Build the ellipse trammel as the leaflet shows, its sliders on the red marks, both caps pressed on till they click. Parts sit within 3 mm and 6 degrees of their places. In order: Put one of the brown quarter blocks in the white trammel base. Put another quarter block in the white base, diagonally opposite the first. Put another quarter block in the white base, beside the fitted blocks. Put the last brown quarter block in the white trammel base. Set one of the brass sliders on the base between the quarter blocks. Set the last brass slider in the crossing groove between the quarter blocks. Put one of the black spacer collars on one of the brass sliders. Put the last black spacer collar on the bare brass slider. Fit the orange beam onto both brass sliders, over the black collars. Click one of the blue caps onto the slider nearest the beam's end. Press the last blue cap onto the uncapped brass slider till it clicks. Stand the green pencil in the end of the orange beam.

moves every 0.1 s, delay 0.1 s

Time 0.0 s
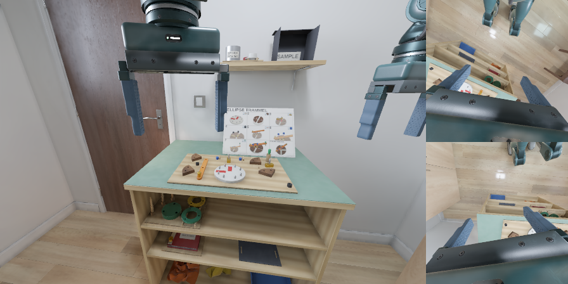C519 R590522321500600500402500482110e616501260 L489516306500600500402500482110e437480256

hold
B503500498
B512499494
B524498487
B536497480
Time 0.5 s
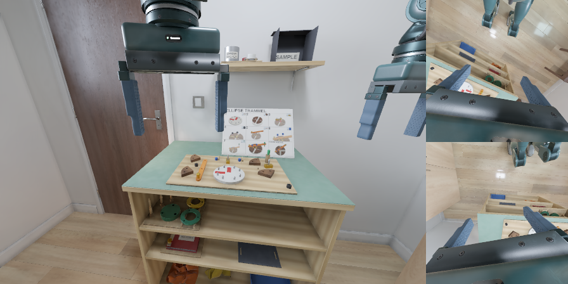C519 R590522321500600500402500482110e616501260 L489515306500600500402500482110e437480255

B546496474
B554494470
B561493467
B565493464
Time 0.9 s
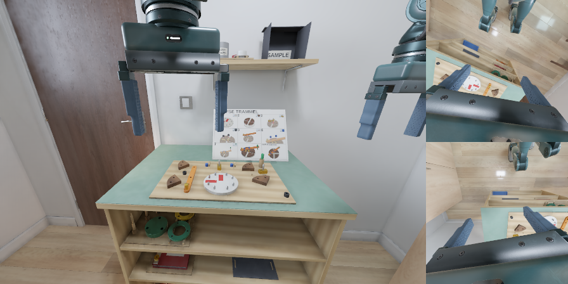C519 R590522321500600500402500482110e616501258 L489515306500600500402500482110e437480252

B568493462
B568493462
B565493464
B561494466
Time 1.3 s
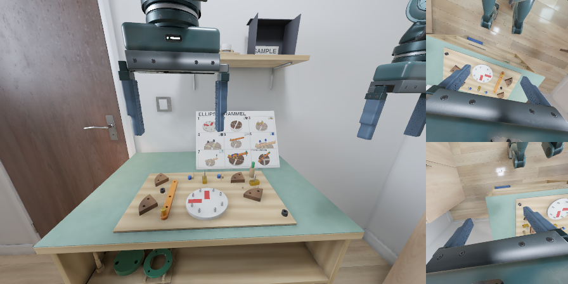C519 R590522321500600500402500482110e616501258 L489516306500600500402500482110e437480251

B555495469
B547495474
B536496480
B524498486
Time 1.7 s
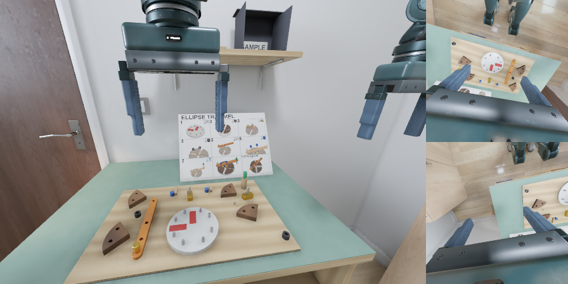C519 R590522321500600500402500482110e616501258 L489516306500600500402500482110e437480253

B513499492
hold
hold
hold
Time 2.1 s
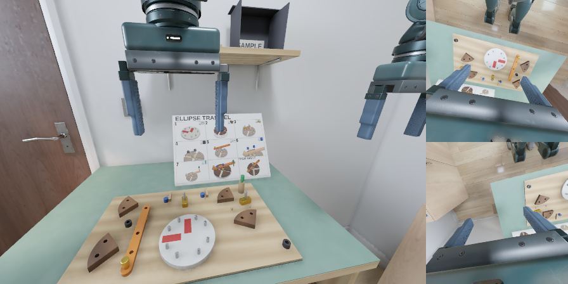C519 R590522321500600500402500482110e616501260 L489516306500600500402500482110e437480256

hold
hold
hold
hold
hold
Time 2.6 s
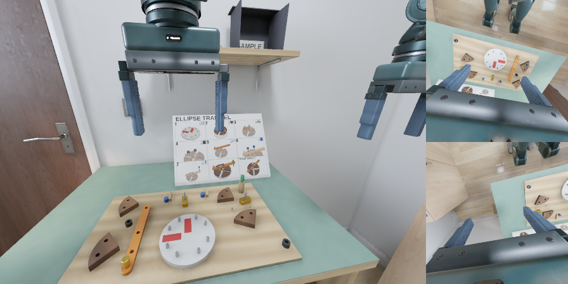C519 R590522321500600500402500482110e616501260 L489516306500600500402500482110e437480256

R502500500500501500500
R504501499501502501500
R506501498502503501500
R509502497502504501500e505504491
R511502497503505502500e506504489
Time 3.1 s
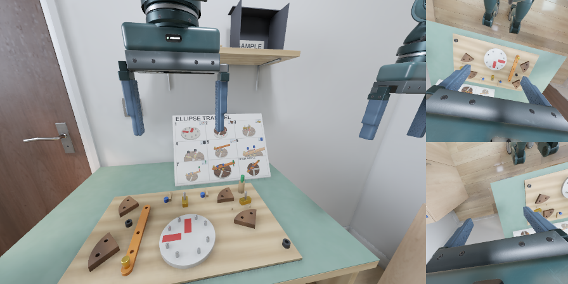C519 R591522321499600501401500484110e618502259 L489516306500600500402500482110e437480256

R513503497503506503500e508506488
R515504496504507503500e510509487
R516506496504508503500e510511486
R516508496504509504500e511514486
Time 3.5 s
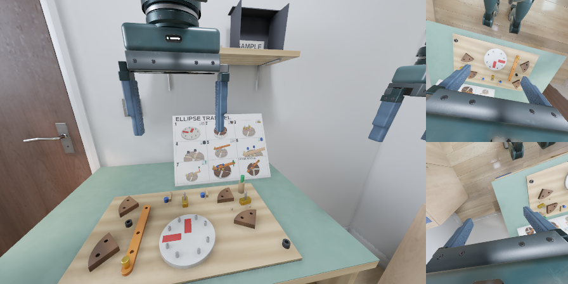C519 R597524320496600506400497493110e621505254 L489516306500600500402500482110e437480256

R516509496504509505500e512516486
R515511497505509506500e513519485
R514513498505509507500e513521486
R512515499505509507500e512523488
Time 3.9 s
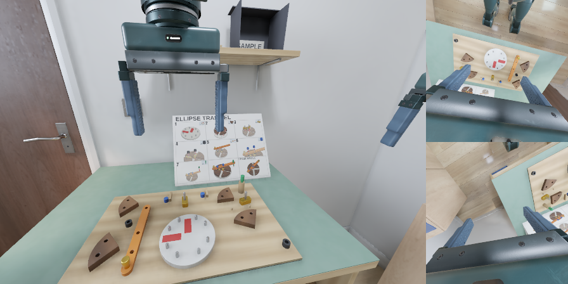C519 R603527318490599513401489505110e626511248 L489516306500600500402500482110e437480256

R510517501505508508500e512525490
R506518503505507508500e511526493
R502519505504507509500e510527496
R497519508504506509500
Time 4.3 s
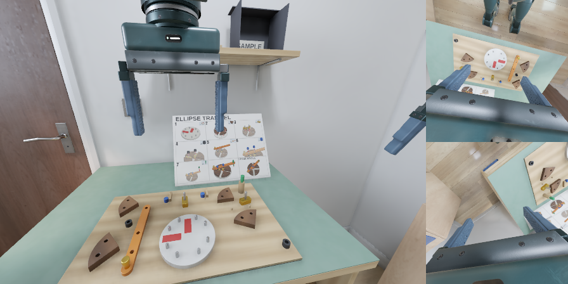C519 R608534318481596522404477516110e631522244 L489516306500600500402500482110e437480256

R492517511505504509500
R487516513505503508500e506527507
R482516515504503509500e505528512
R475517517501502510500e503527518
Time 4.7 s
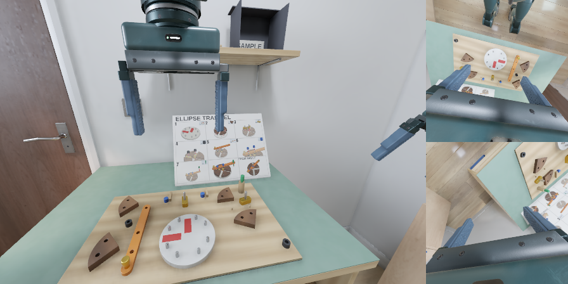C519 R605541322471591530409464520110e634533245 L489515306500600500402500482110e437480256

R467520519497502511500e501526526
R458523521492503512500e497526535
R449524521488503512500e493524543
R445522519486503509500e488516545 Le499498500
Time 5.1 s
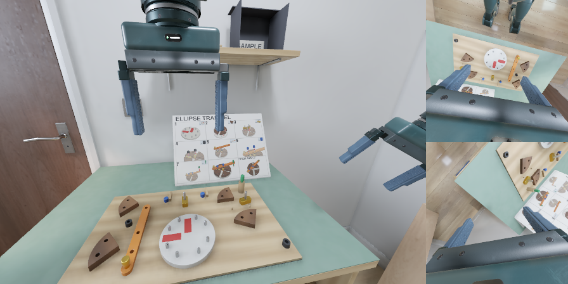C519 R592549330458586528417451525110e634544255 L489515306500600500402500482110e437480256

R441518515486502506500e485507545 Le499501500
R438512512486502502500e481500547 Le500503500
R439510508487502498500e478494545 Le500502500
R445508504489502495500e477489539
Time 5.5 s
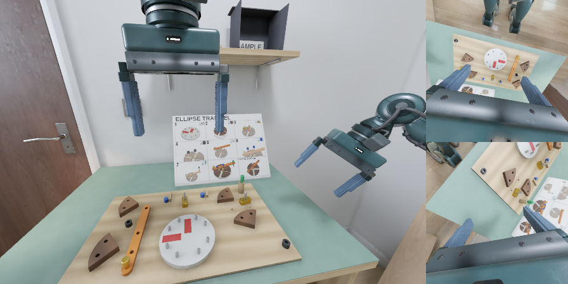C519 R568557337451586513422450538110e628548274 L489516306500600500402500482110e436480256

R450505501491503493500e476483535
R455504499492503491500e475478531
R461504497494504490500e476478526
R466504496495505489500e476476522
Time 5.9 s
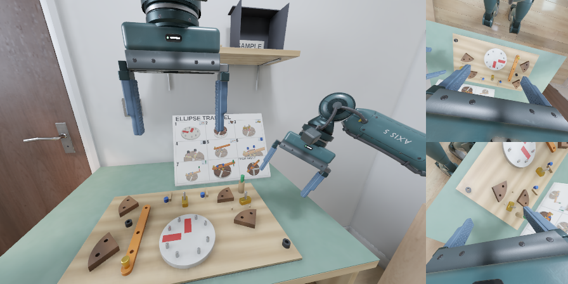C519 R547560337460592501420464548110e618541290 L489515306500600500402500482110e437480256

R471505495496506488500e476473518
R477505496497507487500e477476515
R482505496498508487500e477477513
R486505497499508488500e479479510
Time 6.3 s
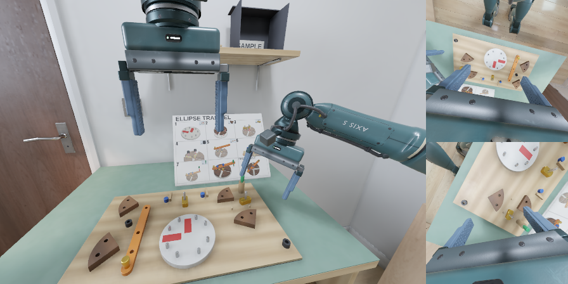C519 R535562336476597498420481556110e607531298 L489515306500600500402500482110e437480256

R490504498500507489500e481480507
R493503499500507490500e483482505
R495503499500506492500e486485503
R497502499501505494500e489489502
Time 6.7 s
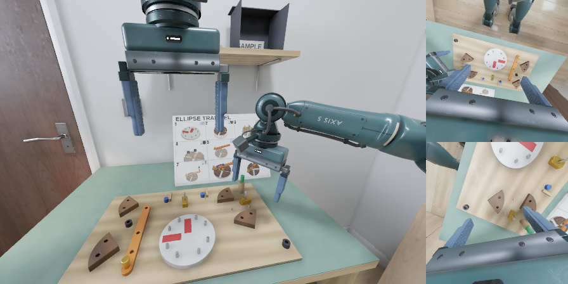C519 R530564335492600499424495565110e599523301 L489516306500600500402500482110e436480256

R498501500501504495500
R499500500
R499501500500501499500
hold
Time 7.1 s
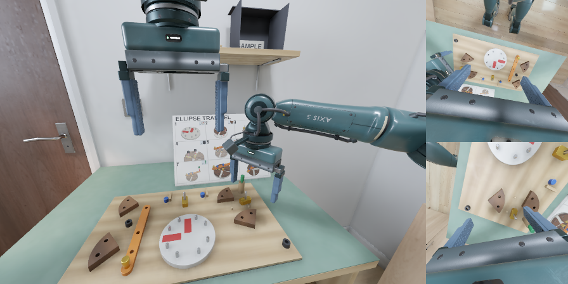C519 R529564334500600500428500569110e595519302 L489515306500600500402500482110e437480256

hold
R500498499500505500460 L496498501500500500460
R499497498500511500460 L490497501500500500460
R498498497500519500460e499493497 L481502502500501500460
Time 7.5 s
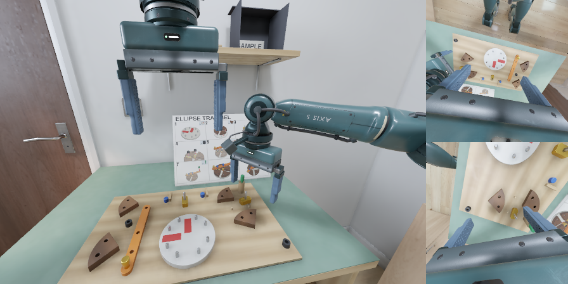C519 R529564334500600500432500573105e595519302 L488515306500600500402500482105e436480256

R498502497500523500468 L474510504500501500468
R498512497501519500500 L469523505e472504496
R499523498500511500500 L468535505500501500500e468506496
R500533499500505500500 L468544505e467509498
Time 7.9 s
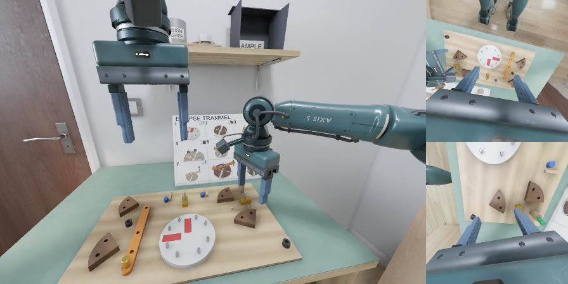C519 R528567333500600500454500589069e595518301 L477522307501600500402501483069e428481255

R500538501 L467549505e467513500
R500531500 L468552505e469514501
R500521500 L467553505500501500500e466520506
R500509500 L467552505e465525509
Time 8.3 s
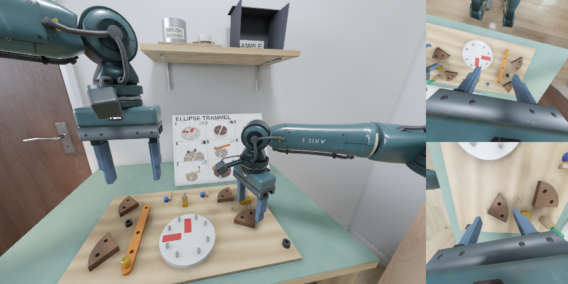C519 R528580333500600500456500590069e596523303 L464542309500600500401500484068e414486254

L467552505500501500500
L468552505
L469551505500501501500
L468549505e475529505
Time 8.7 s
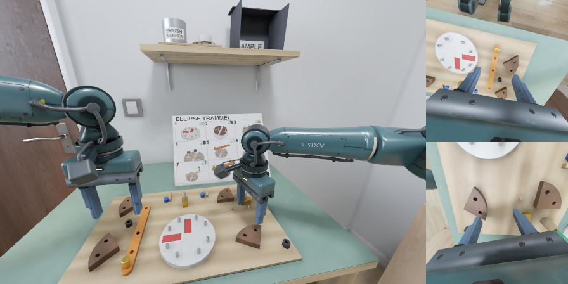C519 R528582333500600500456500590069e596524303 L450564311501600500401501485068e401496257

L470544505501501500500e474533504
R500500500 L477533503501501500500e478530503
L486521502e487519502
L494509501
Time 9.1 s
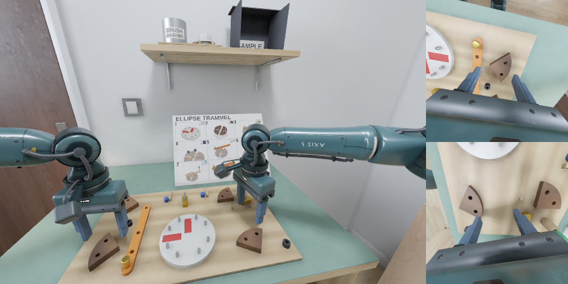C519 R528582333500600500456500590069e596524303 L440581312500600500401500487068e391508258

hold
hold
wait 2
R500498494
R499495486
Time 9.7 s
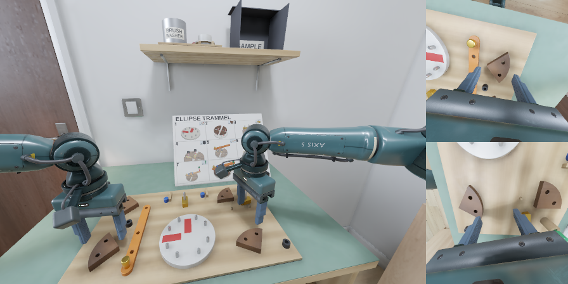C519 R528582333500600500456500590069e596524303 L439582312500600500401500487068e389510259

R498494474
R498496466500501500500
R498500467
R498503474
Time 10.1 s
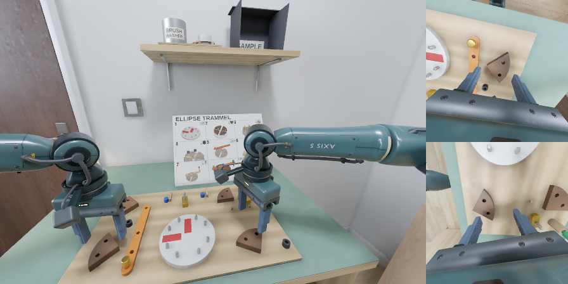C519 R527580323500600500456500590069e598522301 L439582312500600500401500487068e389510259

R499505485
R500504494
R500503499
hold
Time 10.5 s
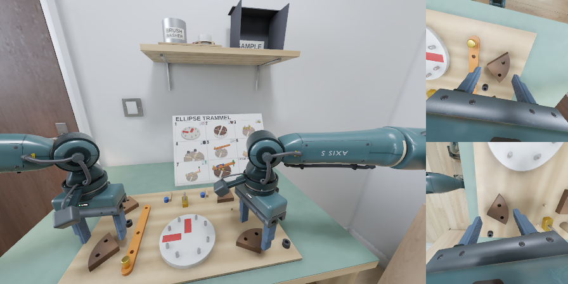C519 R527582316500600501457500590069e600522301 L439582312500600500401500487068e389510259

hold
hold
hold
R501506501
R501512501499501501500
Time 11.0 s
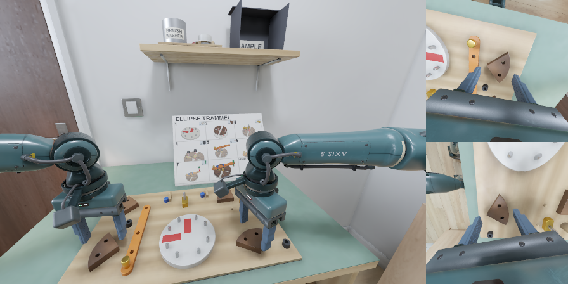C519 R527582316500600500457500590069e600523301 L439582312500600500401500487068e389510259

R501518501e501505501
R501519500
R501515500
R500509500
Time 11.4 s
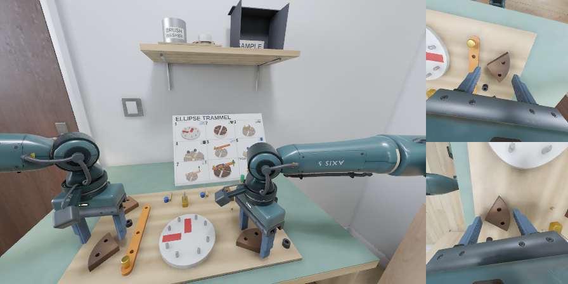C519 R527589316500600499458500591069e600525301 L439582312500600500401500487068e389510259

R500504500
hold
R500500500
R500500501500500500472
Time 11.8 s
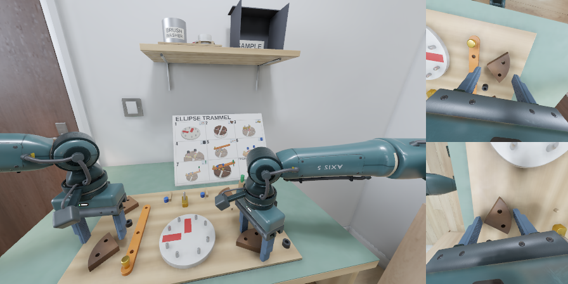C519 R527591316500600499458500591069e600526302 L439582312500600500401500487068e389510259

hold
R500500500
hold
hold
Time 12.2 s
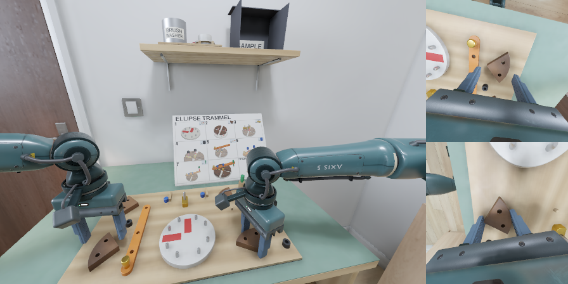C519 R527591317500600499458500591055e600526302 L439582312500600500401500487068e389510259

hold
R500492500500501500500
R498483500500502500500
R491475503501508500500
R482475506500515500500
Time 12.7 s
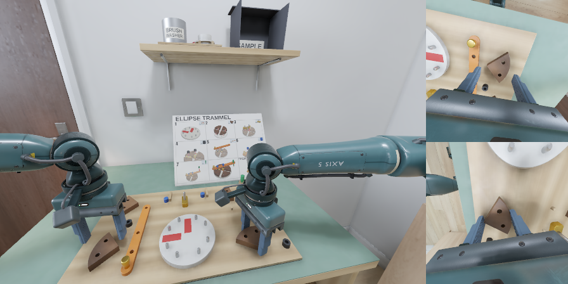C519 R527587317499600499459500591055e600525301 L439582312500600500401500487068e389510259

R471483510500525500500
R463494512500532500500e462485514
R458500513501536500500e457486514
R457500513501537500500e456488512
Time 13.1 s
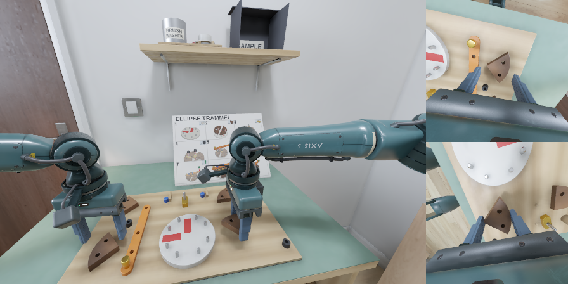C519 R516580320500600499490501600055e589519305 L439582312500600500401500487068e389510259

R458500513501536500500e457492510
R460500513501535501500e459494507
R467501511500529501500e466496504
R476501508500521501500
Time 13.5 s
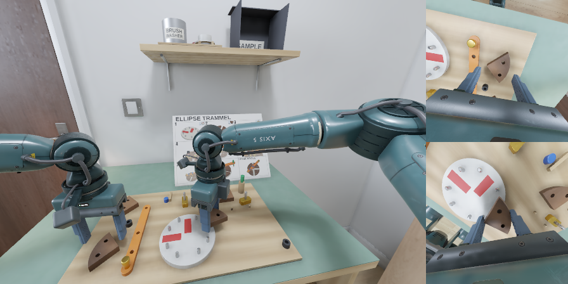C519 R499581325500600500541500591055e571515309 L439582312500600500401500487068e389510259

R487503504501512500500
R495506502501505500500
R500505501
hold
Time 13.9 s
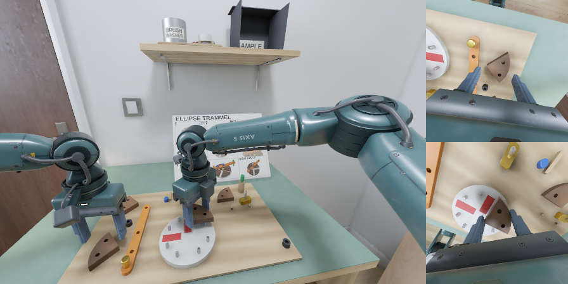C519 R492582328500600500559500581055e564514310 L439582312500600500401500487068e389510259

hold
R500500499
hold
R500500500
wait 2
R500501500
R500502500
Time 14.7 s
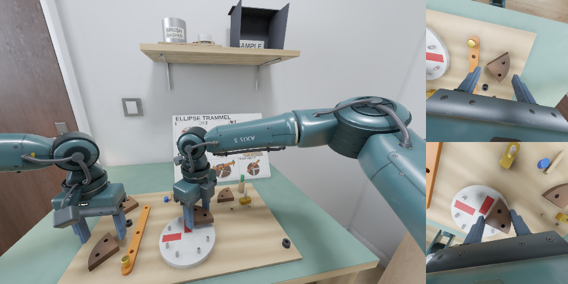C519 R492582328500600500559500581055e564515310 L439582312500600500401500487068e389510259

R500503501
R500504501
R499505500
R500505499
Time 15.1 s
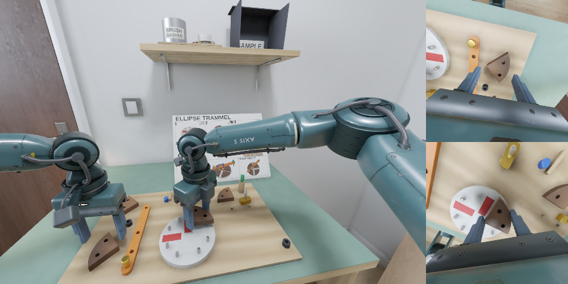C519 R492583328500600500559500581055e564515310 L439582312500600500401500487068e389510259

R500505500
R500505500
R499504500
R500503499
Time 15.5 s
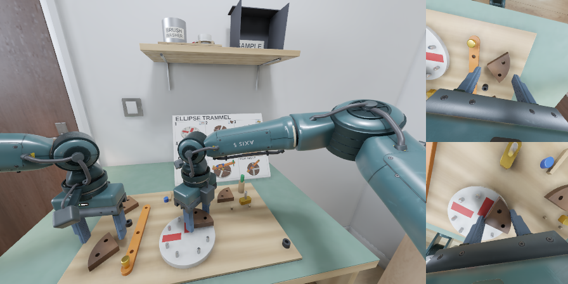C519 R492585328500600500559500581055e563516311 L439582312500600500401500487068e389510259

R500503499
R500504499
R499503500499500500500
hold
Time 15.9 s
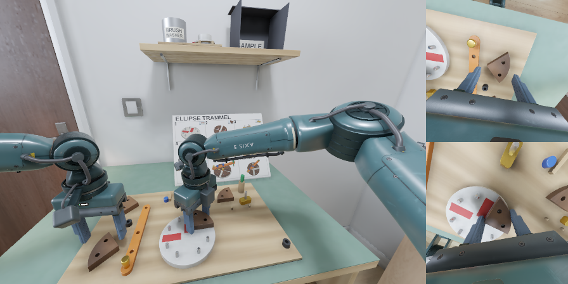C519 R492587328500600500558499581055e563517311 L439582312500600500401500487068e389510259

hold
R500501499
hold
hold
R500500500
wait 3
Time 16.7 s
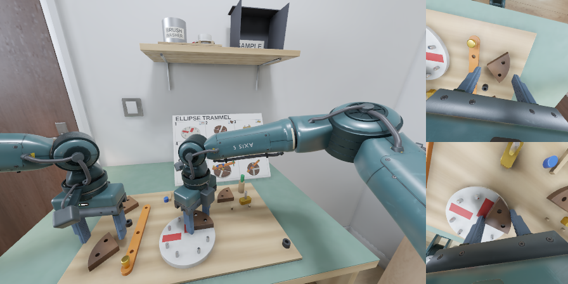C519 R492587328500600500558500581055e563517311 L439582312500600500401500487068e389510259

R500500499500500500510 L499506499
L499513497499501500500
R499496499 L499519497
R500492500 L500520498
R500487500 L500516499
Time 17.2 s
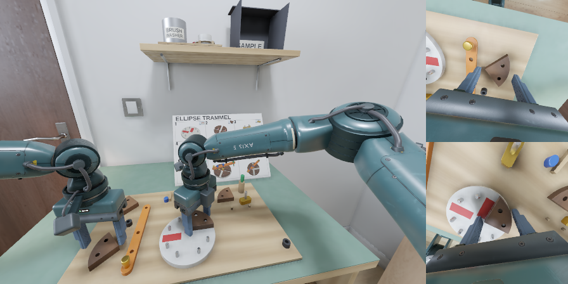C519 R492587328500600499558500581065e563517311 L438586312500600499401500488068e389512259

R500484501 L500510500
R500489500 L500505500
R500496500
L500500500
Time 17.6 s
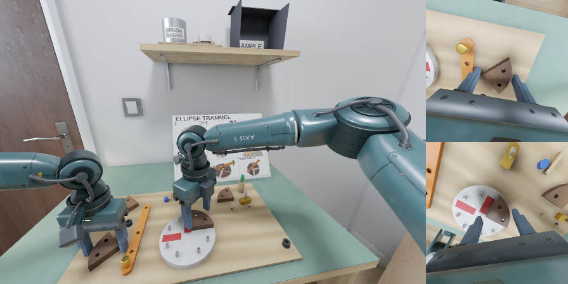C519 R492581328500600500558500581065e564515310 L438591311500600499401500488068e388514261

L500500500500500500472
hold
hold
hold
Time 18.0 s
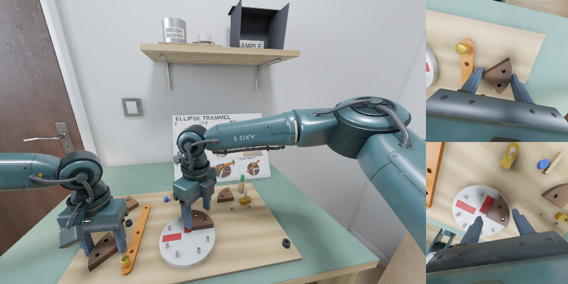C519 R492581328500600500558500581065e564515310 L438591311500600499401500488056e388514261

hold
hold
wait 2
R503498504500505500504 L500491500
R507497509500512500500 L501482500500499500500
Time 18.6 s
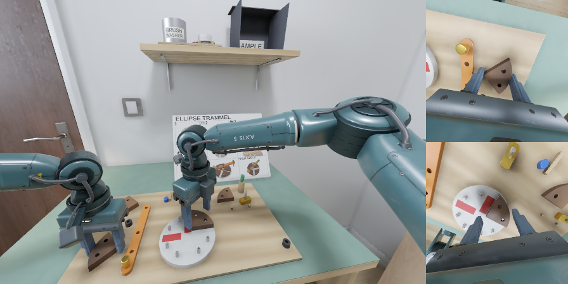C519 R492581328500600500559500581065e564515310 L438591311500600499401500488054e388514261

R514494518500523500500 L507475501500496500500
R519492525501532500500 L516475500500491500500
R522493529501537500500 L530482500500483500500
R522496530500539500500 L542493500500476500500
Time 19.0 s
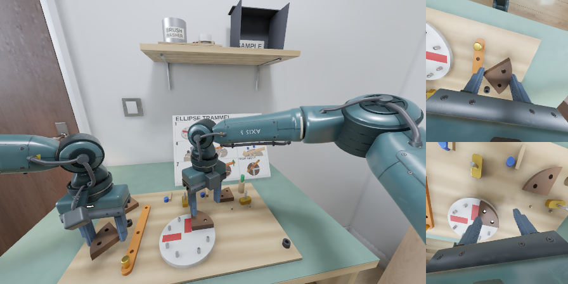C519 R498579336500600500584500555069e567514309 L443581311500600500402500479054e390511260

R523501531500539500500e506498498 L550499501500471500500
R523505531501539500500 L553500501501470499500
R522507529501538500500 L553500500501470499500e543483519
R520507528501536500500 L551501500500470499500e544484517
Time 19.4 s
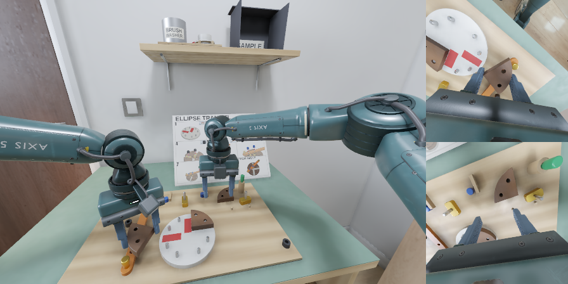C519 R507579349500600500600500502069e569513309 L463580312500600500419500442054e404504269

R516505522501527501500 L542501500500475500500
R510503514500517501500 L530501500500482500500
R505502506500508500500 L516505500500490499500
R501501502500503499500 L506508500500496499500
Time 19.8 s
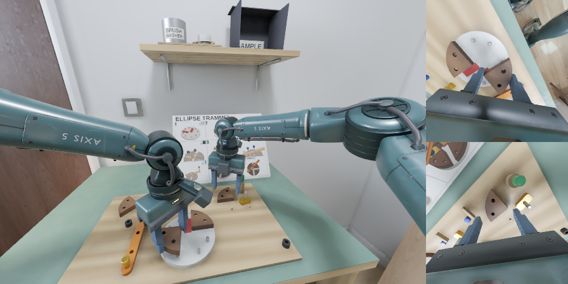C519 R513581357499600500594501467069e570515310 L479581312499600500442500419054e419499275

hold
L500502500
hold
hold
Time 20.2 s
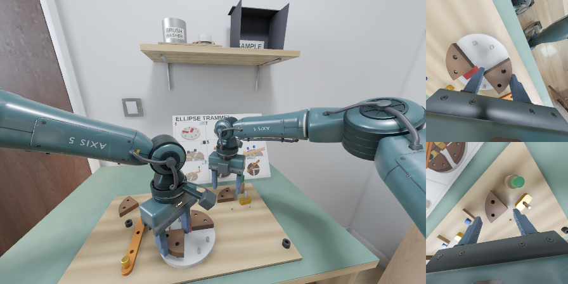C519 R513582357500600500594500466069e570515310 L480583312500600500443500418054e421500276

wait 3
L499500499
L498500497501499500500
L498501497
L499503499
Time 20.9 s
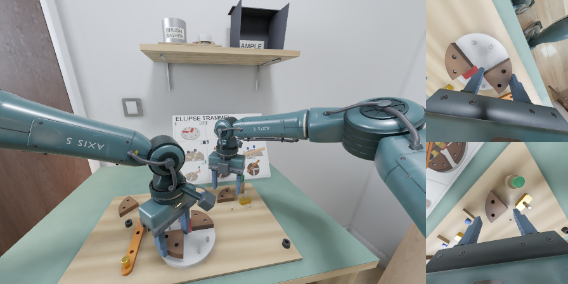C519 R513582357500600500594500466069e570515310 L479583311500600501443501418054e420499275

L500504500
L500505500
L500505499
L500505500
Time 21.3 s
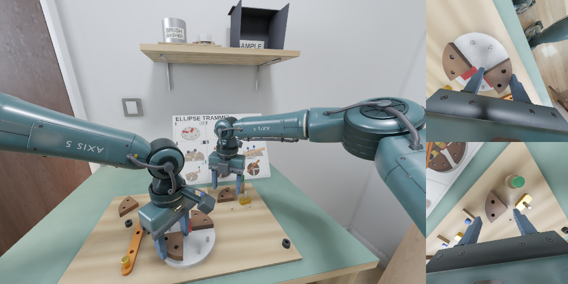C519 R513582357500600500594500466069e570515310 L479585311500600501443501418054e420500276

L500504500
L500503500
L500503500
L500504500
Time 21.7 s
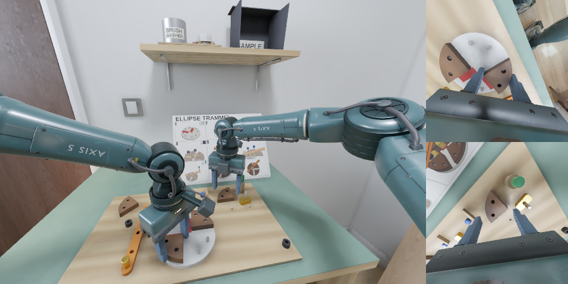C519 R513582357500600500594500466069e570515310 L479586311500600501443501418054e420500276

L500504500
L500504500
L500503500
hold
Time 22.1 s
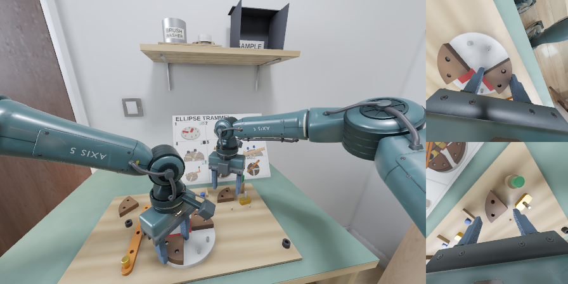C519 R513582357500600500594500466069e570515310 L479588311500600501443500418054e421501277

hold
R500506500 L500501500500500500510
R500512500 L500499500
R500517500 L500496500
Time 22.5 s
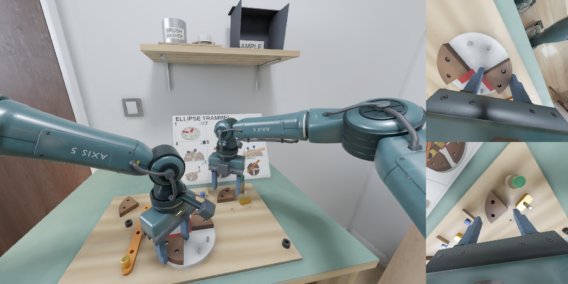C519 R513583357500600500594500466069e570515310 L479588311500600500443500418059e421501277

R500518500 L500491500
R500515500 L500486500
R500510500 L500484500e499493493
R500504500 L500489500e500494494
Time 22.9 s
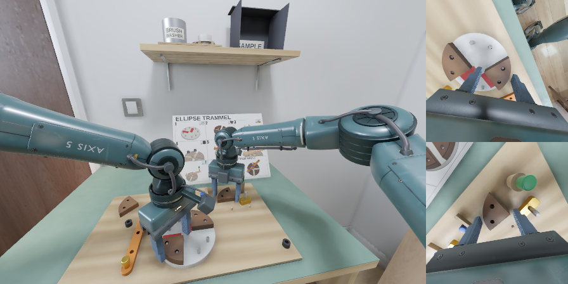C519 R513590357500600500594500466069e570518311 L479584311500600500443500418064e420500276

L500496500
hold
R500500500500500500472
hold
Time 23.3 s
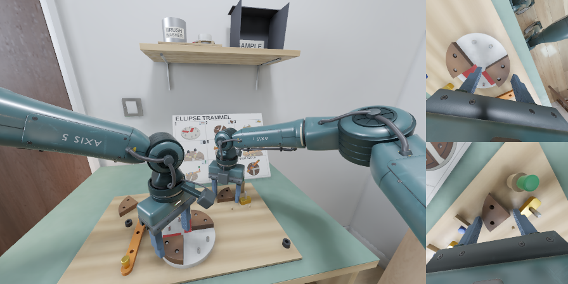C519 R513590357500600500594500466068e570519311 L479581311500600500443500418064e420498274

hold
hold
hold
hold
L493498505500504500504
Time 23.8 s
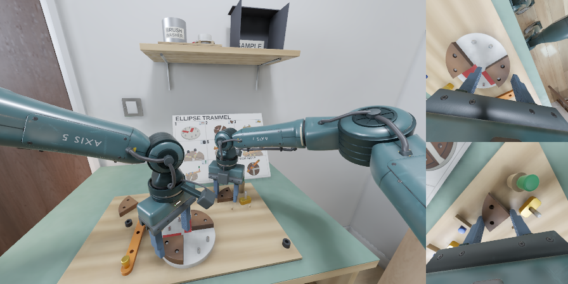C519 R513590357500600500594500466055e570519311 L479582311500600500443500418064e420498274

L484496513500510500500
L471494524500518500500
R500499500 L461493533500525500500
R500492500 L454493538500529500500e475519501
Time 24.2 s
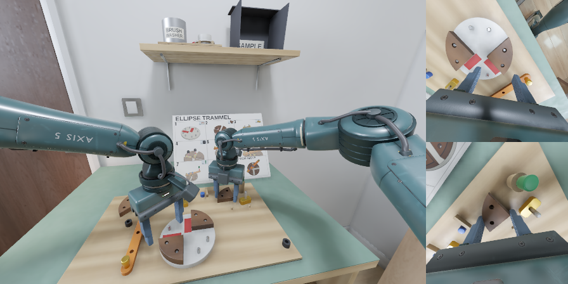C519 R513590357500600500594500466055e570519311 L471580318500600500429500429068e415501275

R499483499 L450495541500531500500e479520502
R493475494 L449500541500532501500e483521504
R485474487 L450506541500532501500e488524508
R473483476500501500500 L452508540500531500500e492523509
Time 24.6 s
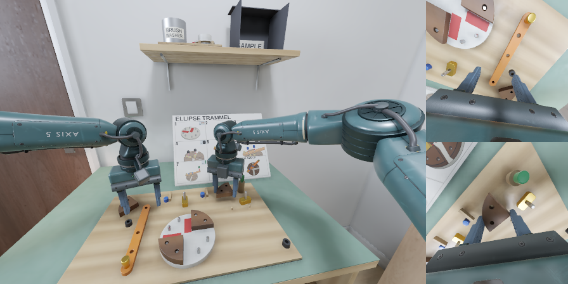C519 R512583355500600500594500466055e570516310 L450579335500600500406500466068e406510276

R462493466 L456507537500528500500
R455499460500501500500 L467505528501522500500
R452500458 L479503518501515501500
R452501457500501501500e467489494 L490501509501508501500
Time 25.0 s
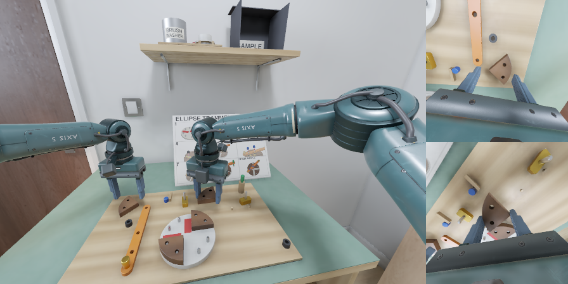C519 R496580341500600500594500465055e563511308 L434582348501600500400501502068e404519279

R455500459500501501500
R463500466
R472501476
R485504487
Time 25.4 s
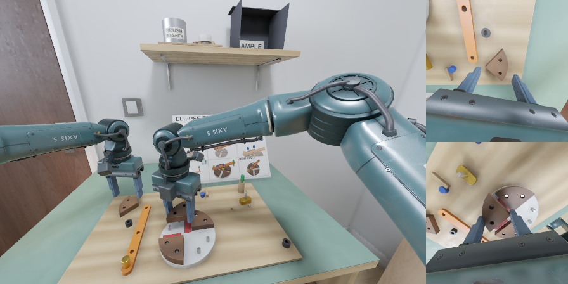C519 R479580326500600500593500464055e550507306 L432582349500600500400500506068e404520280

R494508495 L500500500
R499506499500501500500
R500503500
R500500500500500500500
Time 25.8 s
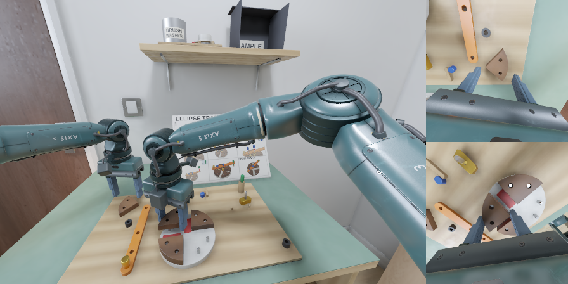C519 R476582323500600500593500463055e546508306 L432582349500600500400500506068e404520280

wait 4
R501500501
R502502501
R502503501
R500504501
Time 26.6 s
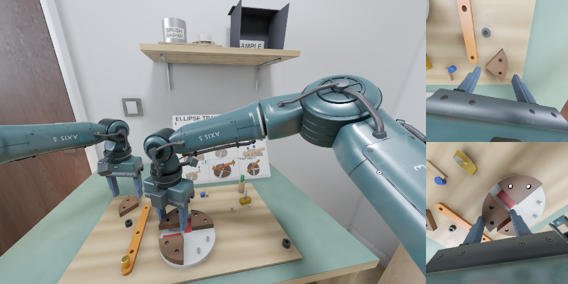C519 R476582324500600500593500463055e546508306 L432582349500600500400500506068e404520280

R500505500
R500505500
R500504500
R500504500
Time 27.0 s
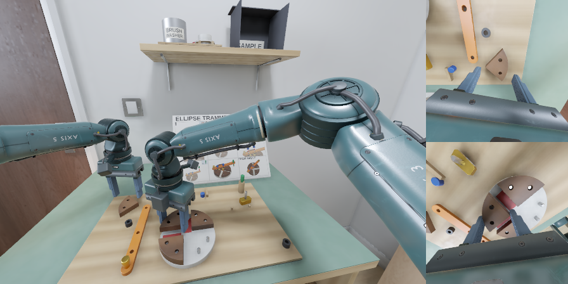C519 R477584324500600500593500463055e546508306 L432582349500600500400500506068e404520280

R500504500
R500504500
R500504500
R500504500
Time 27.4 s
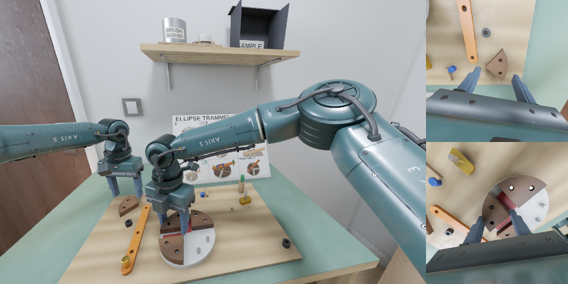C519 R477586324500600500593500463055e546509306 L432582349500600500400500506068e404520280

R500503500
hold
hold
R500501500500500500510 L501506501
R500500500 L501512501
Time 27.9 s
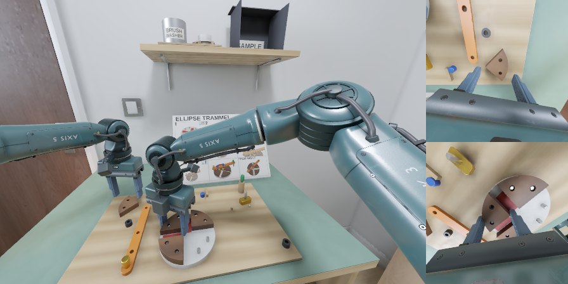C519 R477587324500600500593500463055e546510307 L432582349500600500400500506068e404520280

R500496500 L501519501499501499500
R500491500 L500520501
R500487500 L500516501
R500486500 L500510500
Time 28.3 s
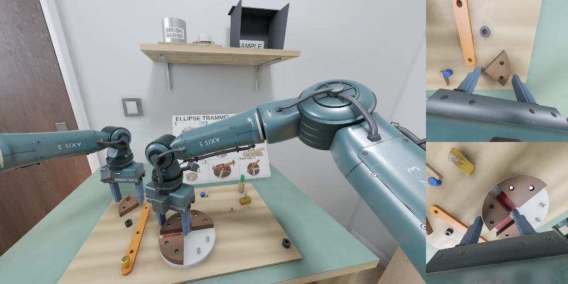C519 R477585324500600500593500463065e546509306 L432588350501600499400501507068e404524281

R500490500
L500501500
hold
L500500500501500500472
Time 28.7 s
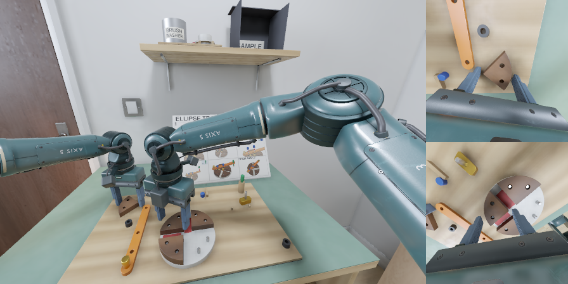C519 R477581324500600500593500463065e547507306 L432591350501600499400501507068e404525282

L500500500
hold
R500500500
hold
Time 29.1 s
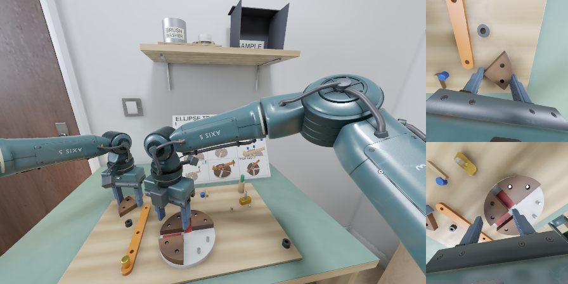C519 R477581324500600500593500463065e547507306 L432591350501600500400501507055e403525281

hold
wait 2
R508498504500502500460 L501491500
R517497510500504500460 L502482499499498500500
R533494519500507500461 L507475496500492500500
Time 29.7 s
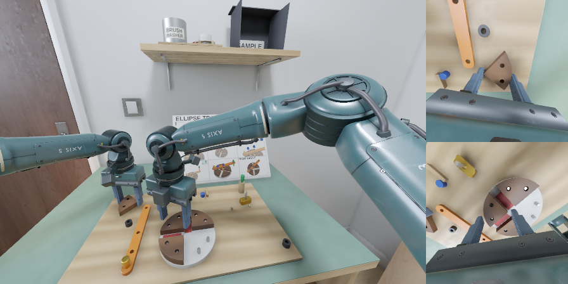C519 R479581325500600500592500462056e548507306 L433589350501600500400501506055e404524281

R546491525500509500500 L513475491500485500500e505481495
R554489530500511500500 L522482486500476501500
R557490531500512500500 L529492482499468501500
R558493532500512500500 L532500480499464500500
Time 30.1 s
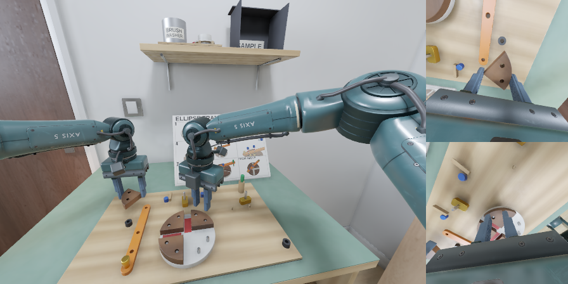C519 R497577335500600500586500449022e562506306 L439580346500600500402500480055e405517279

R557496532500512500500e536502494 L531500480500464499500
R556499531500512499500 L532500479500463500500
R552500528500511499500 L532500480500463500500e514482497
R539502521500508500500e522511499 L532500480499463500500e516482498
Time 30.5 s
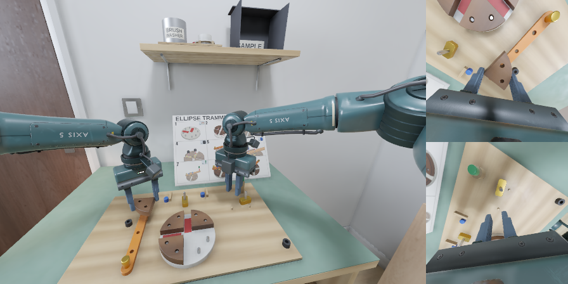C519 R521576348500600500576500435022e578507304 L453580337500600500425500434055e408512278

R525502514500505500500e516513502 L532500480500463499500e517482497
R512502507e508510503 L532500480500463500500
L532500480500463500500
L532500479500463500500
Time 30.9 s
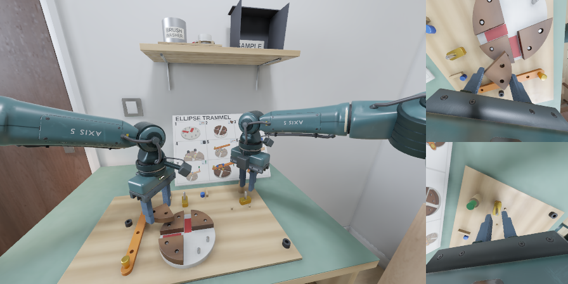C519 R530577353500600500572500431022e585512304 L466580329500600500468500405055e416504277

L531500479500464500500
L532500480500464499500e527483494
L532500480500464499500e530482493
L532500480500463500500
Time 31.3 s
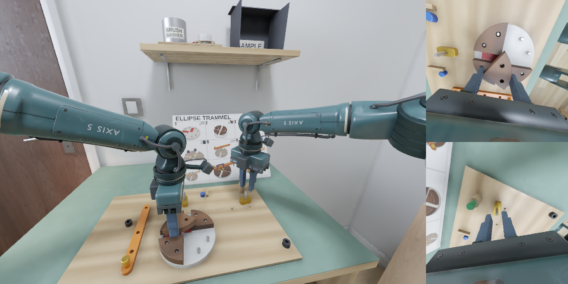C519 R530577353500600500572500431022e585512304 L479580321500600500520500402055e426497276

L530500480500465500500
L524501484499471500500
L518502488500478500500
L510505494500488500500
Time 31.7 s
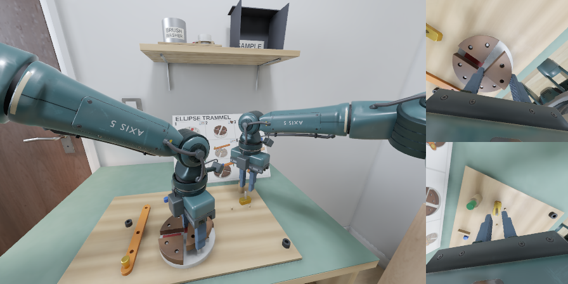C519 R530577353500600500572500431022e585512304 L491580314500600500561500421055e438491272

L504507497
L501506500
L500503500500500499500
L500500500
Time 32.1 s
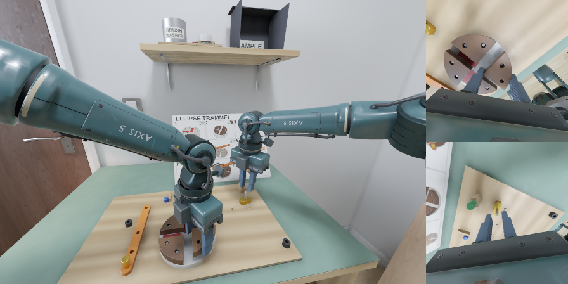C519 R530577353500600500572500431022e585512304 L493583313500600500566500425055e441491272

hold
hold
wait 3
L499502501500501501500
L498504501
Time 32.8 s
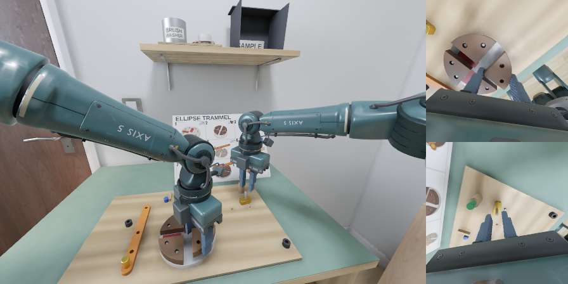C519 R530577353500600500572500431022e585512304 L492583312500600500566500425055e441491272

L499505500
L500505500
L500505500
L499505500
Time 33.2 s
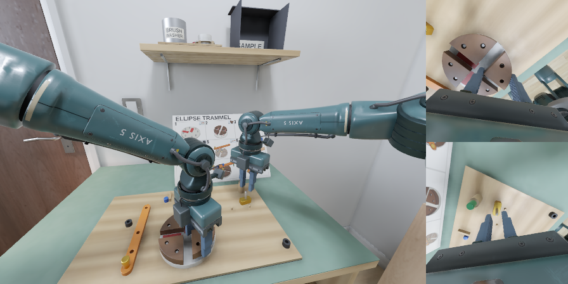C519 R530577353500600500572500431022e585512304 L492585313500600500566500425055e441491273

L499504500
L499504500
L499504500
L499504500
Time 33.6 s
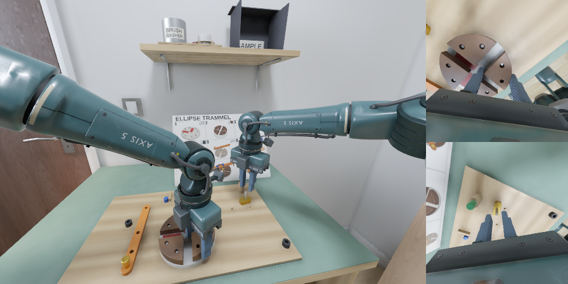C519 R530577353500600500572500431022e585512304 L492586313500600500566500425055e442492274

L499504500
L499504500
hold
hold
R499505500 L499501500500500500510
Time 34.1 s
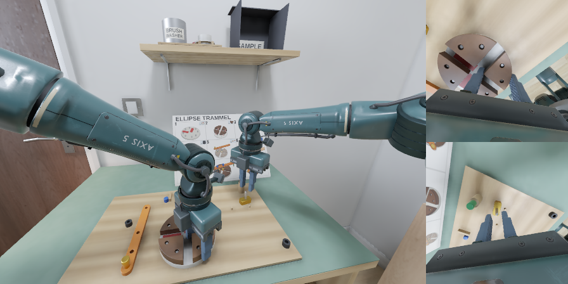C519 R530577353500600500572500431022e585512304 L492587313500600500566500425055e442492274

R498511500500501500500 L499500500
R498517500 L500496500
R499518500 L500491500
R500514499 L500486500
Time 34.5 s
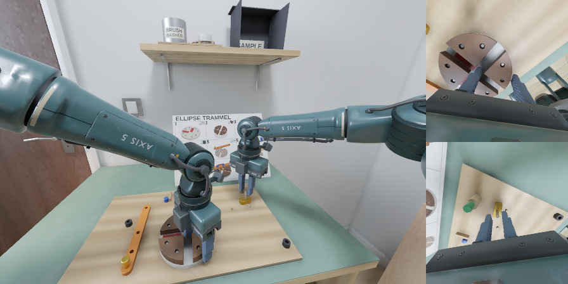C519 R529582353500600500572500430022e585513304 L492586313500600500566500425065e442492274

R500509500 L500485500e499494493
R500504500 L500489500
hold
hold
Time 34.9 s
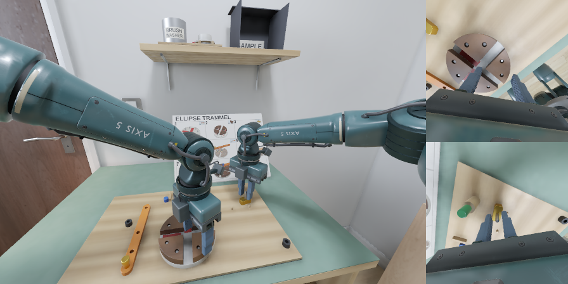C519 R529585353500600500572500430022e585515305 L492581313500600500566500425065e441490272

R500500500500500499478
hold
hold
hold
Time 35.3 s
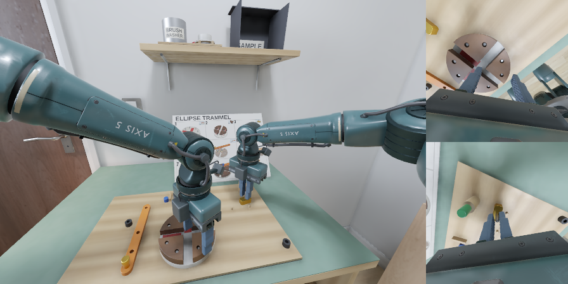C519 R529585353501600500572499430008e584515305 L492581313500600500566500425065e441490272

hold
hold
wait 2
L495499501500495500464
L488497503500489500500
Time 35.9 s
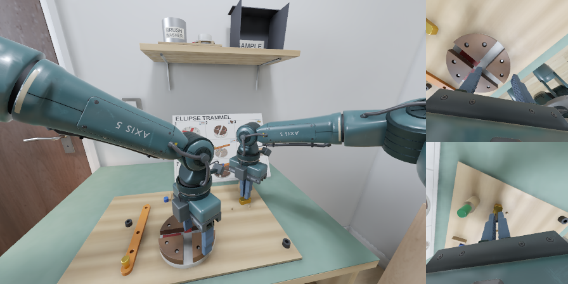C519 R529585353501600500572499430007e584515305 L492581313500600500566500425065e441490272

L477493505500479500500
L468490507500470500500e479495491
L463488509500465500500e467500494
R500498500 L460488509500463500500e462505496
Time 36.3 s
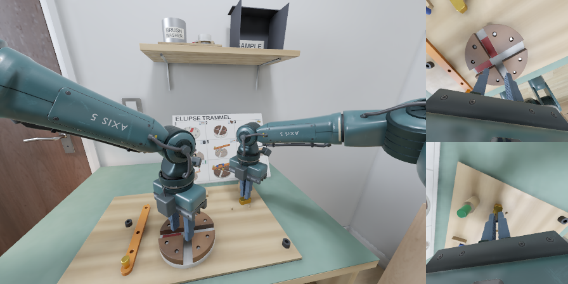C519 R529585353501600500572499430007e584515305 L481578315500600500587500451030e436488269

R500491500 L459489509500462500500e460508495
R498482499 L459491508500462501500e461511495
R492475496 L460494509501462501500e464514496
R483474491500502500500 L460497509501461501500e464516496
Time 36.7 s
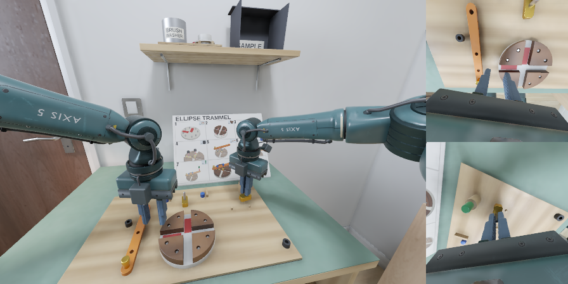C519 R529580353501600500572499430007e584514305 L465574318500600500600500503029e420491267

R468482483500503500500 L460499509500462500500e465519496
R455493475500504500500 L460500509500462500500e467520496
R448500471500505500500 L460500509500462500500e468522495
R445500469500505501500 L460500509500462500500e470523495
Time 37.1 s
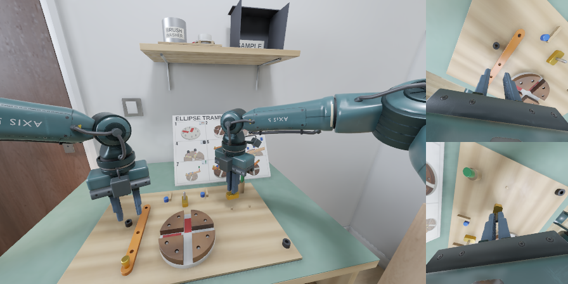C519 R515574345501600500568499427007e577509304 L448574322500600500584500555029e405499265

R444500468500505501500 L460500508500462500500e473523494
R444500468500505501500 L460500508500462500500e479517492
R444500469500505501500 L461500508500463500500e482516493
R444500469500506501500 L464502508500466501500e486513494
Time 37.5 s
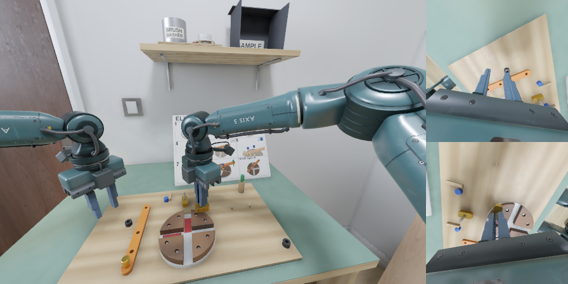C519 R491574332500600500563500422007e562505305 L431574325501600500543500590029e394508262

R444500469500506501500 L473503506500474501500e489511496
R446500470500505500500 L482502504500483500500e492510498
R456499475500504500500 L491501502500492500500e495507499
R468501481500503501500 Le498503500
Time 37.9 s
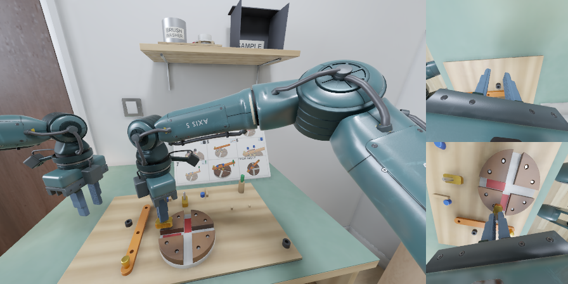C519 R469574319501600500556500417007e542504302 L421575327500600500510500599029e389513260

R483505490
R494511496
R499514501
R500513501
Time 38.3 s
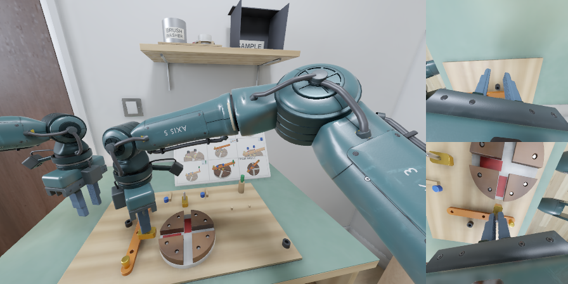C519 R463577315500600500555500416007e534505300 L421575327500600500510500599029e388514260

R500509500
hold
hold
hold
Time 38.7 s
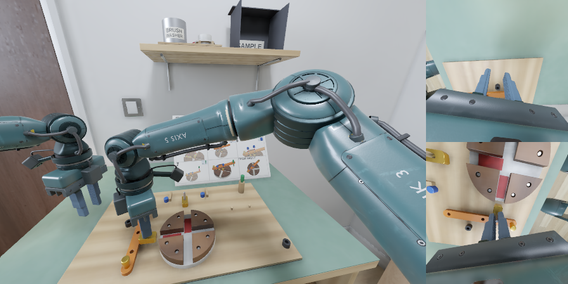C519 R462581316500600500555500416007e533507301 L421575327500600500510500599029e388514260

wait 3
R502497500500500499500
R503495500
R505496501
R509499501
R515500503
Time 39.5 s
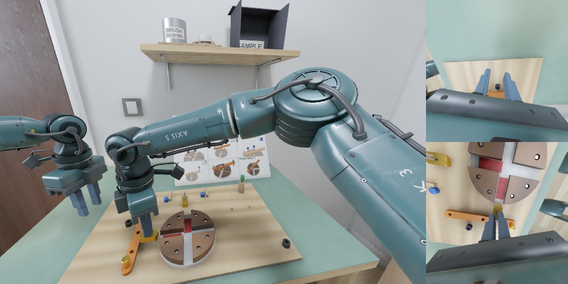C519 R464579316500600500555500416007e534506301 L421575327500600500510500599029e388514260

R521500504
R523500504
R523501503
R518500503
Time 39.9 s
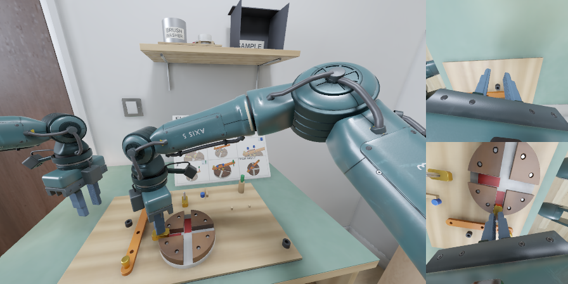C519 R471580317500600500555500416007e541504302 L421575327500600500510500599029e388514260

R512500502
R505501501
R502502500
R500502500
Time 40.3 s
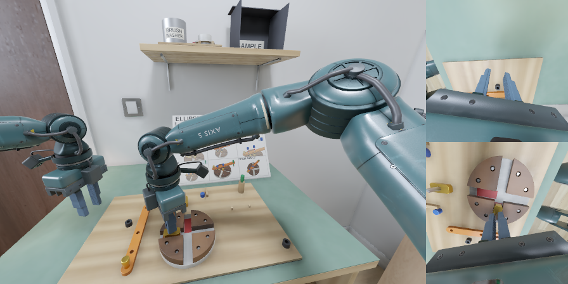C519 R477580318500600500555500416007e546503303 L421575327500600500510500599029e388514260

hold
hold
hold
R500500500500500500510
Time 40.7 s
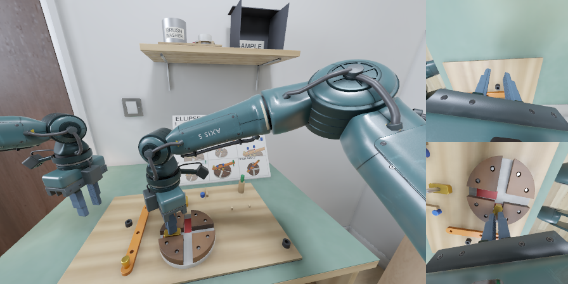C519 R477581318500600500555500416007e546504303 L421575327500600500510500599029e388514260

hold
hold
hold
R500497500 L505499501
R500493500 L513498502
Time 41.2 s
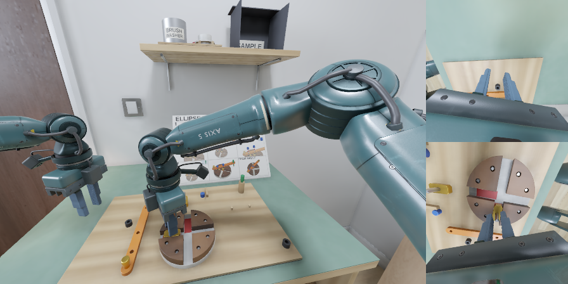C519 R477581318500600500555500416017e546504303 L421575327500600500510500599029e388514260

R500486500 L526504505
R500481501 L541516507
R500483507500501500505 L544522507
R501490517500503500500 L535521505
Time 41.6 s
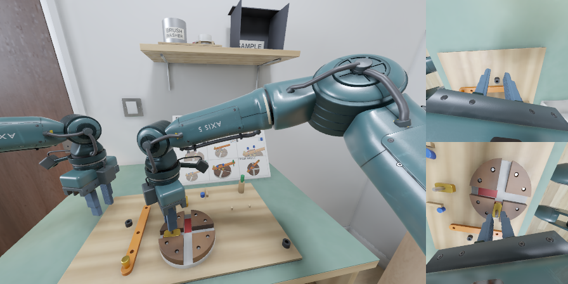C519 R477575318500600500555500416017e547502302 L431577329500600500510500599029e393513266

R502496530500506500500 L520513504
R503499543500509500500 L508506502
R503500552500511500500
R503500553501511500500
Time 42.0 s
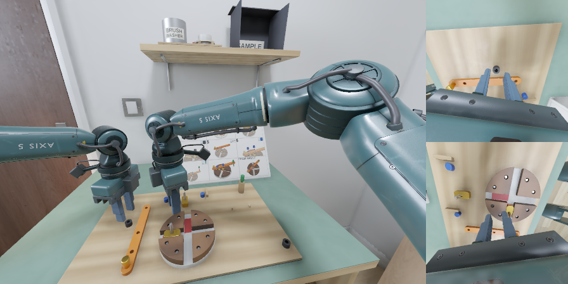C519 R477573330500600500548500412022e546505304 L441583331500600500510501599029e398514272

R503502548501510500500
R502506538501507500500
R501509525500505500500
R500509512
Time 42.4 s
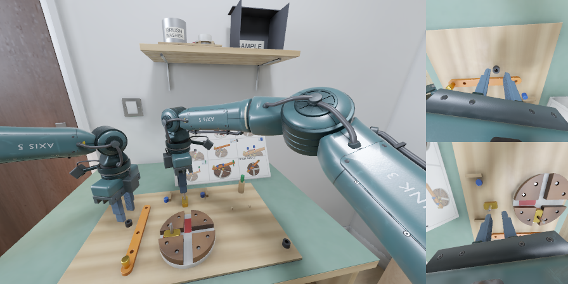C519 R478574349500600500535500406022e540513307 L441583331500600500510500599029e398514271

R500507503
hold
R500501500
hold
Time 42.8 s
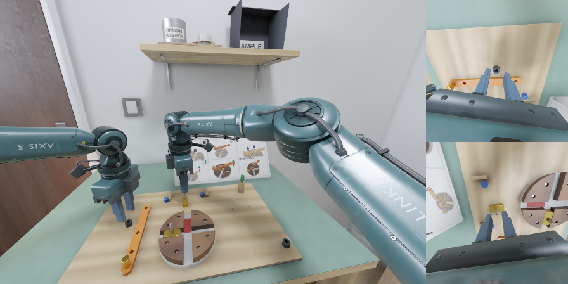C519 R479577352500600500533500406022e539515308 L441583331500600500510500599029e398514272

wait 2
R499505500
R498511500
R499517500
R500518501501500500500
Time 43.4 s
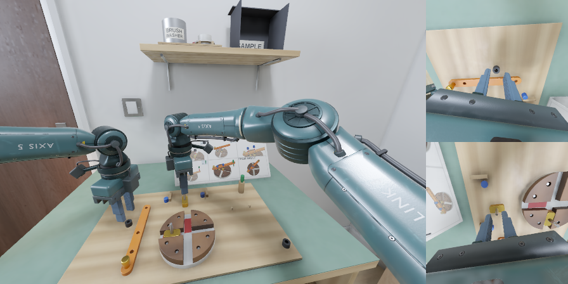C519 R478579352500600500533500406022e538516309 L441583331500600500510500599029e398514272

R500514501
R500509500
R500504500
hold
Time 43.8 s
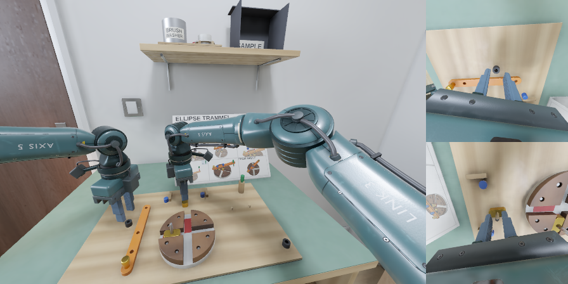C519 R478584352500600501533500406022e539518309 L441583331500600500510500599029e398514271

hold
R499500500500500500478
hold
hold
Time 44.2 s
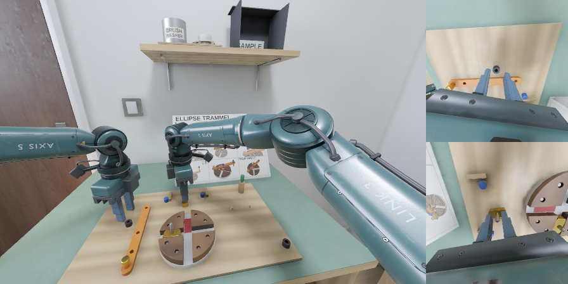C519 R478585352500600501533501406016e539519310 L441583331500600500510500599029e398514271

hold
hold
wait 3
R501491499
R501482498
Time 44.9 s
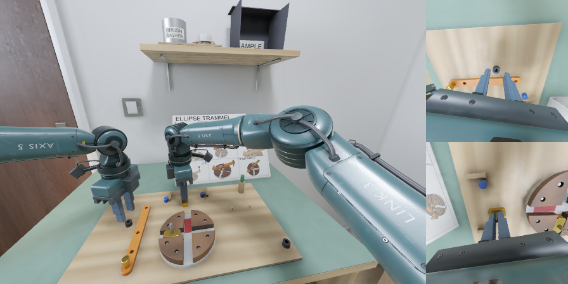C519 R478585352500600500533500406007e538519310 L441583331500600500510500599029e398514271

R504474491500501500500
R508475483500502500500
R510488479500502500500
R510503479499502500500e516486495
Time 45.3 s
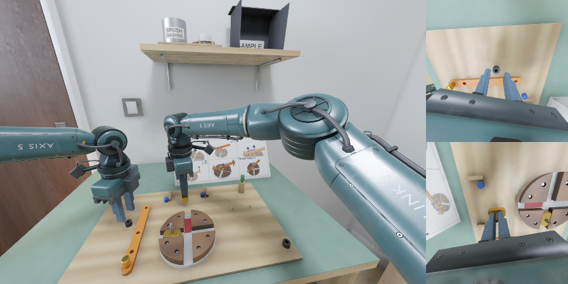C519 R480576349500600501532501405007e542513308 L441583331500600500510500599029e398514271

R506513487
R503514495
R500509499
R500503500
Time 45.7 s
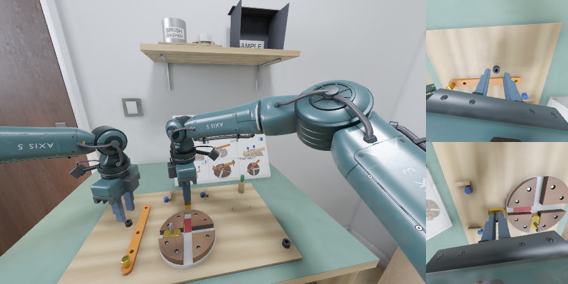C519 R482579343500600500530500405007e546510307 L441583331500600500510500599029e398514272

hold
R500500500
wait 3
R500500496500501500500
R500500491
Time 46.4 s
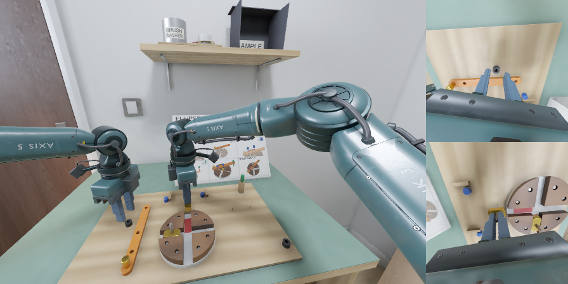C519 R482580343500600500530500405007e546510307 L441583331500600500510500599029e398514271

R502500482500501501500
R503500476
R504500472500500500500
R504500473
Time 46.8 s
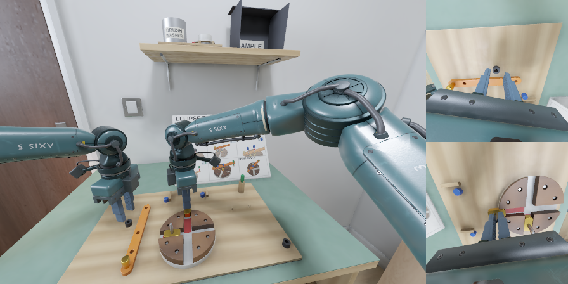C519 R483581336499600500529500404007e549507306 L441583331500600500510500599029e398514271

R504500479
R503500487
R501501494
R500503497
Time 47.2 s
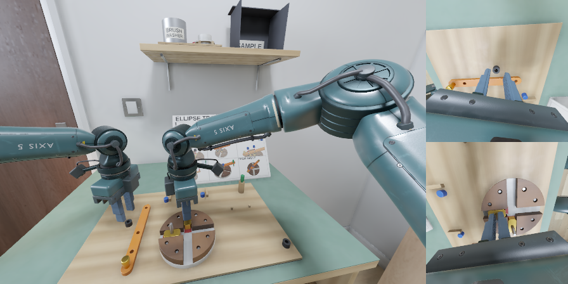C519 R485581328500600500529500404007e552503303 L441583331500600500510500599029e398514271

hold
R500501500
hold
hold
R500500500500500500510 L500505499
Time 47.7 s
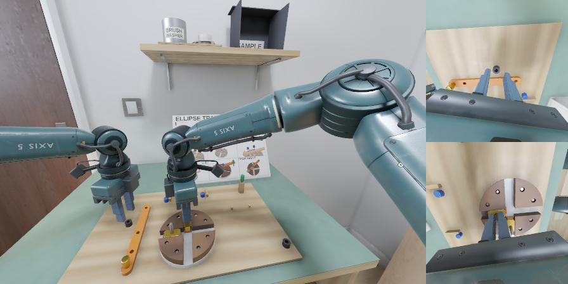C519 R484581327500600500529500404007e552503304 L441583331500600500510500599029e398514272

R500499500 L501510499
R500495500 L501515499
R500489500 L500516499501500500500
R500483501 L500513499
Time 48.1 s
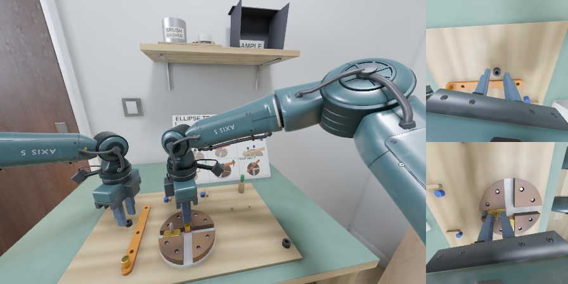C519 R485580327500600500529500404017e552503303 L441587330500600500510500599029e397515272

R500481500 L500508500
R500486500 L500504501
hold
L500500500
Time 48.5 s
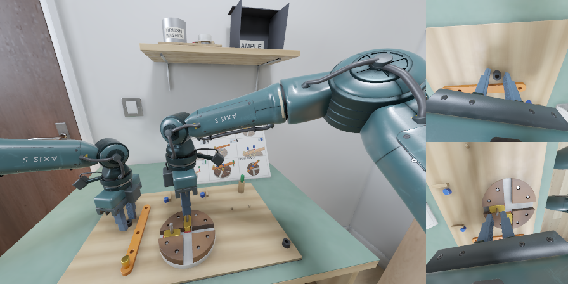C519 R484574327500600500529500404017e553501302 L441591330500600500510500599029e397517273

L500499500500500500478
hold
L500500500
hold
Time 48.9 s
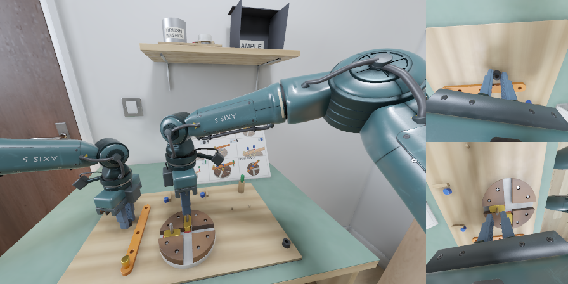C519 R484574327500600500529500404017e553501302 L441591330500600500510500599017e397517273

hold
hold
R507499499500500500512 L500492500
R517498497 L501481499
R532499494 L508466497500503500500
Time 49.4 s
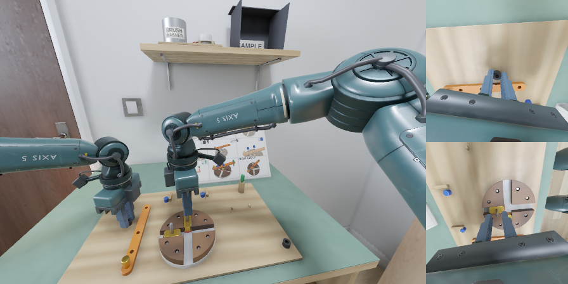C519 R486574326500600500529500404027e554501302 L441589330500600500510500599016e397517272

R544501492 L518459493500508500500e510480495
R553504491 L534463488500515500500
R556507490 L548475483499521500500
R556511490 L556489480499524500500
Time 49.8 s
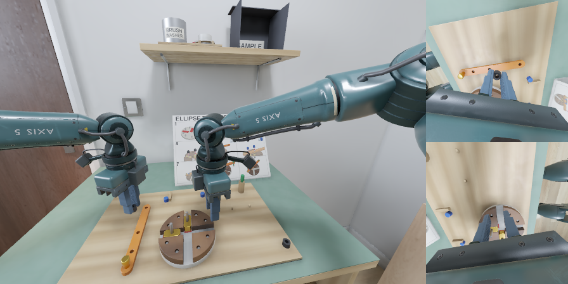C519 R505574323500600500529500404029e569498299 L451574327500600501525499597016e400510271

R555513490500499500500 L556497480500525500500
R556513490 L547501483500521500500
R555512490e553521483 L534501488500515500500
R553510490499500499500e556536485 L519504493499508499500
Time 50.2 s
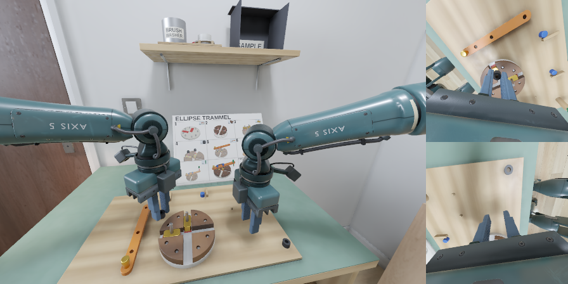C519 R528580319499600501530501405029e591501293 L472572320500600500554500584016e411507276

R548508491e552543485 L508507498500503499500
R537506494e538534485
R525503496
R512501498
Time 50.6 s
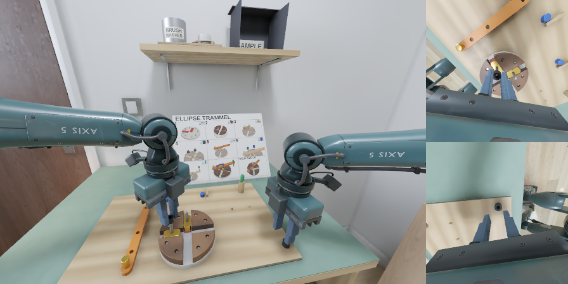C519 R545583316499600500530500405029e612516286 L475574319500600500558500581016e413507278

hold
hold
R500500500
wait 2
L500501500
L501502499499500501500
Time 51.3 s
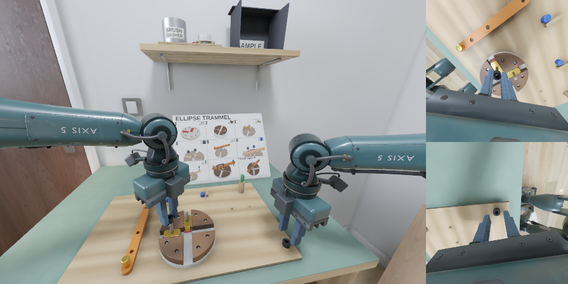C519 R547583315500600500530500405029e615518284 L475574319500600500558500581016e413507278

L502504499
L501505500
L500505500
L500505500
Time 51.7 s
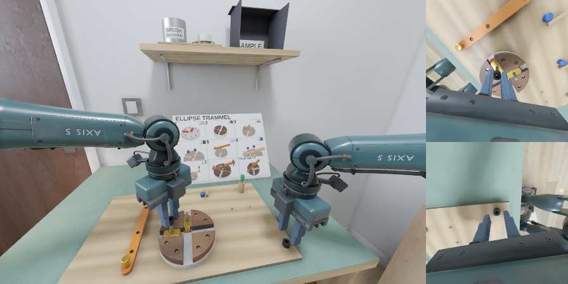C519 R547583315500600500530500405029e615518284 L475575318499600499558501581016e414508279

L500505500
L500505500
L500505500
L500506500
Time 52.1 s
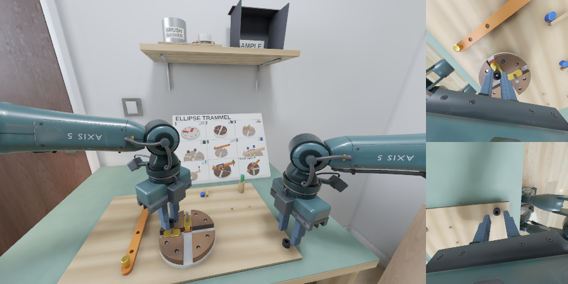C519 R547583315500600500530500405029e615518284 L475577318499600499558501581016e414508279

L500506500
L500506500
L499506500
L499506500
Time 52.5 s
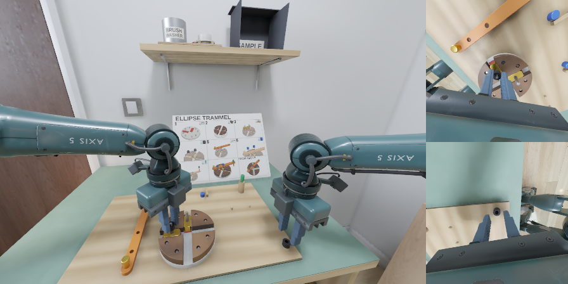C519 R547583315500600500530500405029e615518284 L475580318500600499558501581016e414509280

L499506500
L500506500
L500505500
L500504500
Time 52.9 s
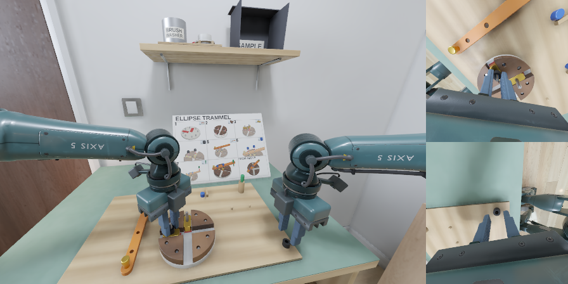C519 R547583315500600500530500405029e615518284 L475582318500600499558501581016e414510280

L500503500
hold
hold
R500505501 L500501500500500500510
R500510501500499500500e500507504 L500500500500500500508
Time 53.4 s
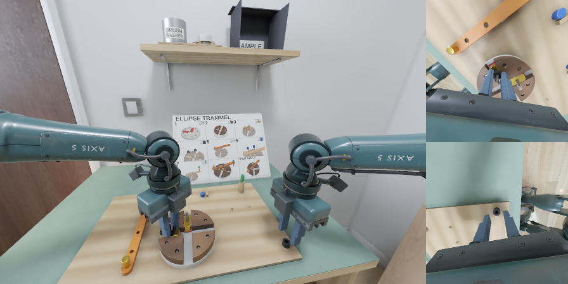C519 R547583315500600500530500405029e615518284 L475583318500600500558501581016e414511281

R500514501e501512506 L500497500
R500516500e500511506 L500493500
R500513500e500505503 L500489500
R500508499e499503502 L500488500
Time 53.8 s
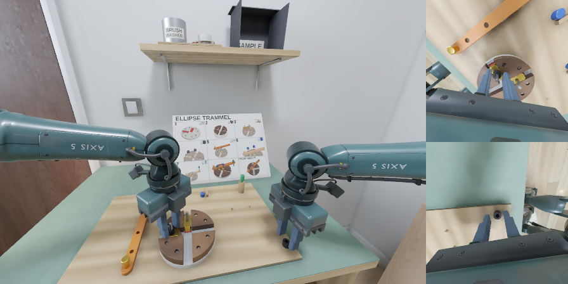C519 R547588316500600500531500405029e615522286 L475582318500600500558501581024e413510280

R499503500 L500492500
hold
hold
R500500500500500500478
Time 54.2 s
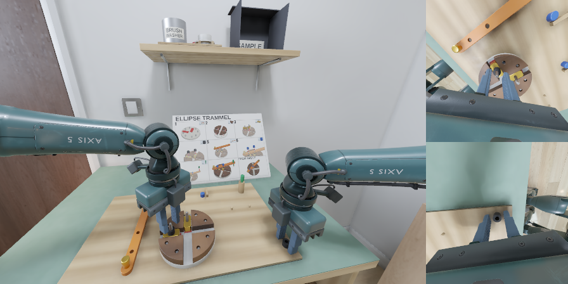C519 R547590316500600500531500405029e615523286 L475579318500600500558501581024e413509279

hold
hold
hold
hold
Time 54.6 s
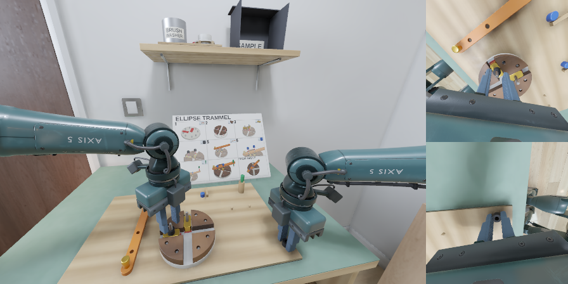C519 R547590316500600500531500405017e615523286 L475579318500600500558500581024e413509279

hold
R500491500 L499492500500501500510
R499481500 L497485499500502500500
R492467501 L488485498500508500500
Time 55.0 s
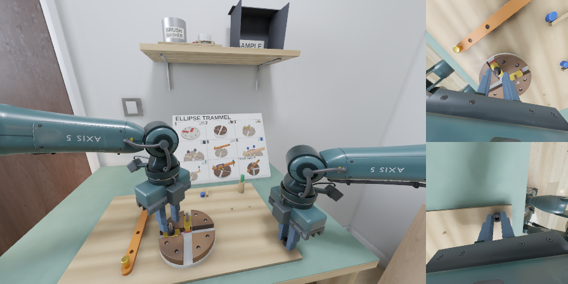C519 R547588316500600500531500405017e615522286 L475577318500600500559501581028e413509279

R481459503 L476491497500516500500
R463464507 L461497496500526500500
R448476509 L450499495500533500500e460512478
R440489511e445474528 L446500495500536500500e459514474
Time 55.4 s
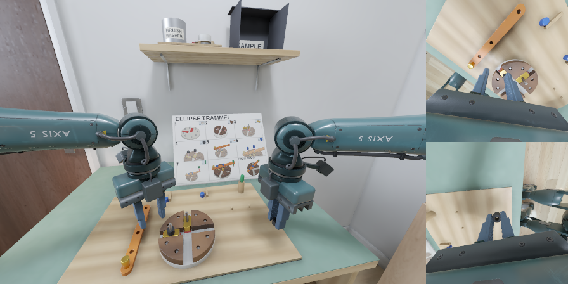C519 R537574318500600500531500405017e608515289 L463573317500600500579500562034e405510275

R437497511 L449500495500535500500e463515474
R436500511 L461503495500527500500
R436501511 L475506497500517500500
R437501512 L488505499500508501500
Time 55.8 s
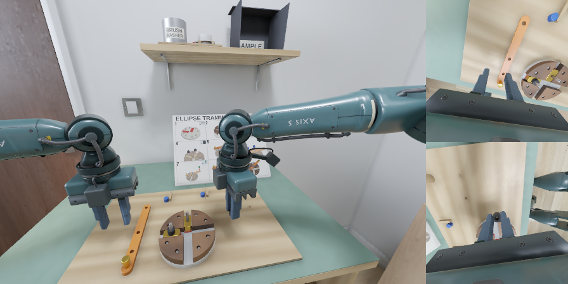C519 R511572322501600499531499405017e585506300 L445574315501600500597499523034e390516265

R440501512
R450501510
R463502507 L501500500500500500500
R480504504
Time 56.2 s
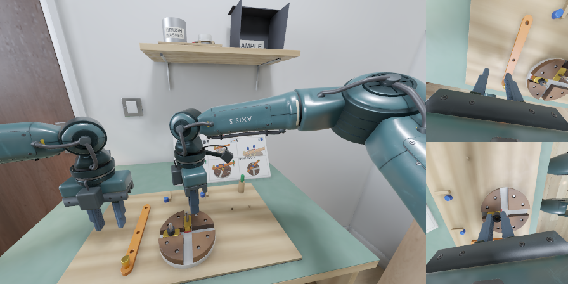C519 R488572326500600499531499405017e561507306 L443575314500600500598500519034e389517263

R493507502
hold
hold
R500500501
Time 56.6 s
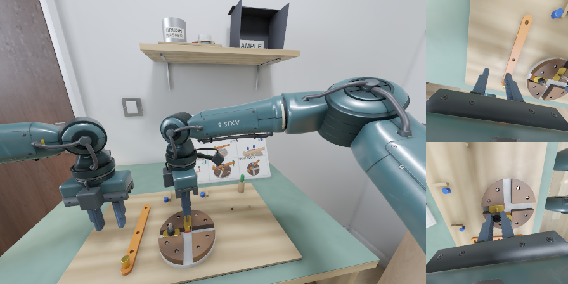C519 R485574327500600500531500405017e556508307 L443575314500600500598500519034e388517263

hold
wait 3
R500501500
R500502500
R500503500
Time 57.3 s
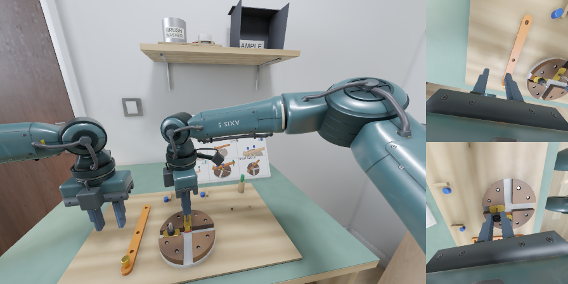C519 R485574327500600500531500405017e556508307 L443575314500600500598500519034e388517263

R500504500501500500500
R500505500
R500505500
R500505500
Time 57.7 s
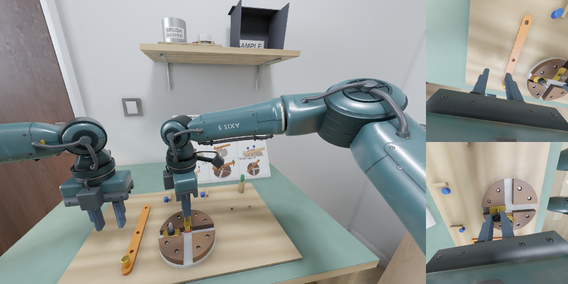C519 R485576327500600501531501405017e556508307 L443575314500600500598500519034e388517263

R500505500
R500505500
R500505500
R500506500
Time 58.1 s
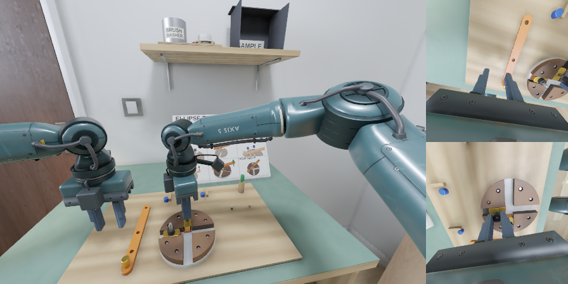C519 R485578327500600501531501405017e556509308 L443575314500600500598500519034e388517263

R500506500
R501506500
R500505500
R500506500
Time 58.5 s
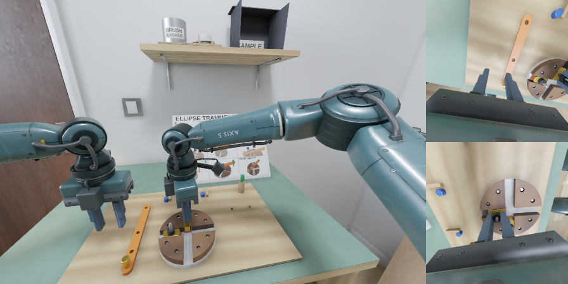C519 R485580327500600501531501405017e555510308 L443575314500600500598500519034e388517263

R500506500
R500506500
R500504500
R500503500
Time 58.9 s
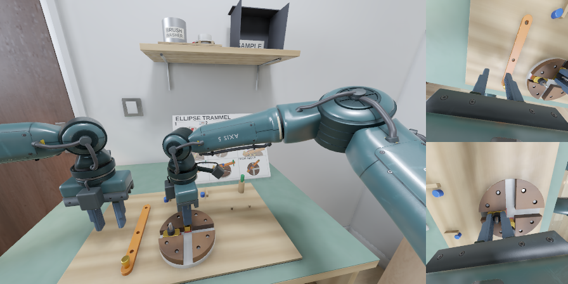C519 R485583327500600501531501405017e555511309 L443575314500600500598500519034e388517263

hold
hold
R500501500500500500510
R500499500500500500508
R500492500
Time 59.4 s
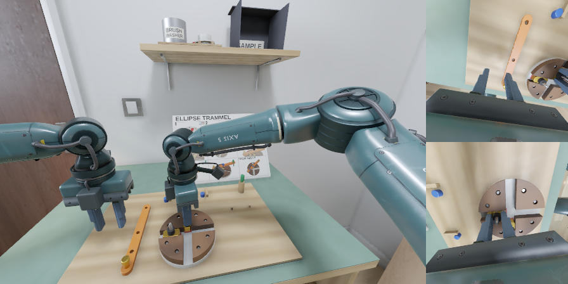C519 R485583327500600501531501405024e555511309 L443575314500600500598500519034e388517263

R501482501500498500500
R505472503500492500500
R510469507500485499500 L501499500
R515476512500475499500 L505498501
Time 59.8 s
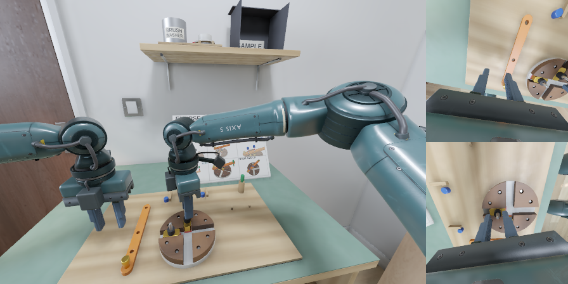C519 R486575328500600501538501407025e557509308 L443575314500600500598500519034e389517263

R519488516499467499503 L511499502
R522498517499464500500 L519507503
R523500517499463500500 L523516504
R522500517500463500500 L519519503
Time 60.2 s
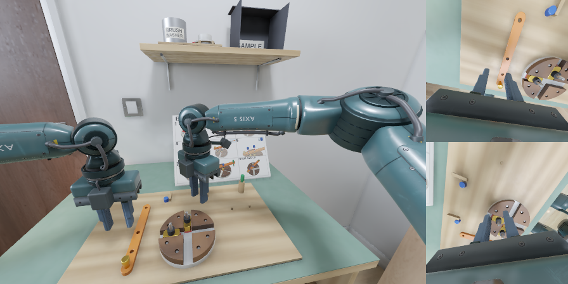C519 R494570334500600500575500434028e563511308 L448577315500600500598500519034e391516266

R522500518500462499500 L511517502
R521500517500462499500 L504509501
R522500517500462499500
R522500517500462500500e514506500
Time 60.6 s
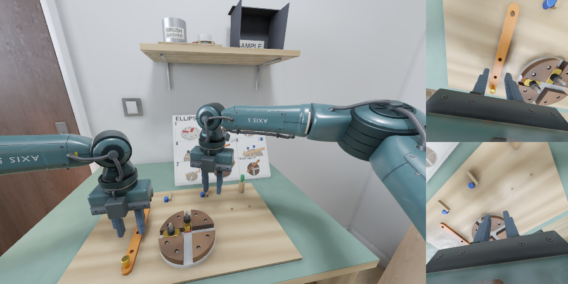C519 R503570341500600500598500482028e570516310 L453582316500600500598500519034e394518271

R523500518500462500500 L500500500
R522500517500462500500
R522500517500463499500
R522500517500463499500
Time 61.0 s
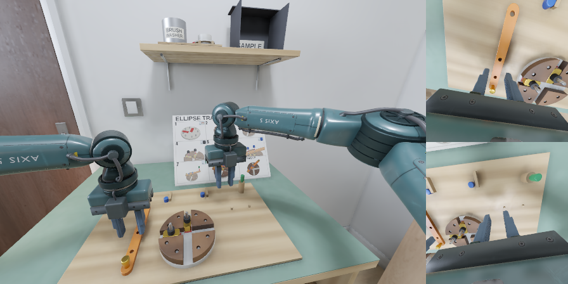C519 R512570348500600500594500535028e576519310 L453582316500600500598500519034e394518271

R522500518500462499500
R522500517500462500500
R522500517500462500500
R522500517500462499500
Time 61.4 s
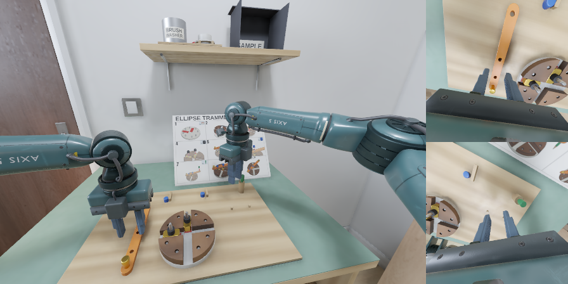C519 R521570356500600500563500578028e580523310 L453582316500600500598500519034e394518271

R522500517500462499500
R522500518499462499500
R522500518499463500500
R520503516500465500500
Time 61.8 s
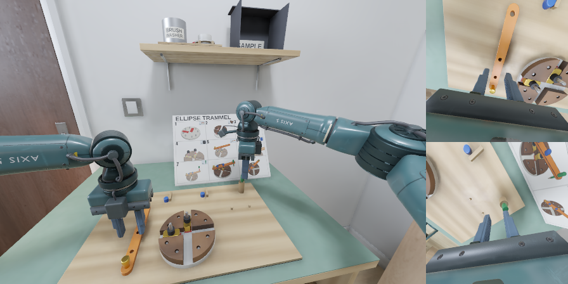C519 R531570363500600500514500599028e582526311 L453582316500600500598500519034e394518271

R518506513500469500500
R513511509500478499500
R507513506500487499500
hold
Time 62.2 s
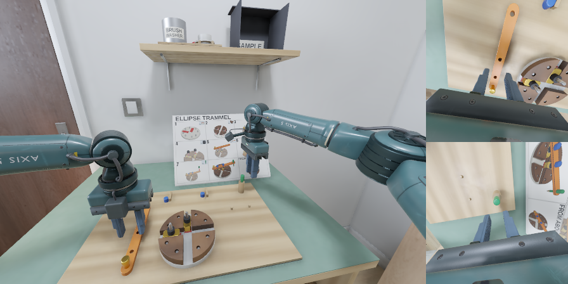C519 R537573368500600500477500597028e584529311 L453582316500600500598500519034e394518271

R501503501
hold
hold
L501506500
L501512500499501500500
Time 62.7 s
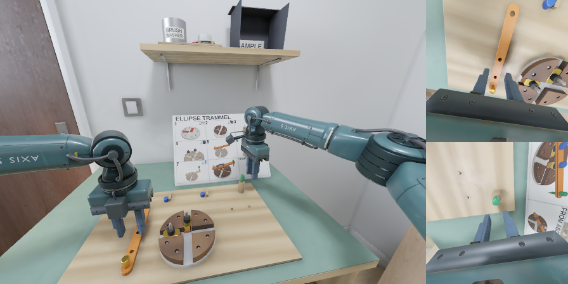C519 R537575368500600500474500597028e584530311 L453582316500600500598500519034e394518271

L501517500
L500518501
L500516500
L500510500
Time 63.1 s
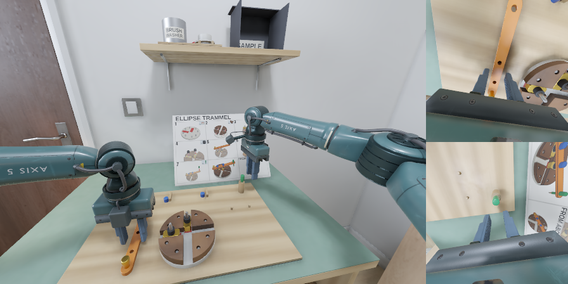C519 R537575368500600500474500597028e584530311 L453589316500600499598500518034e394521272

L500504500
L500501500
hold
L500500500500500500474
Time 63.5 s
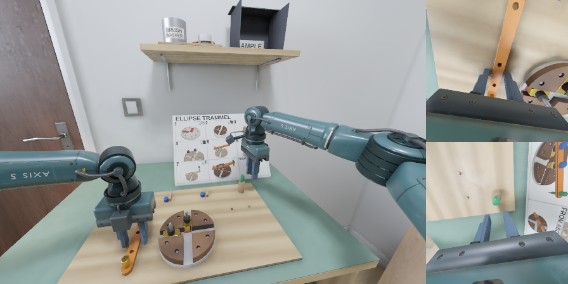C519 R537575368500600500474500597028e584530311 L453591316500600499598500518034e394522273

hold
hold
hold
hold
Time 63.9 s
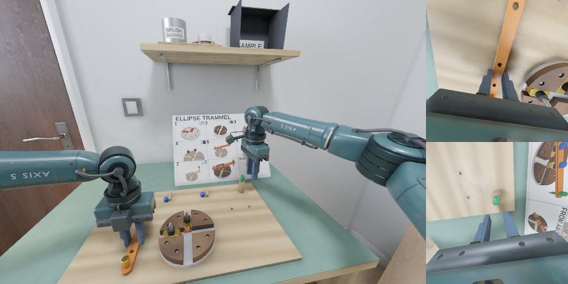C519 R537575368500600500474500597028e584530311 L453591316500600499598500518021e394522273

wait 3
L500491500500501500500
L501481500500502500500e502489496
L507467501500507500500
L514459503500513500500
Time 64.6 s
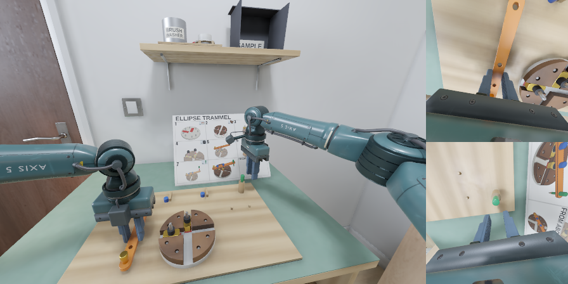C519 R537575368500600500474500597028e584530311 L453586316500600499599500516021e394520272

L522463505500522500500
L528475506500528500500
L531489507500531500500
L532497507500532500500
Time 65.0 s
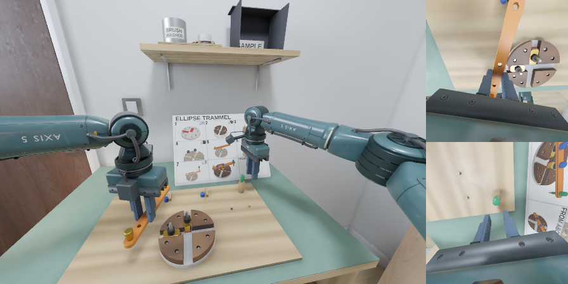C519 R537575368501600500474500597028e584530311 L463572319500600500599500483021e401515275

L532500507500532500500
L531500507500530500500
L525500506500525500500
L518501505500519500500e515500508
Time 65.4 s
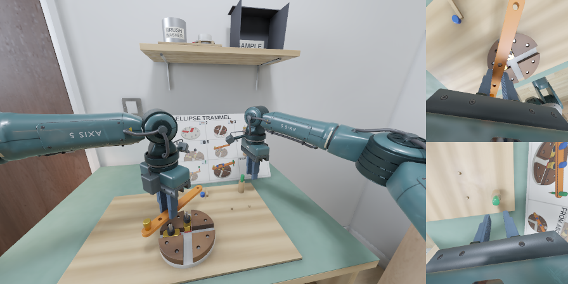C519 R537575368501600500474500597028e584530311 L476572322499600499582500442021e411516282

L510504502500510499500
L504507501500504499500
L500506500
hold
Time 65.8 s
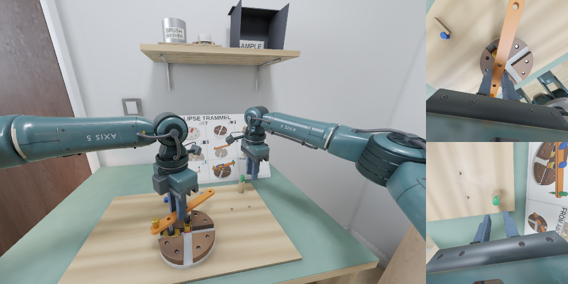C519 R537575368500600500474500597028e584530311 L479574323500600499573500432021e415517285

hold
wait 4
L500500501500500501500
L501502501
L501503501
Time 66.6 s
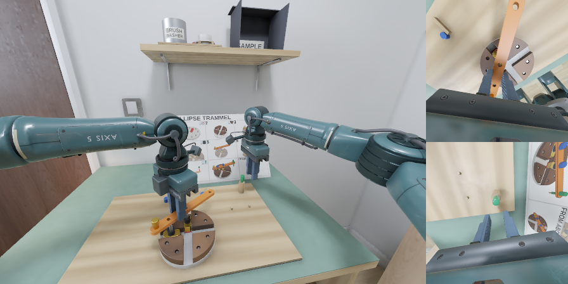C519 R537575368500600500474500597028e584530311 L479575323499600500573500432021e415518285

L501504501
L500504500
L500505500
L500505500
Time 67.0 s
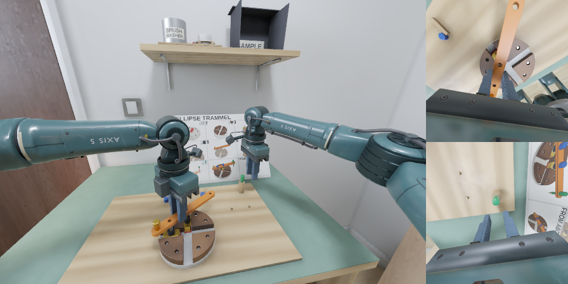C519 R537575368500600500474500597028e584530311 L479576323499600499573500432021e416518286

L500504500
L500504500
L500505500
L500506500
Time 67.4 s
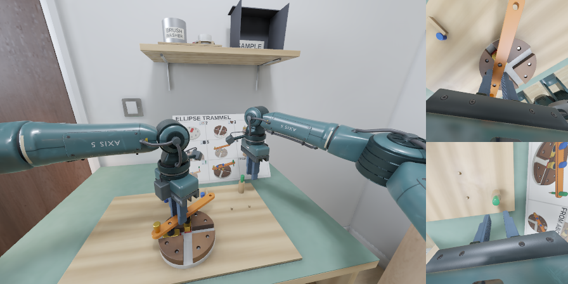C519 R537575368500600500474500597028e584530311 L479578323499600500573500432021e415519286

L500505500
L500504500
L500504500
L500504500
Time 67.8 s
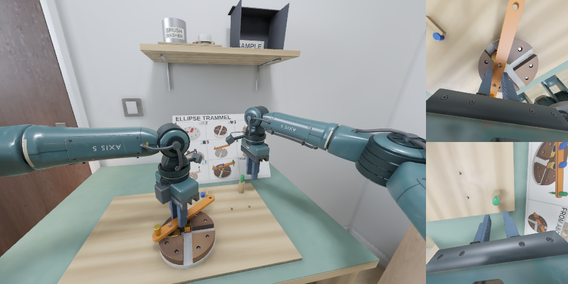C519 R537575368500600500474500597028e584530311 L480580323499600499573500432021e415520286

hold
hold
L500501500500500501510
L500499500500500501508
L500491500
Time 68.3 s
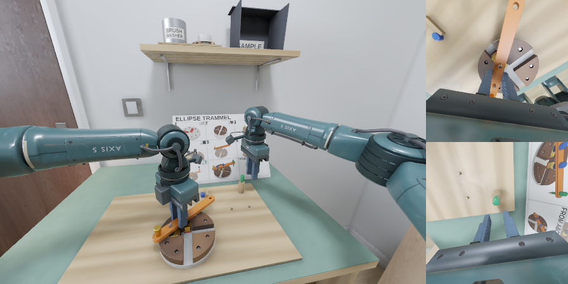C519 R537575368500600500474500597028e584530311 L480581323499600500573501432026e415520286

L500483499
L500482500
L499485502
L494492510500502500500
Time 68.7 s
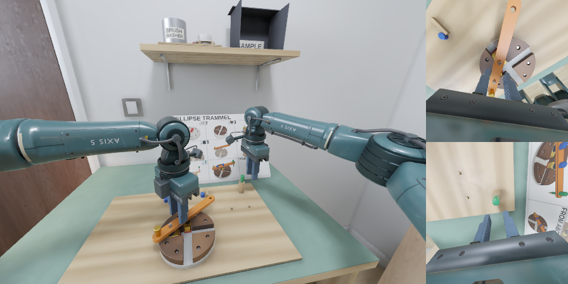C519 R537575368500600500474500597028e584530311 L480576323498600500573501432029e416518286

L488497520500504499500
L480500533500506499497
L475500542500508500500
L473502546500509500500
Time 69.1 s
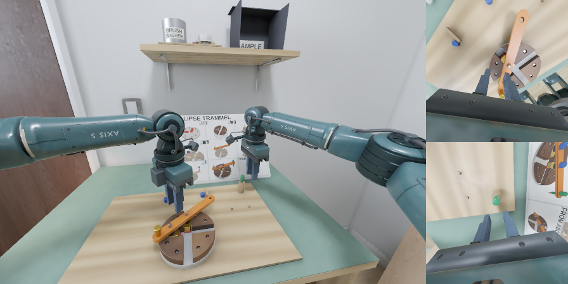C519 R537575368500600500474500597028e584530311 L475573331499600500570500428026e415520286

L473505547500509500500
L475514542500508499500
L479522535501506500500
L487523522501504500500
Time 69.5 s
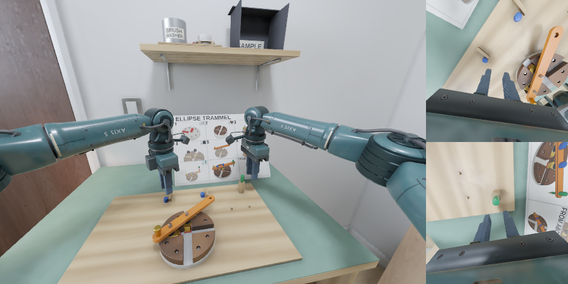C519 R537575368500600500474500597028e584530311 L464576349500600499560499420026e419525290

L495517510
L499509503
hold
L500501500
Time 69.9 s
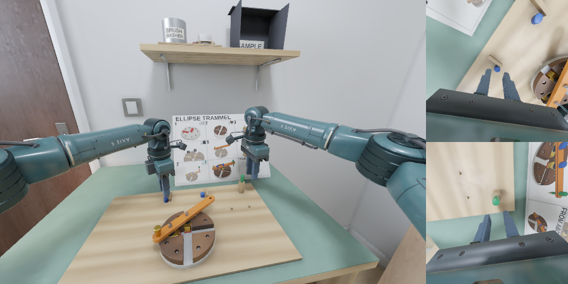C519 R537575368500600500474500597028e584530311 L460583355500600500557500418026e420530292

hold
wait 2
L501505500
L502510500
L501515500500501500500
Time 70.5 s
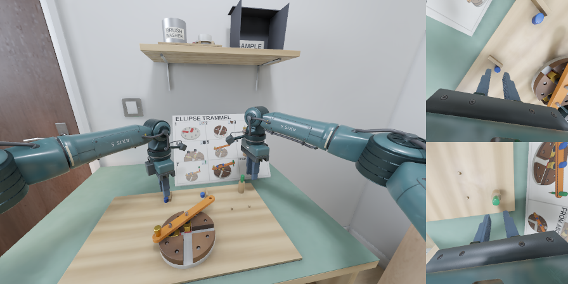C519 R537575368500600500474500597028e584530311 L460584355500600500557500418026e420530292

L501516500
L500514500
L500509500
hold
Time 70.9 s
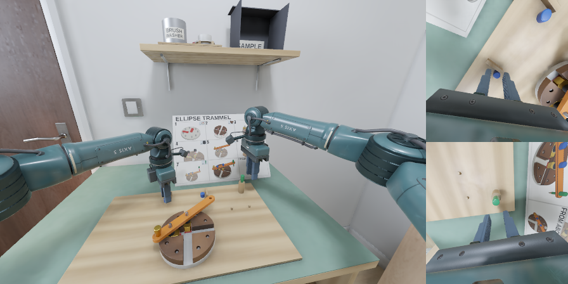C519 R537575368500600500474500597028e584530311 L461590355500600500557500418026e420533292

hold
L500500500500500500474
hold
hold
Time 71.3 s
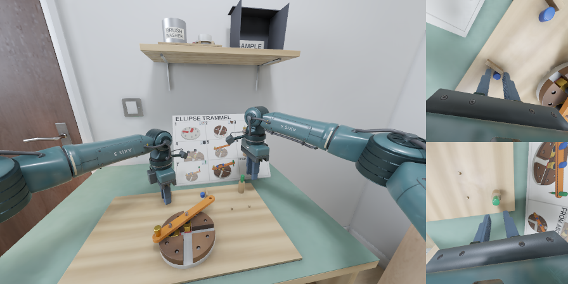C519 R537575368500600500474500597028e584530311 L461591355500600500557500418023e420534292

hold
L499500502
hold
hold
L499491502500499500500
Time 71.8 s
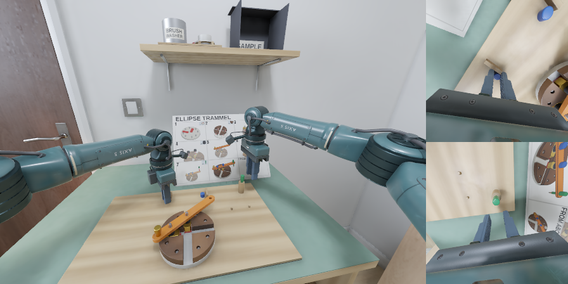C519 R537575368500600500474500597028e584530311 L461591355500600500556500417015e420534292

L500481501500497500500
L502466496501492500500e500479494
L505458488501485500500
L507463479500476500500
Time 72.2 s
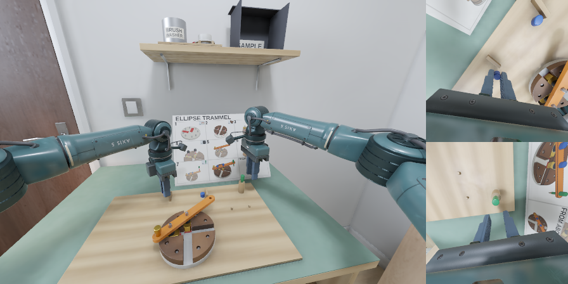C519 R538575368500600500474500597028e584530311 L461581353500600500563500422015e420529291

L510475473499468500500
L511488471499464500500
R498499500 L512496471500464500500
R491493498 L511500470500463500500
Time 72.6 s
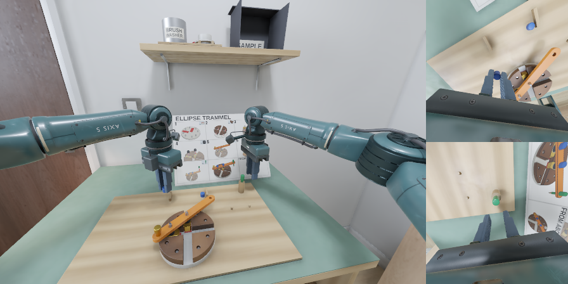C519 R537575368500600500474500597028e584530311 L466572343500600500590500457015e417521287

R481487497e488491501 L511500470499463500500
R465487494e478488503 L511500471499463500500
R452493492 L512500471500464500500
R442502491 L511501471500463500500e497484490
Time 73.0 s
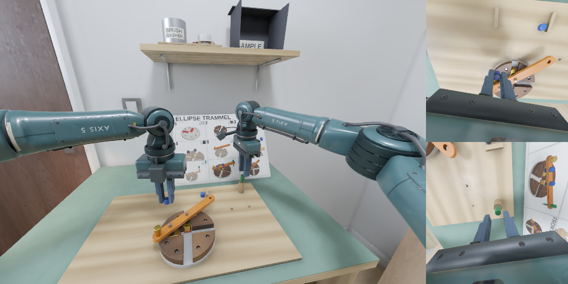C519 R527570366500600500474500597028e579527312 L470572331500600500600500508015e413516283

R439509490 L511500472500464500500e499483489
R442520490500500501500 L509500477500471500500
R446528491 L507501483500479500500
R459526494 L503504491499488500500
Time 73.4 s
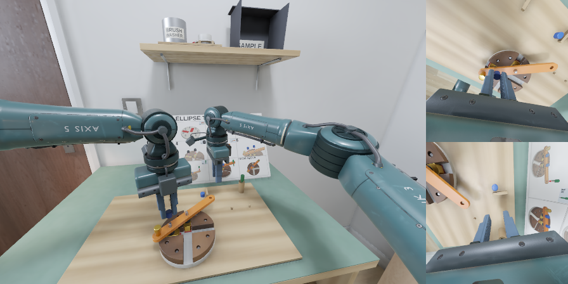C519 R503576362500600500474500597028e562527315 L475572320500600501586500551015e413510279

R472519496 L501507497
R488509499 L501505500
R496503499 L501502500
hold
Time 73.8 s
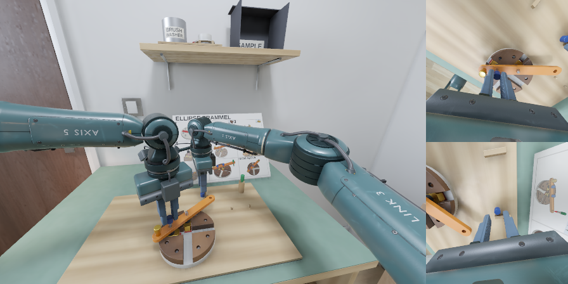C519 R493582361500600500474500597028e552531316 L475574318500600500582501557015e413509279

hold
hold
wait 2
L499501500500500499500
L499503501
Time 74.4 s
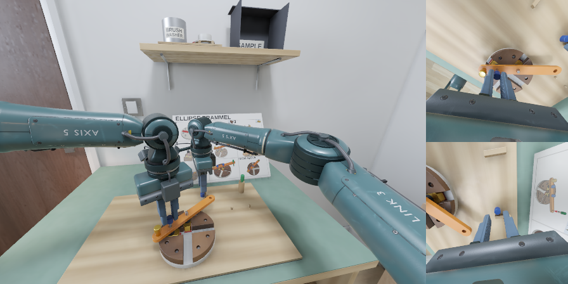C519 R493582361500600500474500597028e553531316 L475574318500600500582500557015e413509279

L499505501
L500507500
L500507500
L500507500
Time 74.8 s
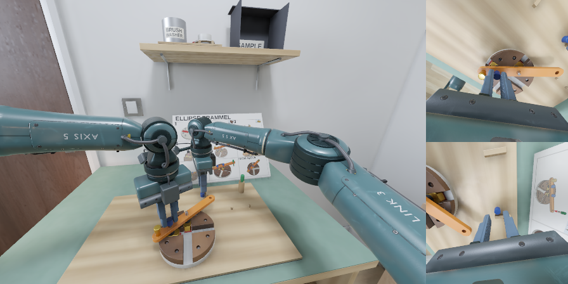C519 R493582361500600500474500597028e553531316 L475576318500600500582500557015e412510280

L500508500
L500510500
L500513500
L500516500500500500500
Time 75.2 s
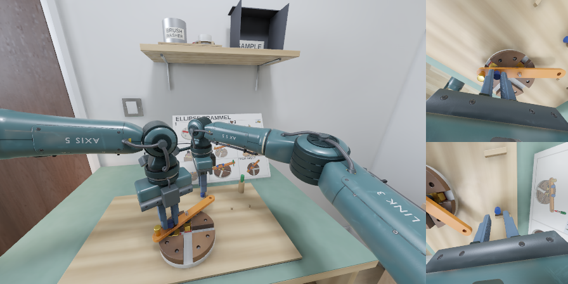C519 R493582361500600500474500597028e553532316 L475578319501600500582499557015e412511280

hold
hold
L499506500
L499500500
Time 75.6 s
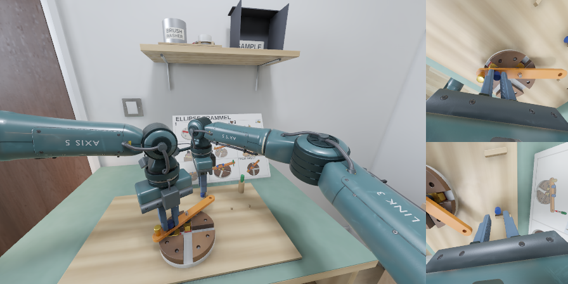C519 R493582361500600500474500597028e553532317 L475579319501600501582499557015e412512281

L500499500
hold
hold
hold
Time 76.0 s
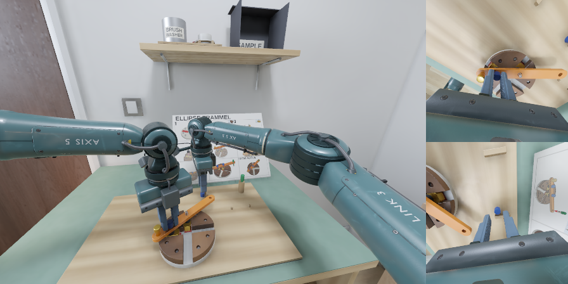C519 R493582361500600500474500597028e553531316 L475578318501600500582499557015e412511280

R499505501 L500499500500500500510
R499510501500499500500 L500499500500500500508
R499516501 L500496500
R500517500 L500493500
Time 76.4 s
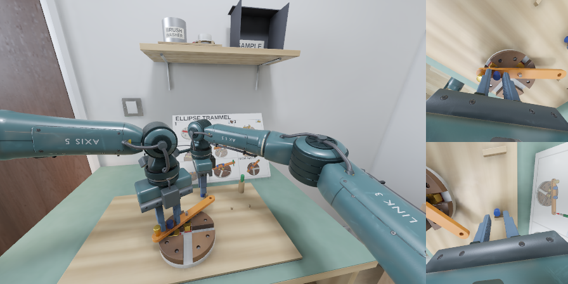C519 R493585361500600500473500596028e552532316 L475578318501600500582499557025e412511280

R500514500 L500488500
R500508500 L500486500
L500490500
R500501500
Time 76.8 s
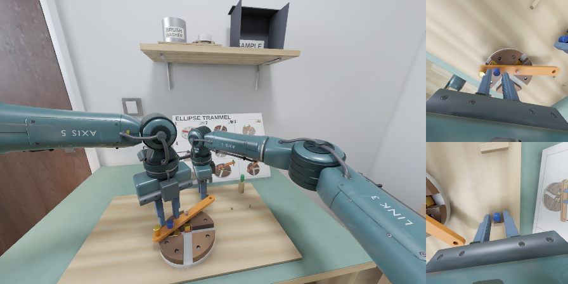C519 R493590361500600500473500596028e553535317 L475573319501600500582499557023e412510279

L500500500
R500500500500500500472
hold
hold
hold
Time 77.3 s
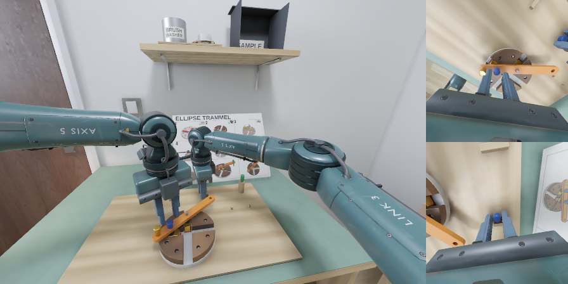C519 R493590361500600500473500596017e553535317 L475573318501600500582499557023e412509279

hold
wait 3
L499495500
L497488499
L486479496
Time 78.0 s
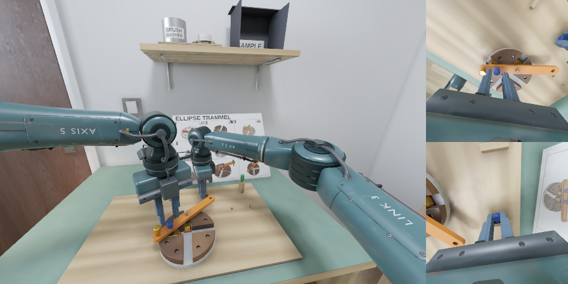C519 R493590361500600500473500596015e553535317 L475572318500600500582499557023e412509279

R500499500 L473473492
R500492499 L458475488
R499481497 L446482485e461499467
R497467488 L439490483
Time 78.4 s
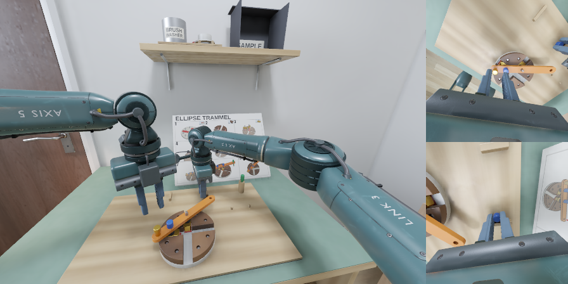C519 R493589361500600500473500596015e553535317 L465563315501600501582499557023e404507272

R494459477 L438496482
R492464463 L440500483
R489476452 L444501484
R488489447 L458502488
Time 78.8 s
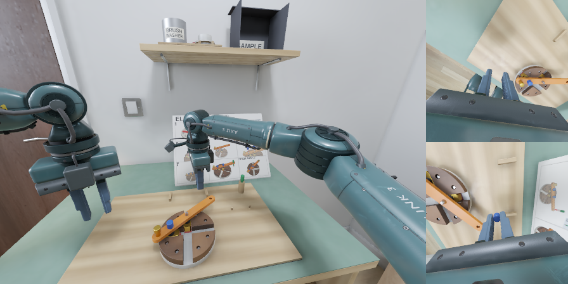C519 R491574352500600500473500596015e555527315 L440560308501600500582499557023e386512256

R489496448 L472503492
R491501456e504491497 L486503497500500502500
R493502468500501500500e501493497
R496504482 Le502496500
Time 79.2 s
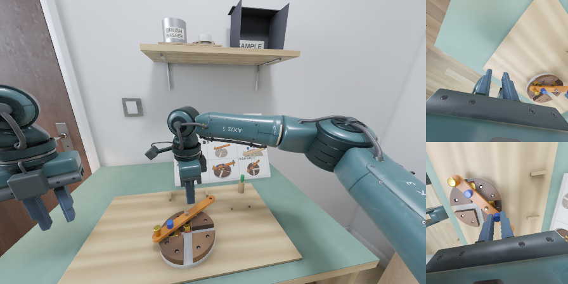C519 R486571332500600501473500596015e559523314 L427562304501600500582499557023e379517247

R498507493
R500506499
hold
hold
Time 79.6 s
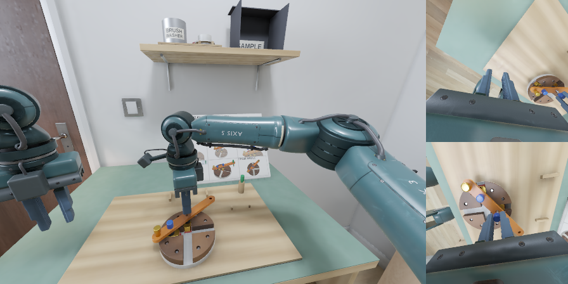C519 R485574327500600500474500597015e558522314 L427562304500600500582500557023e380517247

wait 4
R499501501
R498502501499500500500
R498505500
R499506500
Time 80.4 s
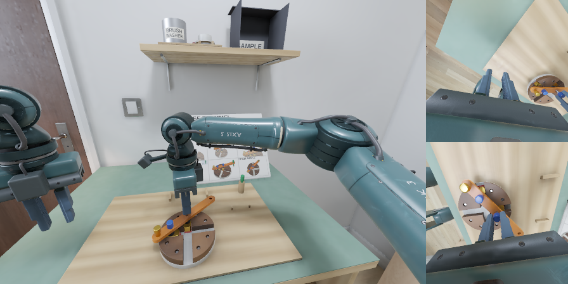C519 R485574327500600500474500597015e558523314 L427562304500600500582500557023e380517247

R500507500
R500507500
R500508500
R500509500
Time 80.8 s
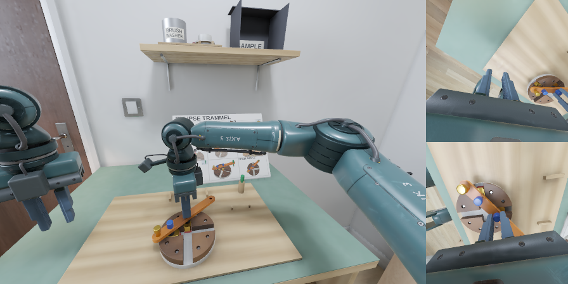C519 R485577327500600500474500597015e558524314 L427562304500600500582500557023e380517247

R500512500 L500500500
R500515500
R501516500
R501514500
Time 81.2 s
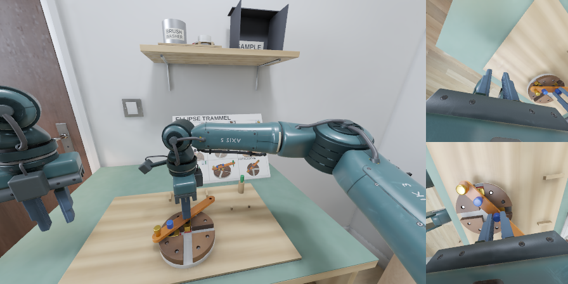C519 R485578328500600500474499597015e558525315 L427562304500600501582500557023e379517248

R501507500
R500501500
R500500500
hold
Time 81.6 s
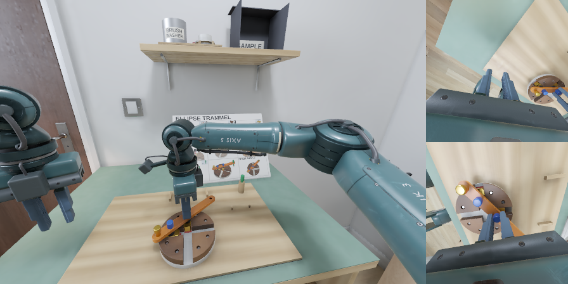C519 R485578327500600500474500597015e558525314 L427562304500600500582500557023e380517247

hold
hold
R500500500500500500510
R501500500500500500508
hold
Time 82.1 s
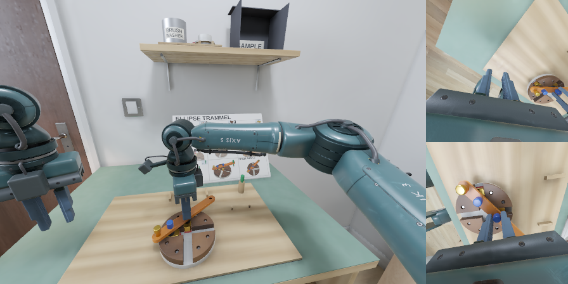C519 R485578327500600500474500597023e558525314 L427562304500600500582500557023e380516247

hold
R499498500
R500491500
R502483502500500500504
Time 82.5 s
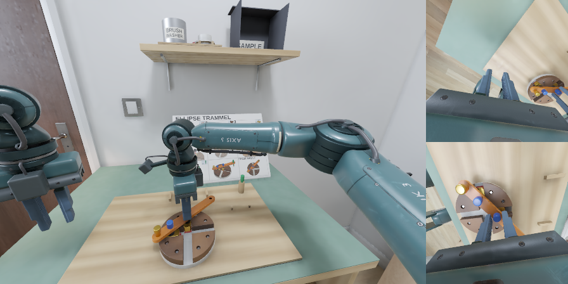C519 R485577327500600500474500597023e558524314 L427562304500600500582500557023e380516247

R509478508
R518477517
R529485527
R537494534
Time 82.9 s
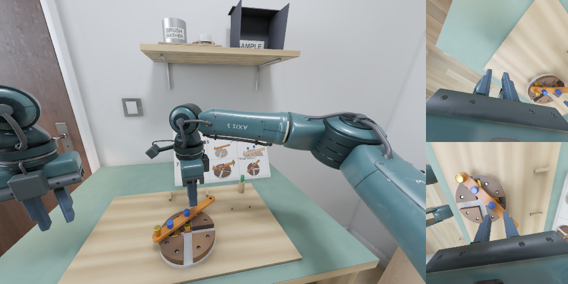C519 R490568332500600500474500597027e561522313 L427562304500600500582500557023e380517247

R542500538
R543500539
R543500538500499500500
R543501538
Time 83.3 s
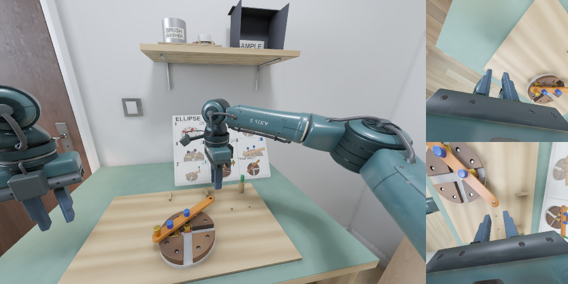C519 R507568347500600500474500597027e571524313 L427562304500600500582500557023e380517247

R542501538
R541500537
R533500530
R524501523
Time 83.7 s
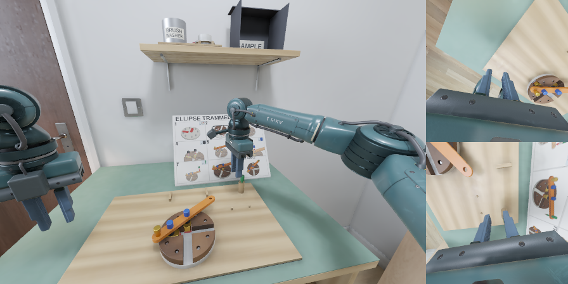C519 R524568363499600499473500596027e577526312 L427562304500600500582500557023e380517247

R513504513501500499500
R505506505
R501505500
hold
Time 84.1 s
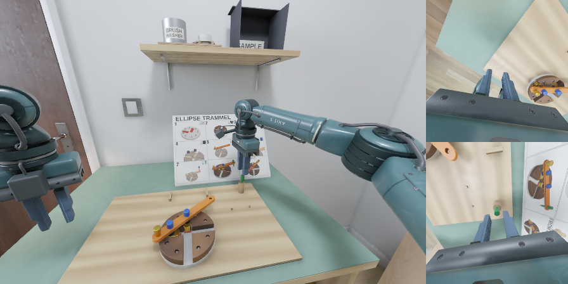C519 R529570368500600500473500596027e578528313 L427562304500600500582500557023e380517247

hold
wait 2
R499504500
R499510500
R499515501e501503500
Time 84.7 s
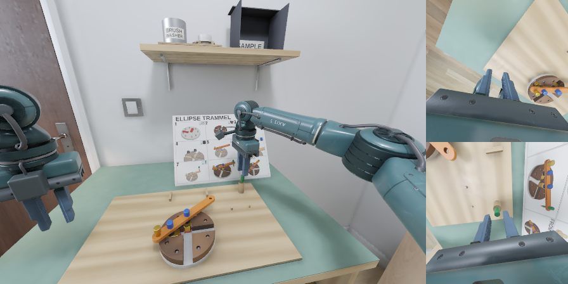C519 R529571367500600500473500596027e578528313 L427562304500600500582500557023e380517247

R500517501
R499513500
R500509499
hold
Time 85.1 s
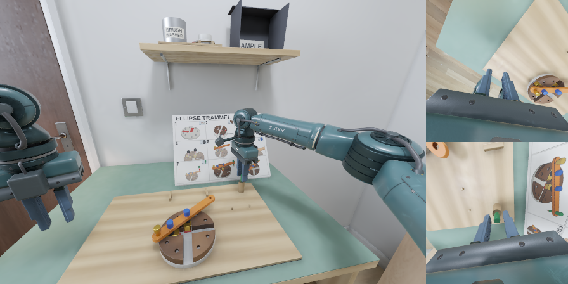C519 R528577367500600500473500596027e579530313 L427561304500600500582500557023e380516247

hold
hold
R500500500500500500473
hold
hold
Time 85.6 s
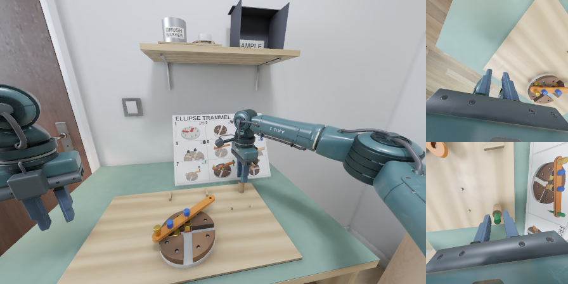C519 R529577367500600500473500596024e579530313 L427561304500600500582500557023e380516247

hold
hold
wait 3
R500491500
R500481500
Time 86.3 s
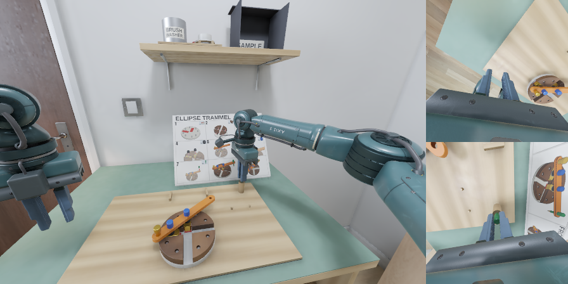C519 R529577367500600500473500596013e579530313 L427561304500600500582500557023e380516247

R499468500
R498462498
R490467492
R481480484
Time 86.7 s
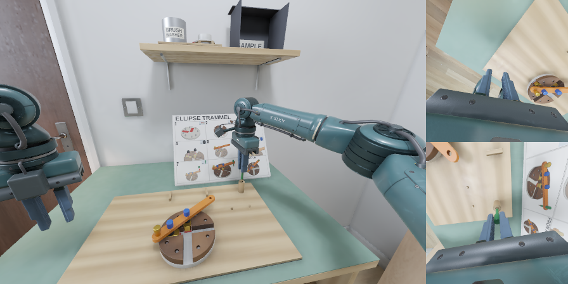C519 R528564367500600500473500596013e576524312 L427561304500600500582500557023e380516247

R468492474
R460498466
R456500462
R456501463
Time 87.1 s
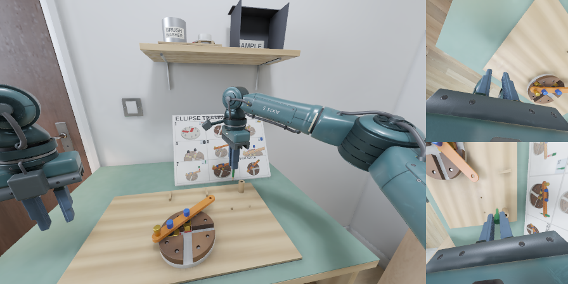C519 R517560357500600501473500596013e573522312 L427561304500600500582500557023e380516247

R464500470e485493500
R473501477499500501500
R486504487
R495507496
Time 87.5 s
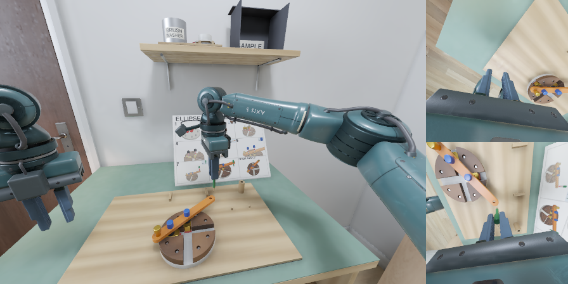C519 R502561344500600500473500596013e567520312 L427562304500600500582500557023e380516247

R499505500
hold
hold
hold
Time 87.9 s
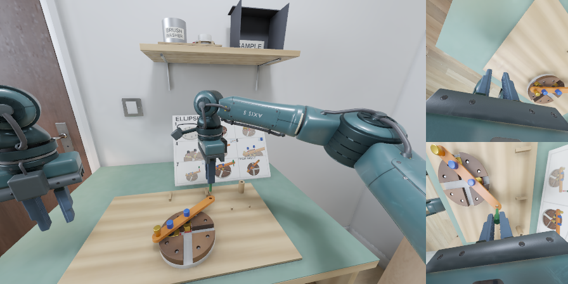C519 R500563343500600500473500596013e567521312 L427562304500600500582500557023e380517247

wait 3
R500502500
R500504499501500500500
R500508499
R500511500
R500516500
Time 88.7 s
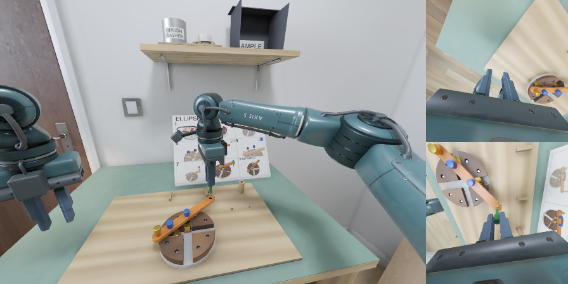C519 R500565343500600501473499596013e567521313 L427562304500600500582500557023e380517247

R500518500
R500518500
R500517500
R500515500
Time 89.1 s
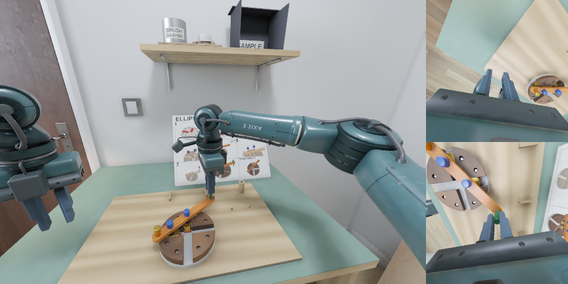C519 R500572343500600500473500596013e568524314 L427562304500600500582500557023e380517247

R500512499
R500509499
R500506500
hold
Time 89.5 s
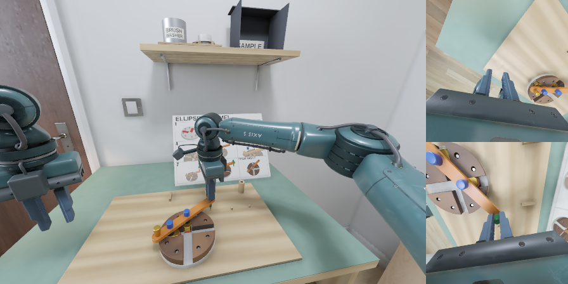C519 R500577343500600500473499596013e569527314 L427562304500600500582500557023e380517247

hold
hold
R500500500500500500510
hold
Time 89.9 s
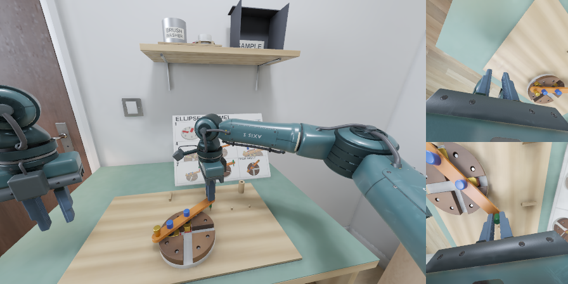C519 R500577343500600500473500596013e569527314 L427562304500600500582500557023e380517247

hold
hold
R500495500
R500487500
R501474500
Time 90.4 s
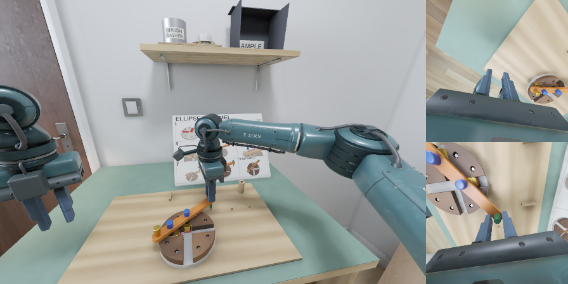C519 R500577343500600500473500596023e569527314 L427562304500600500582500557023e380516247

R503460499
R508455498
R515458497
R518473497
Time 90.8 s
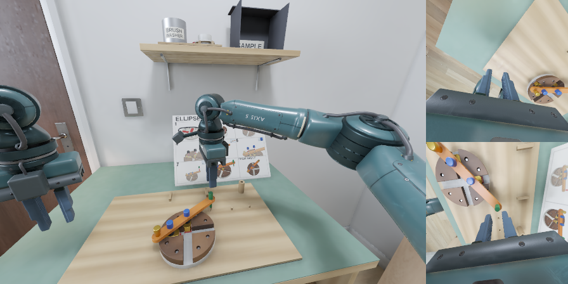C519 R502562343500600501473499596023e569521312 L427562304500600500582500557023e380516247

R515488498e511492494
R509499499
R504501500
hold
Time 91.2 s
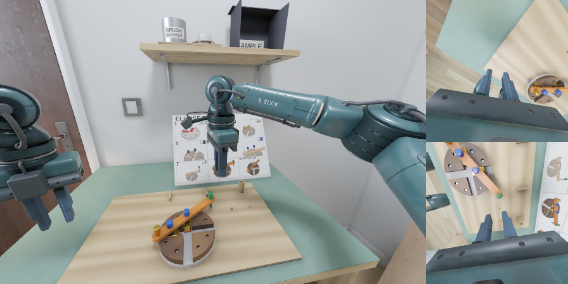C519 R508555342500600501473499596023e573517310 L427561304500600500582500557023e380516247

hold
hold
hold
hold
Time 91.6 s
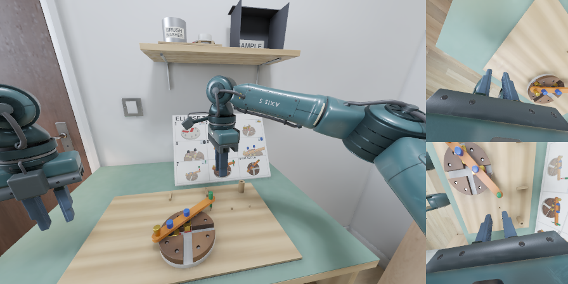C519 R508555342500600501473499596023e573517310 L427561304500600500582500557023e380516247

hold
hold
hold
hold
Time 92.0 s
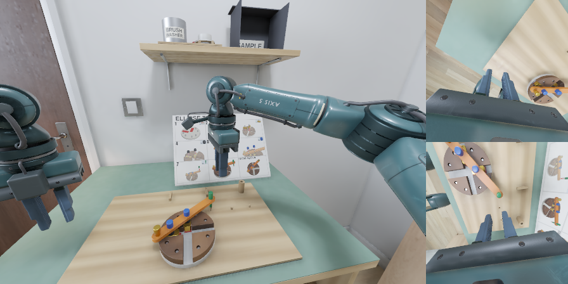C519 R508555342500600501473499596023e573517310 L427561304500600500582500557023e380516247

done
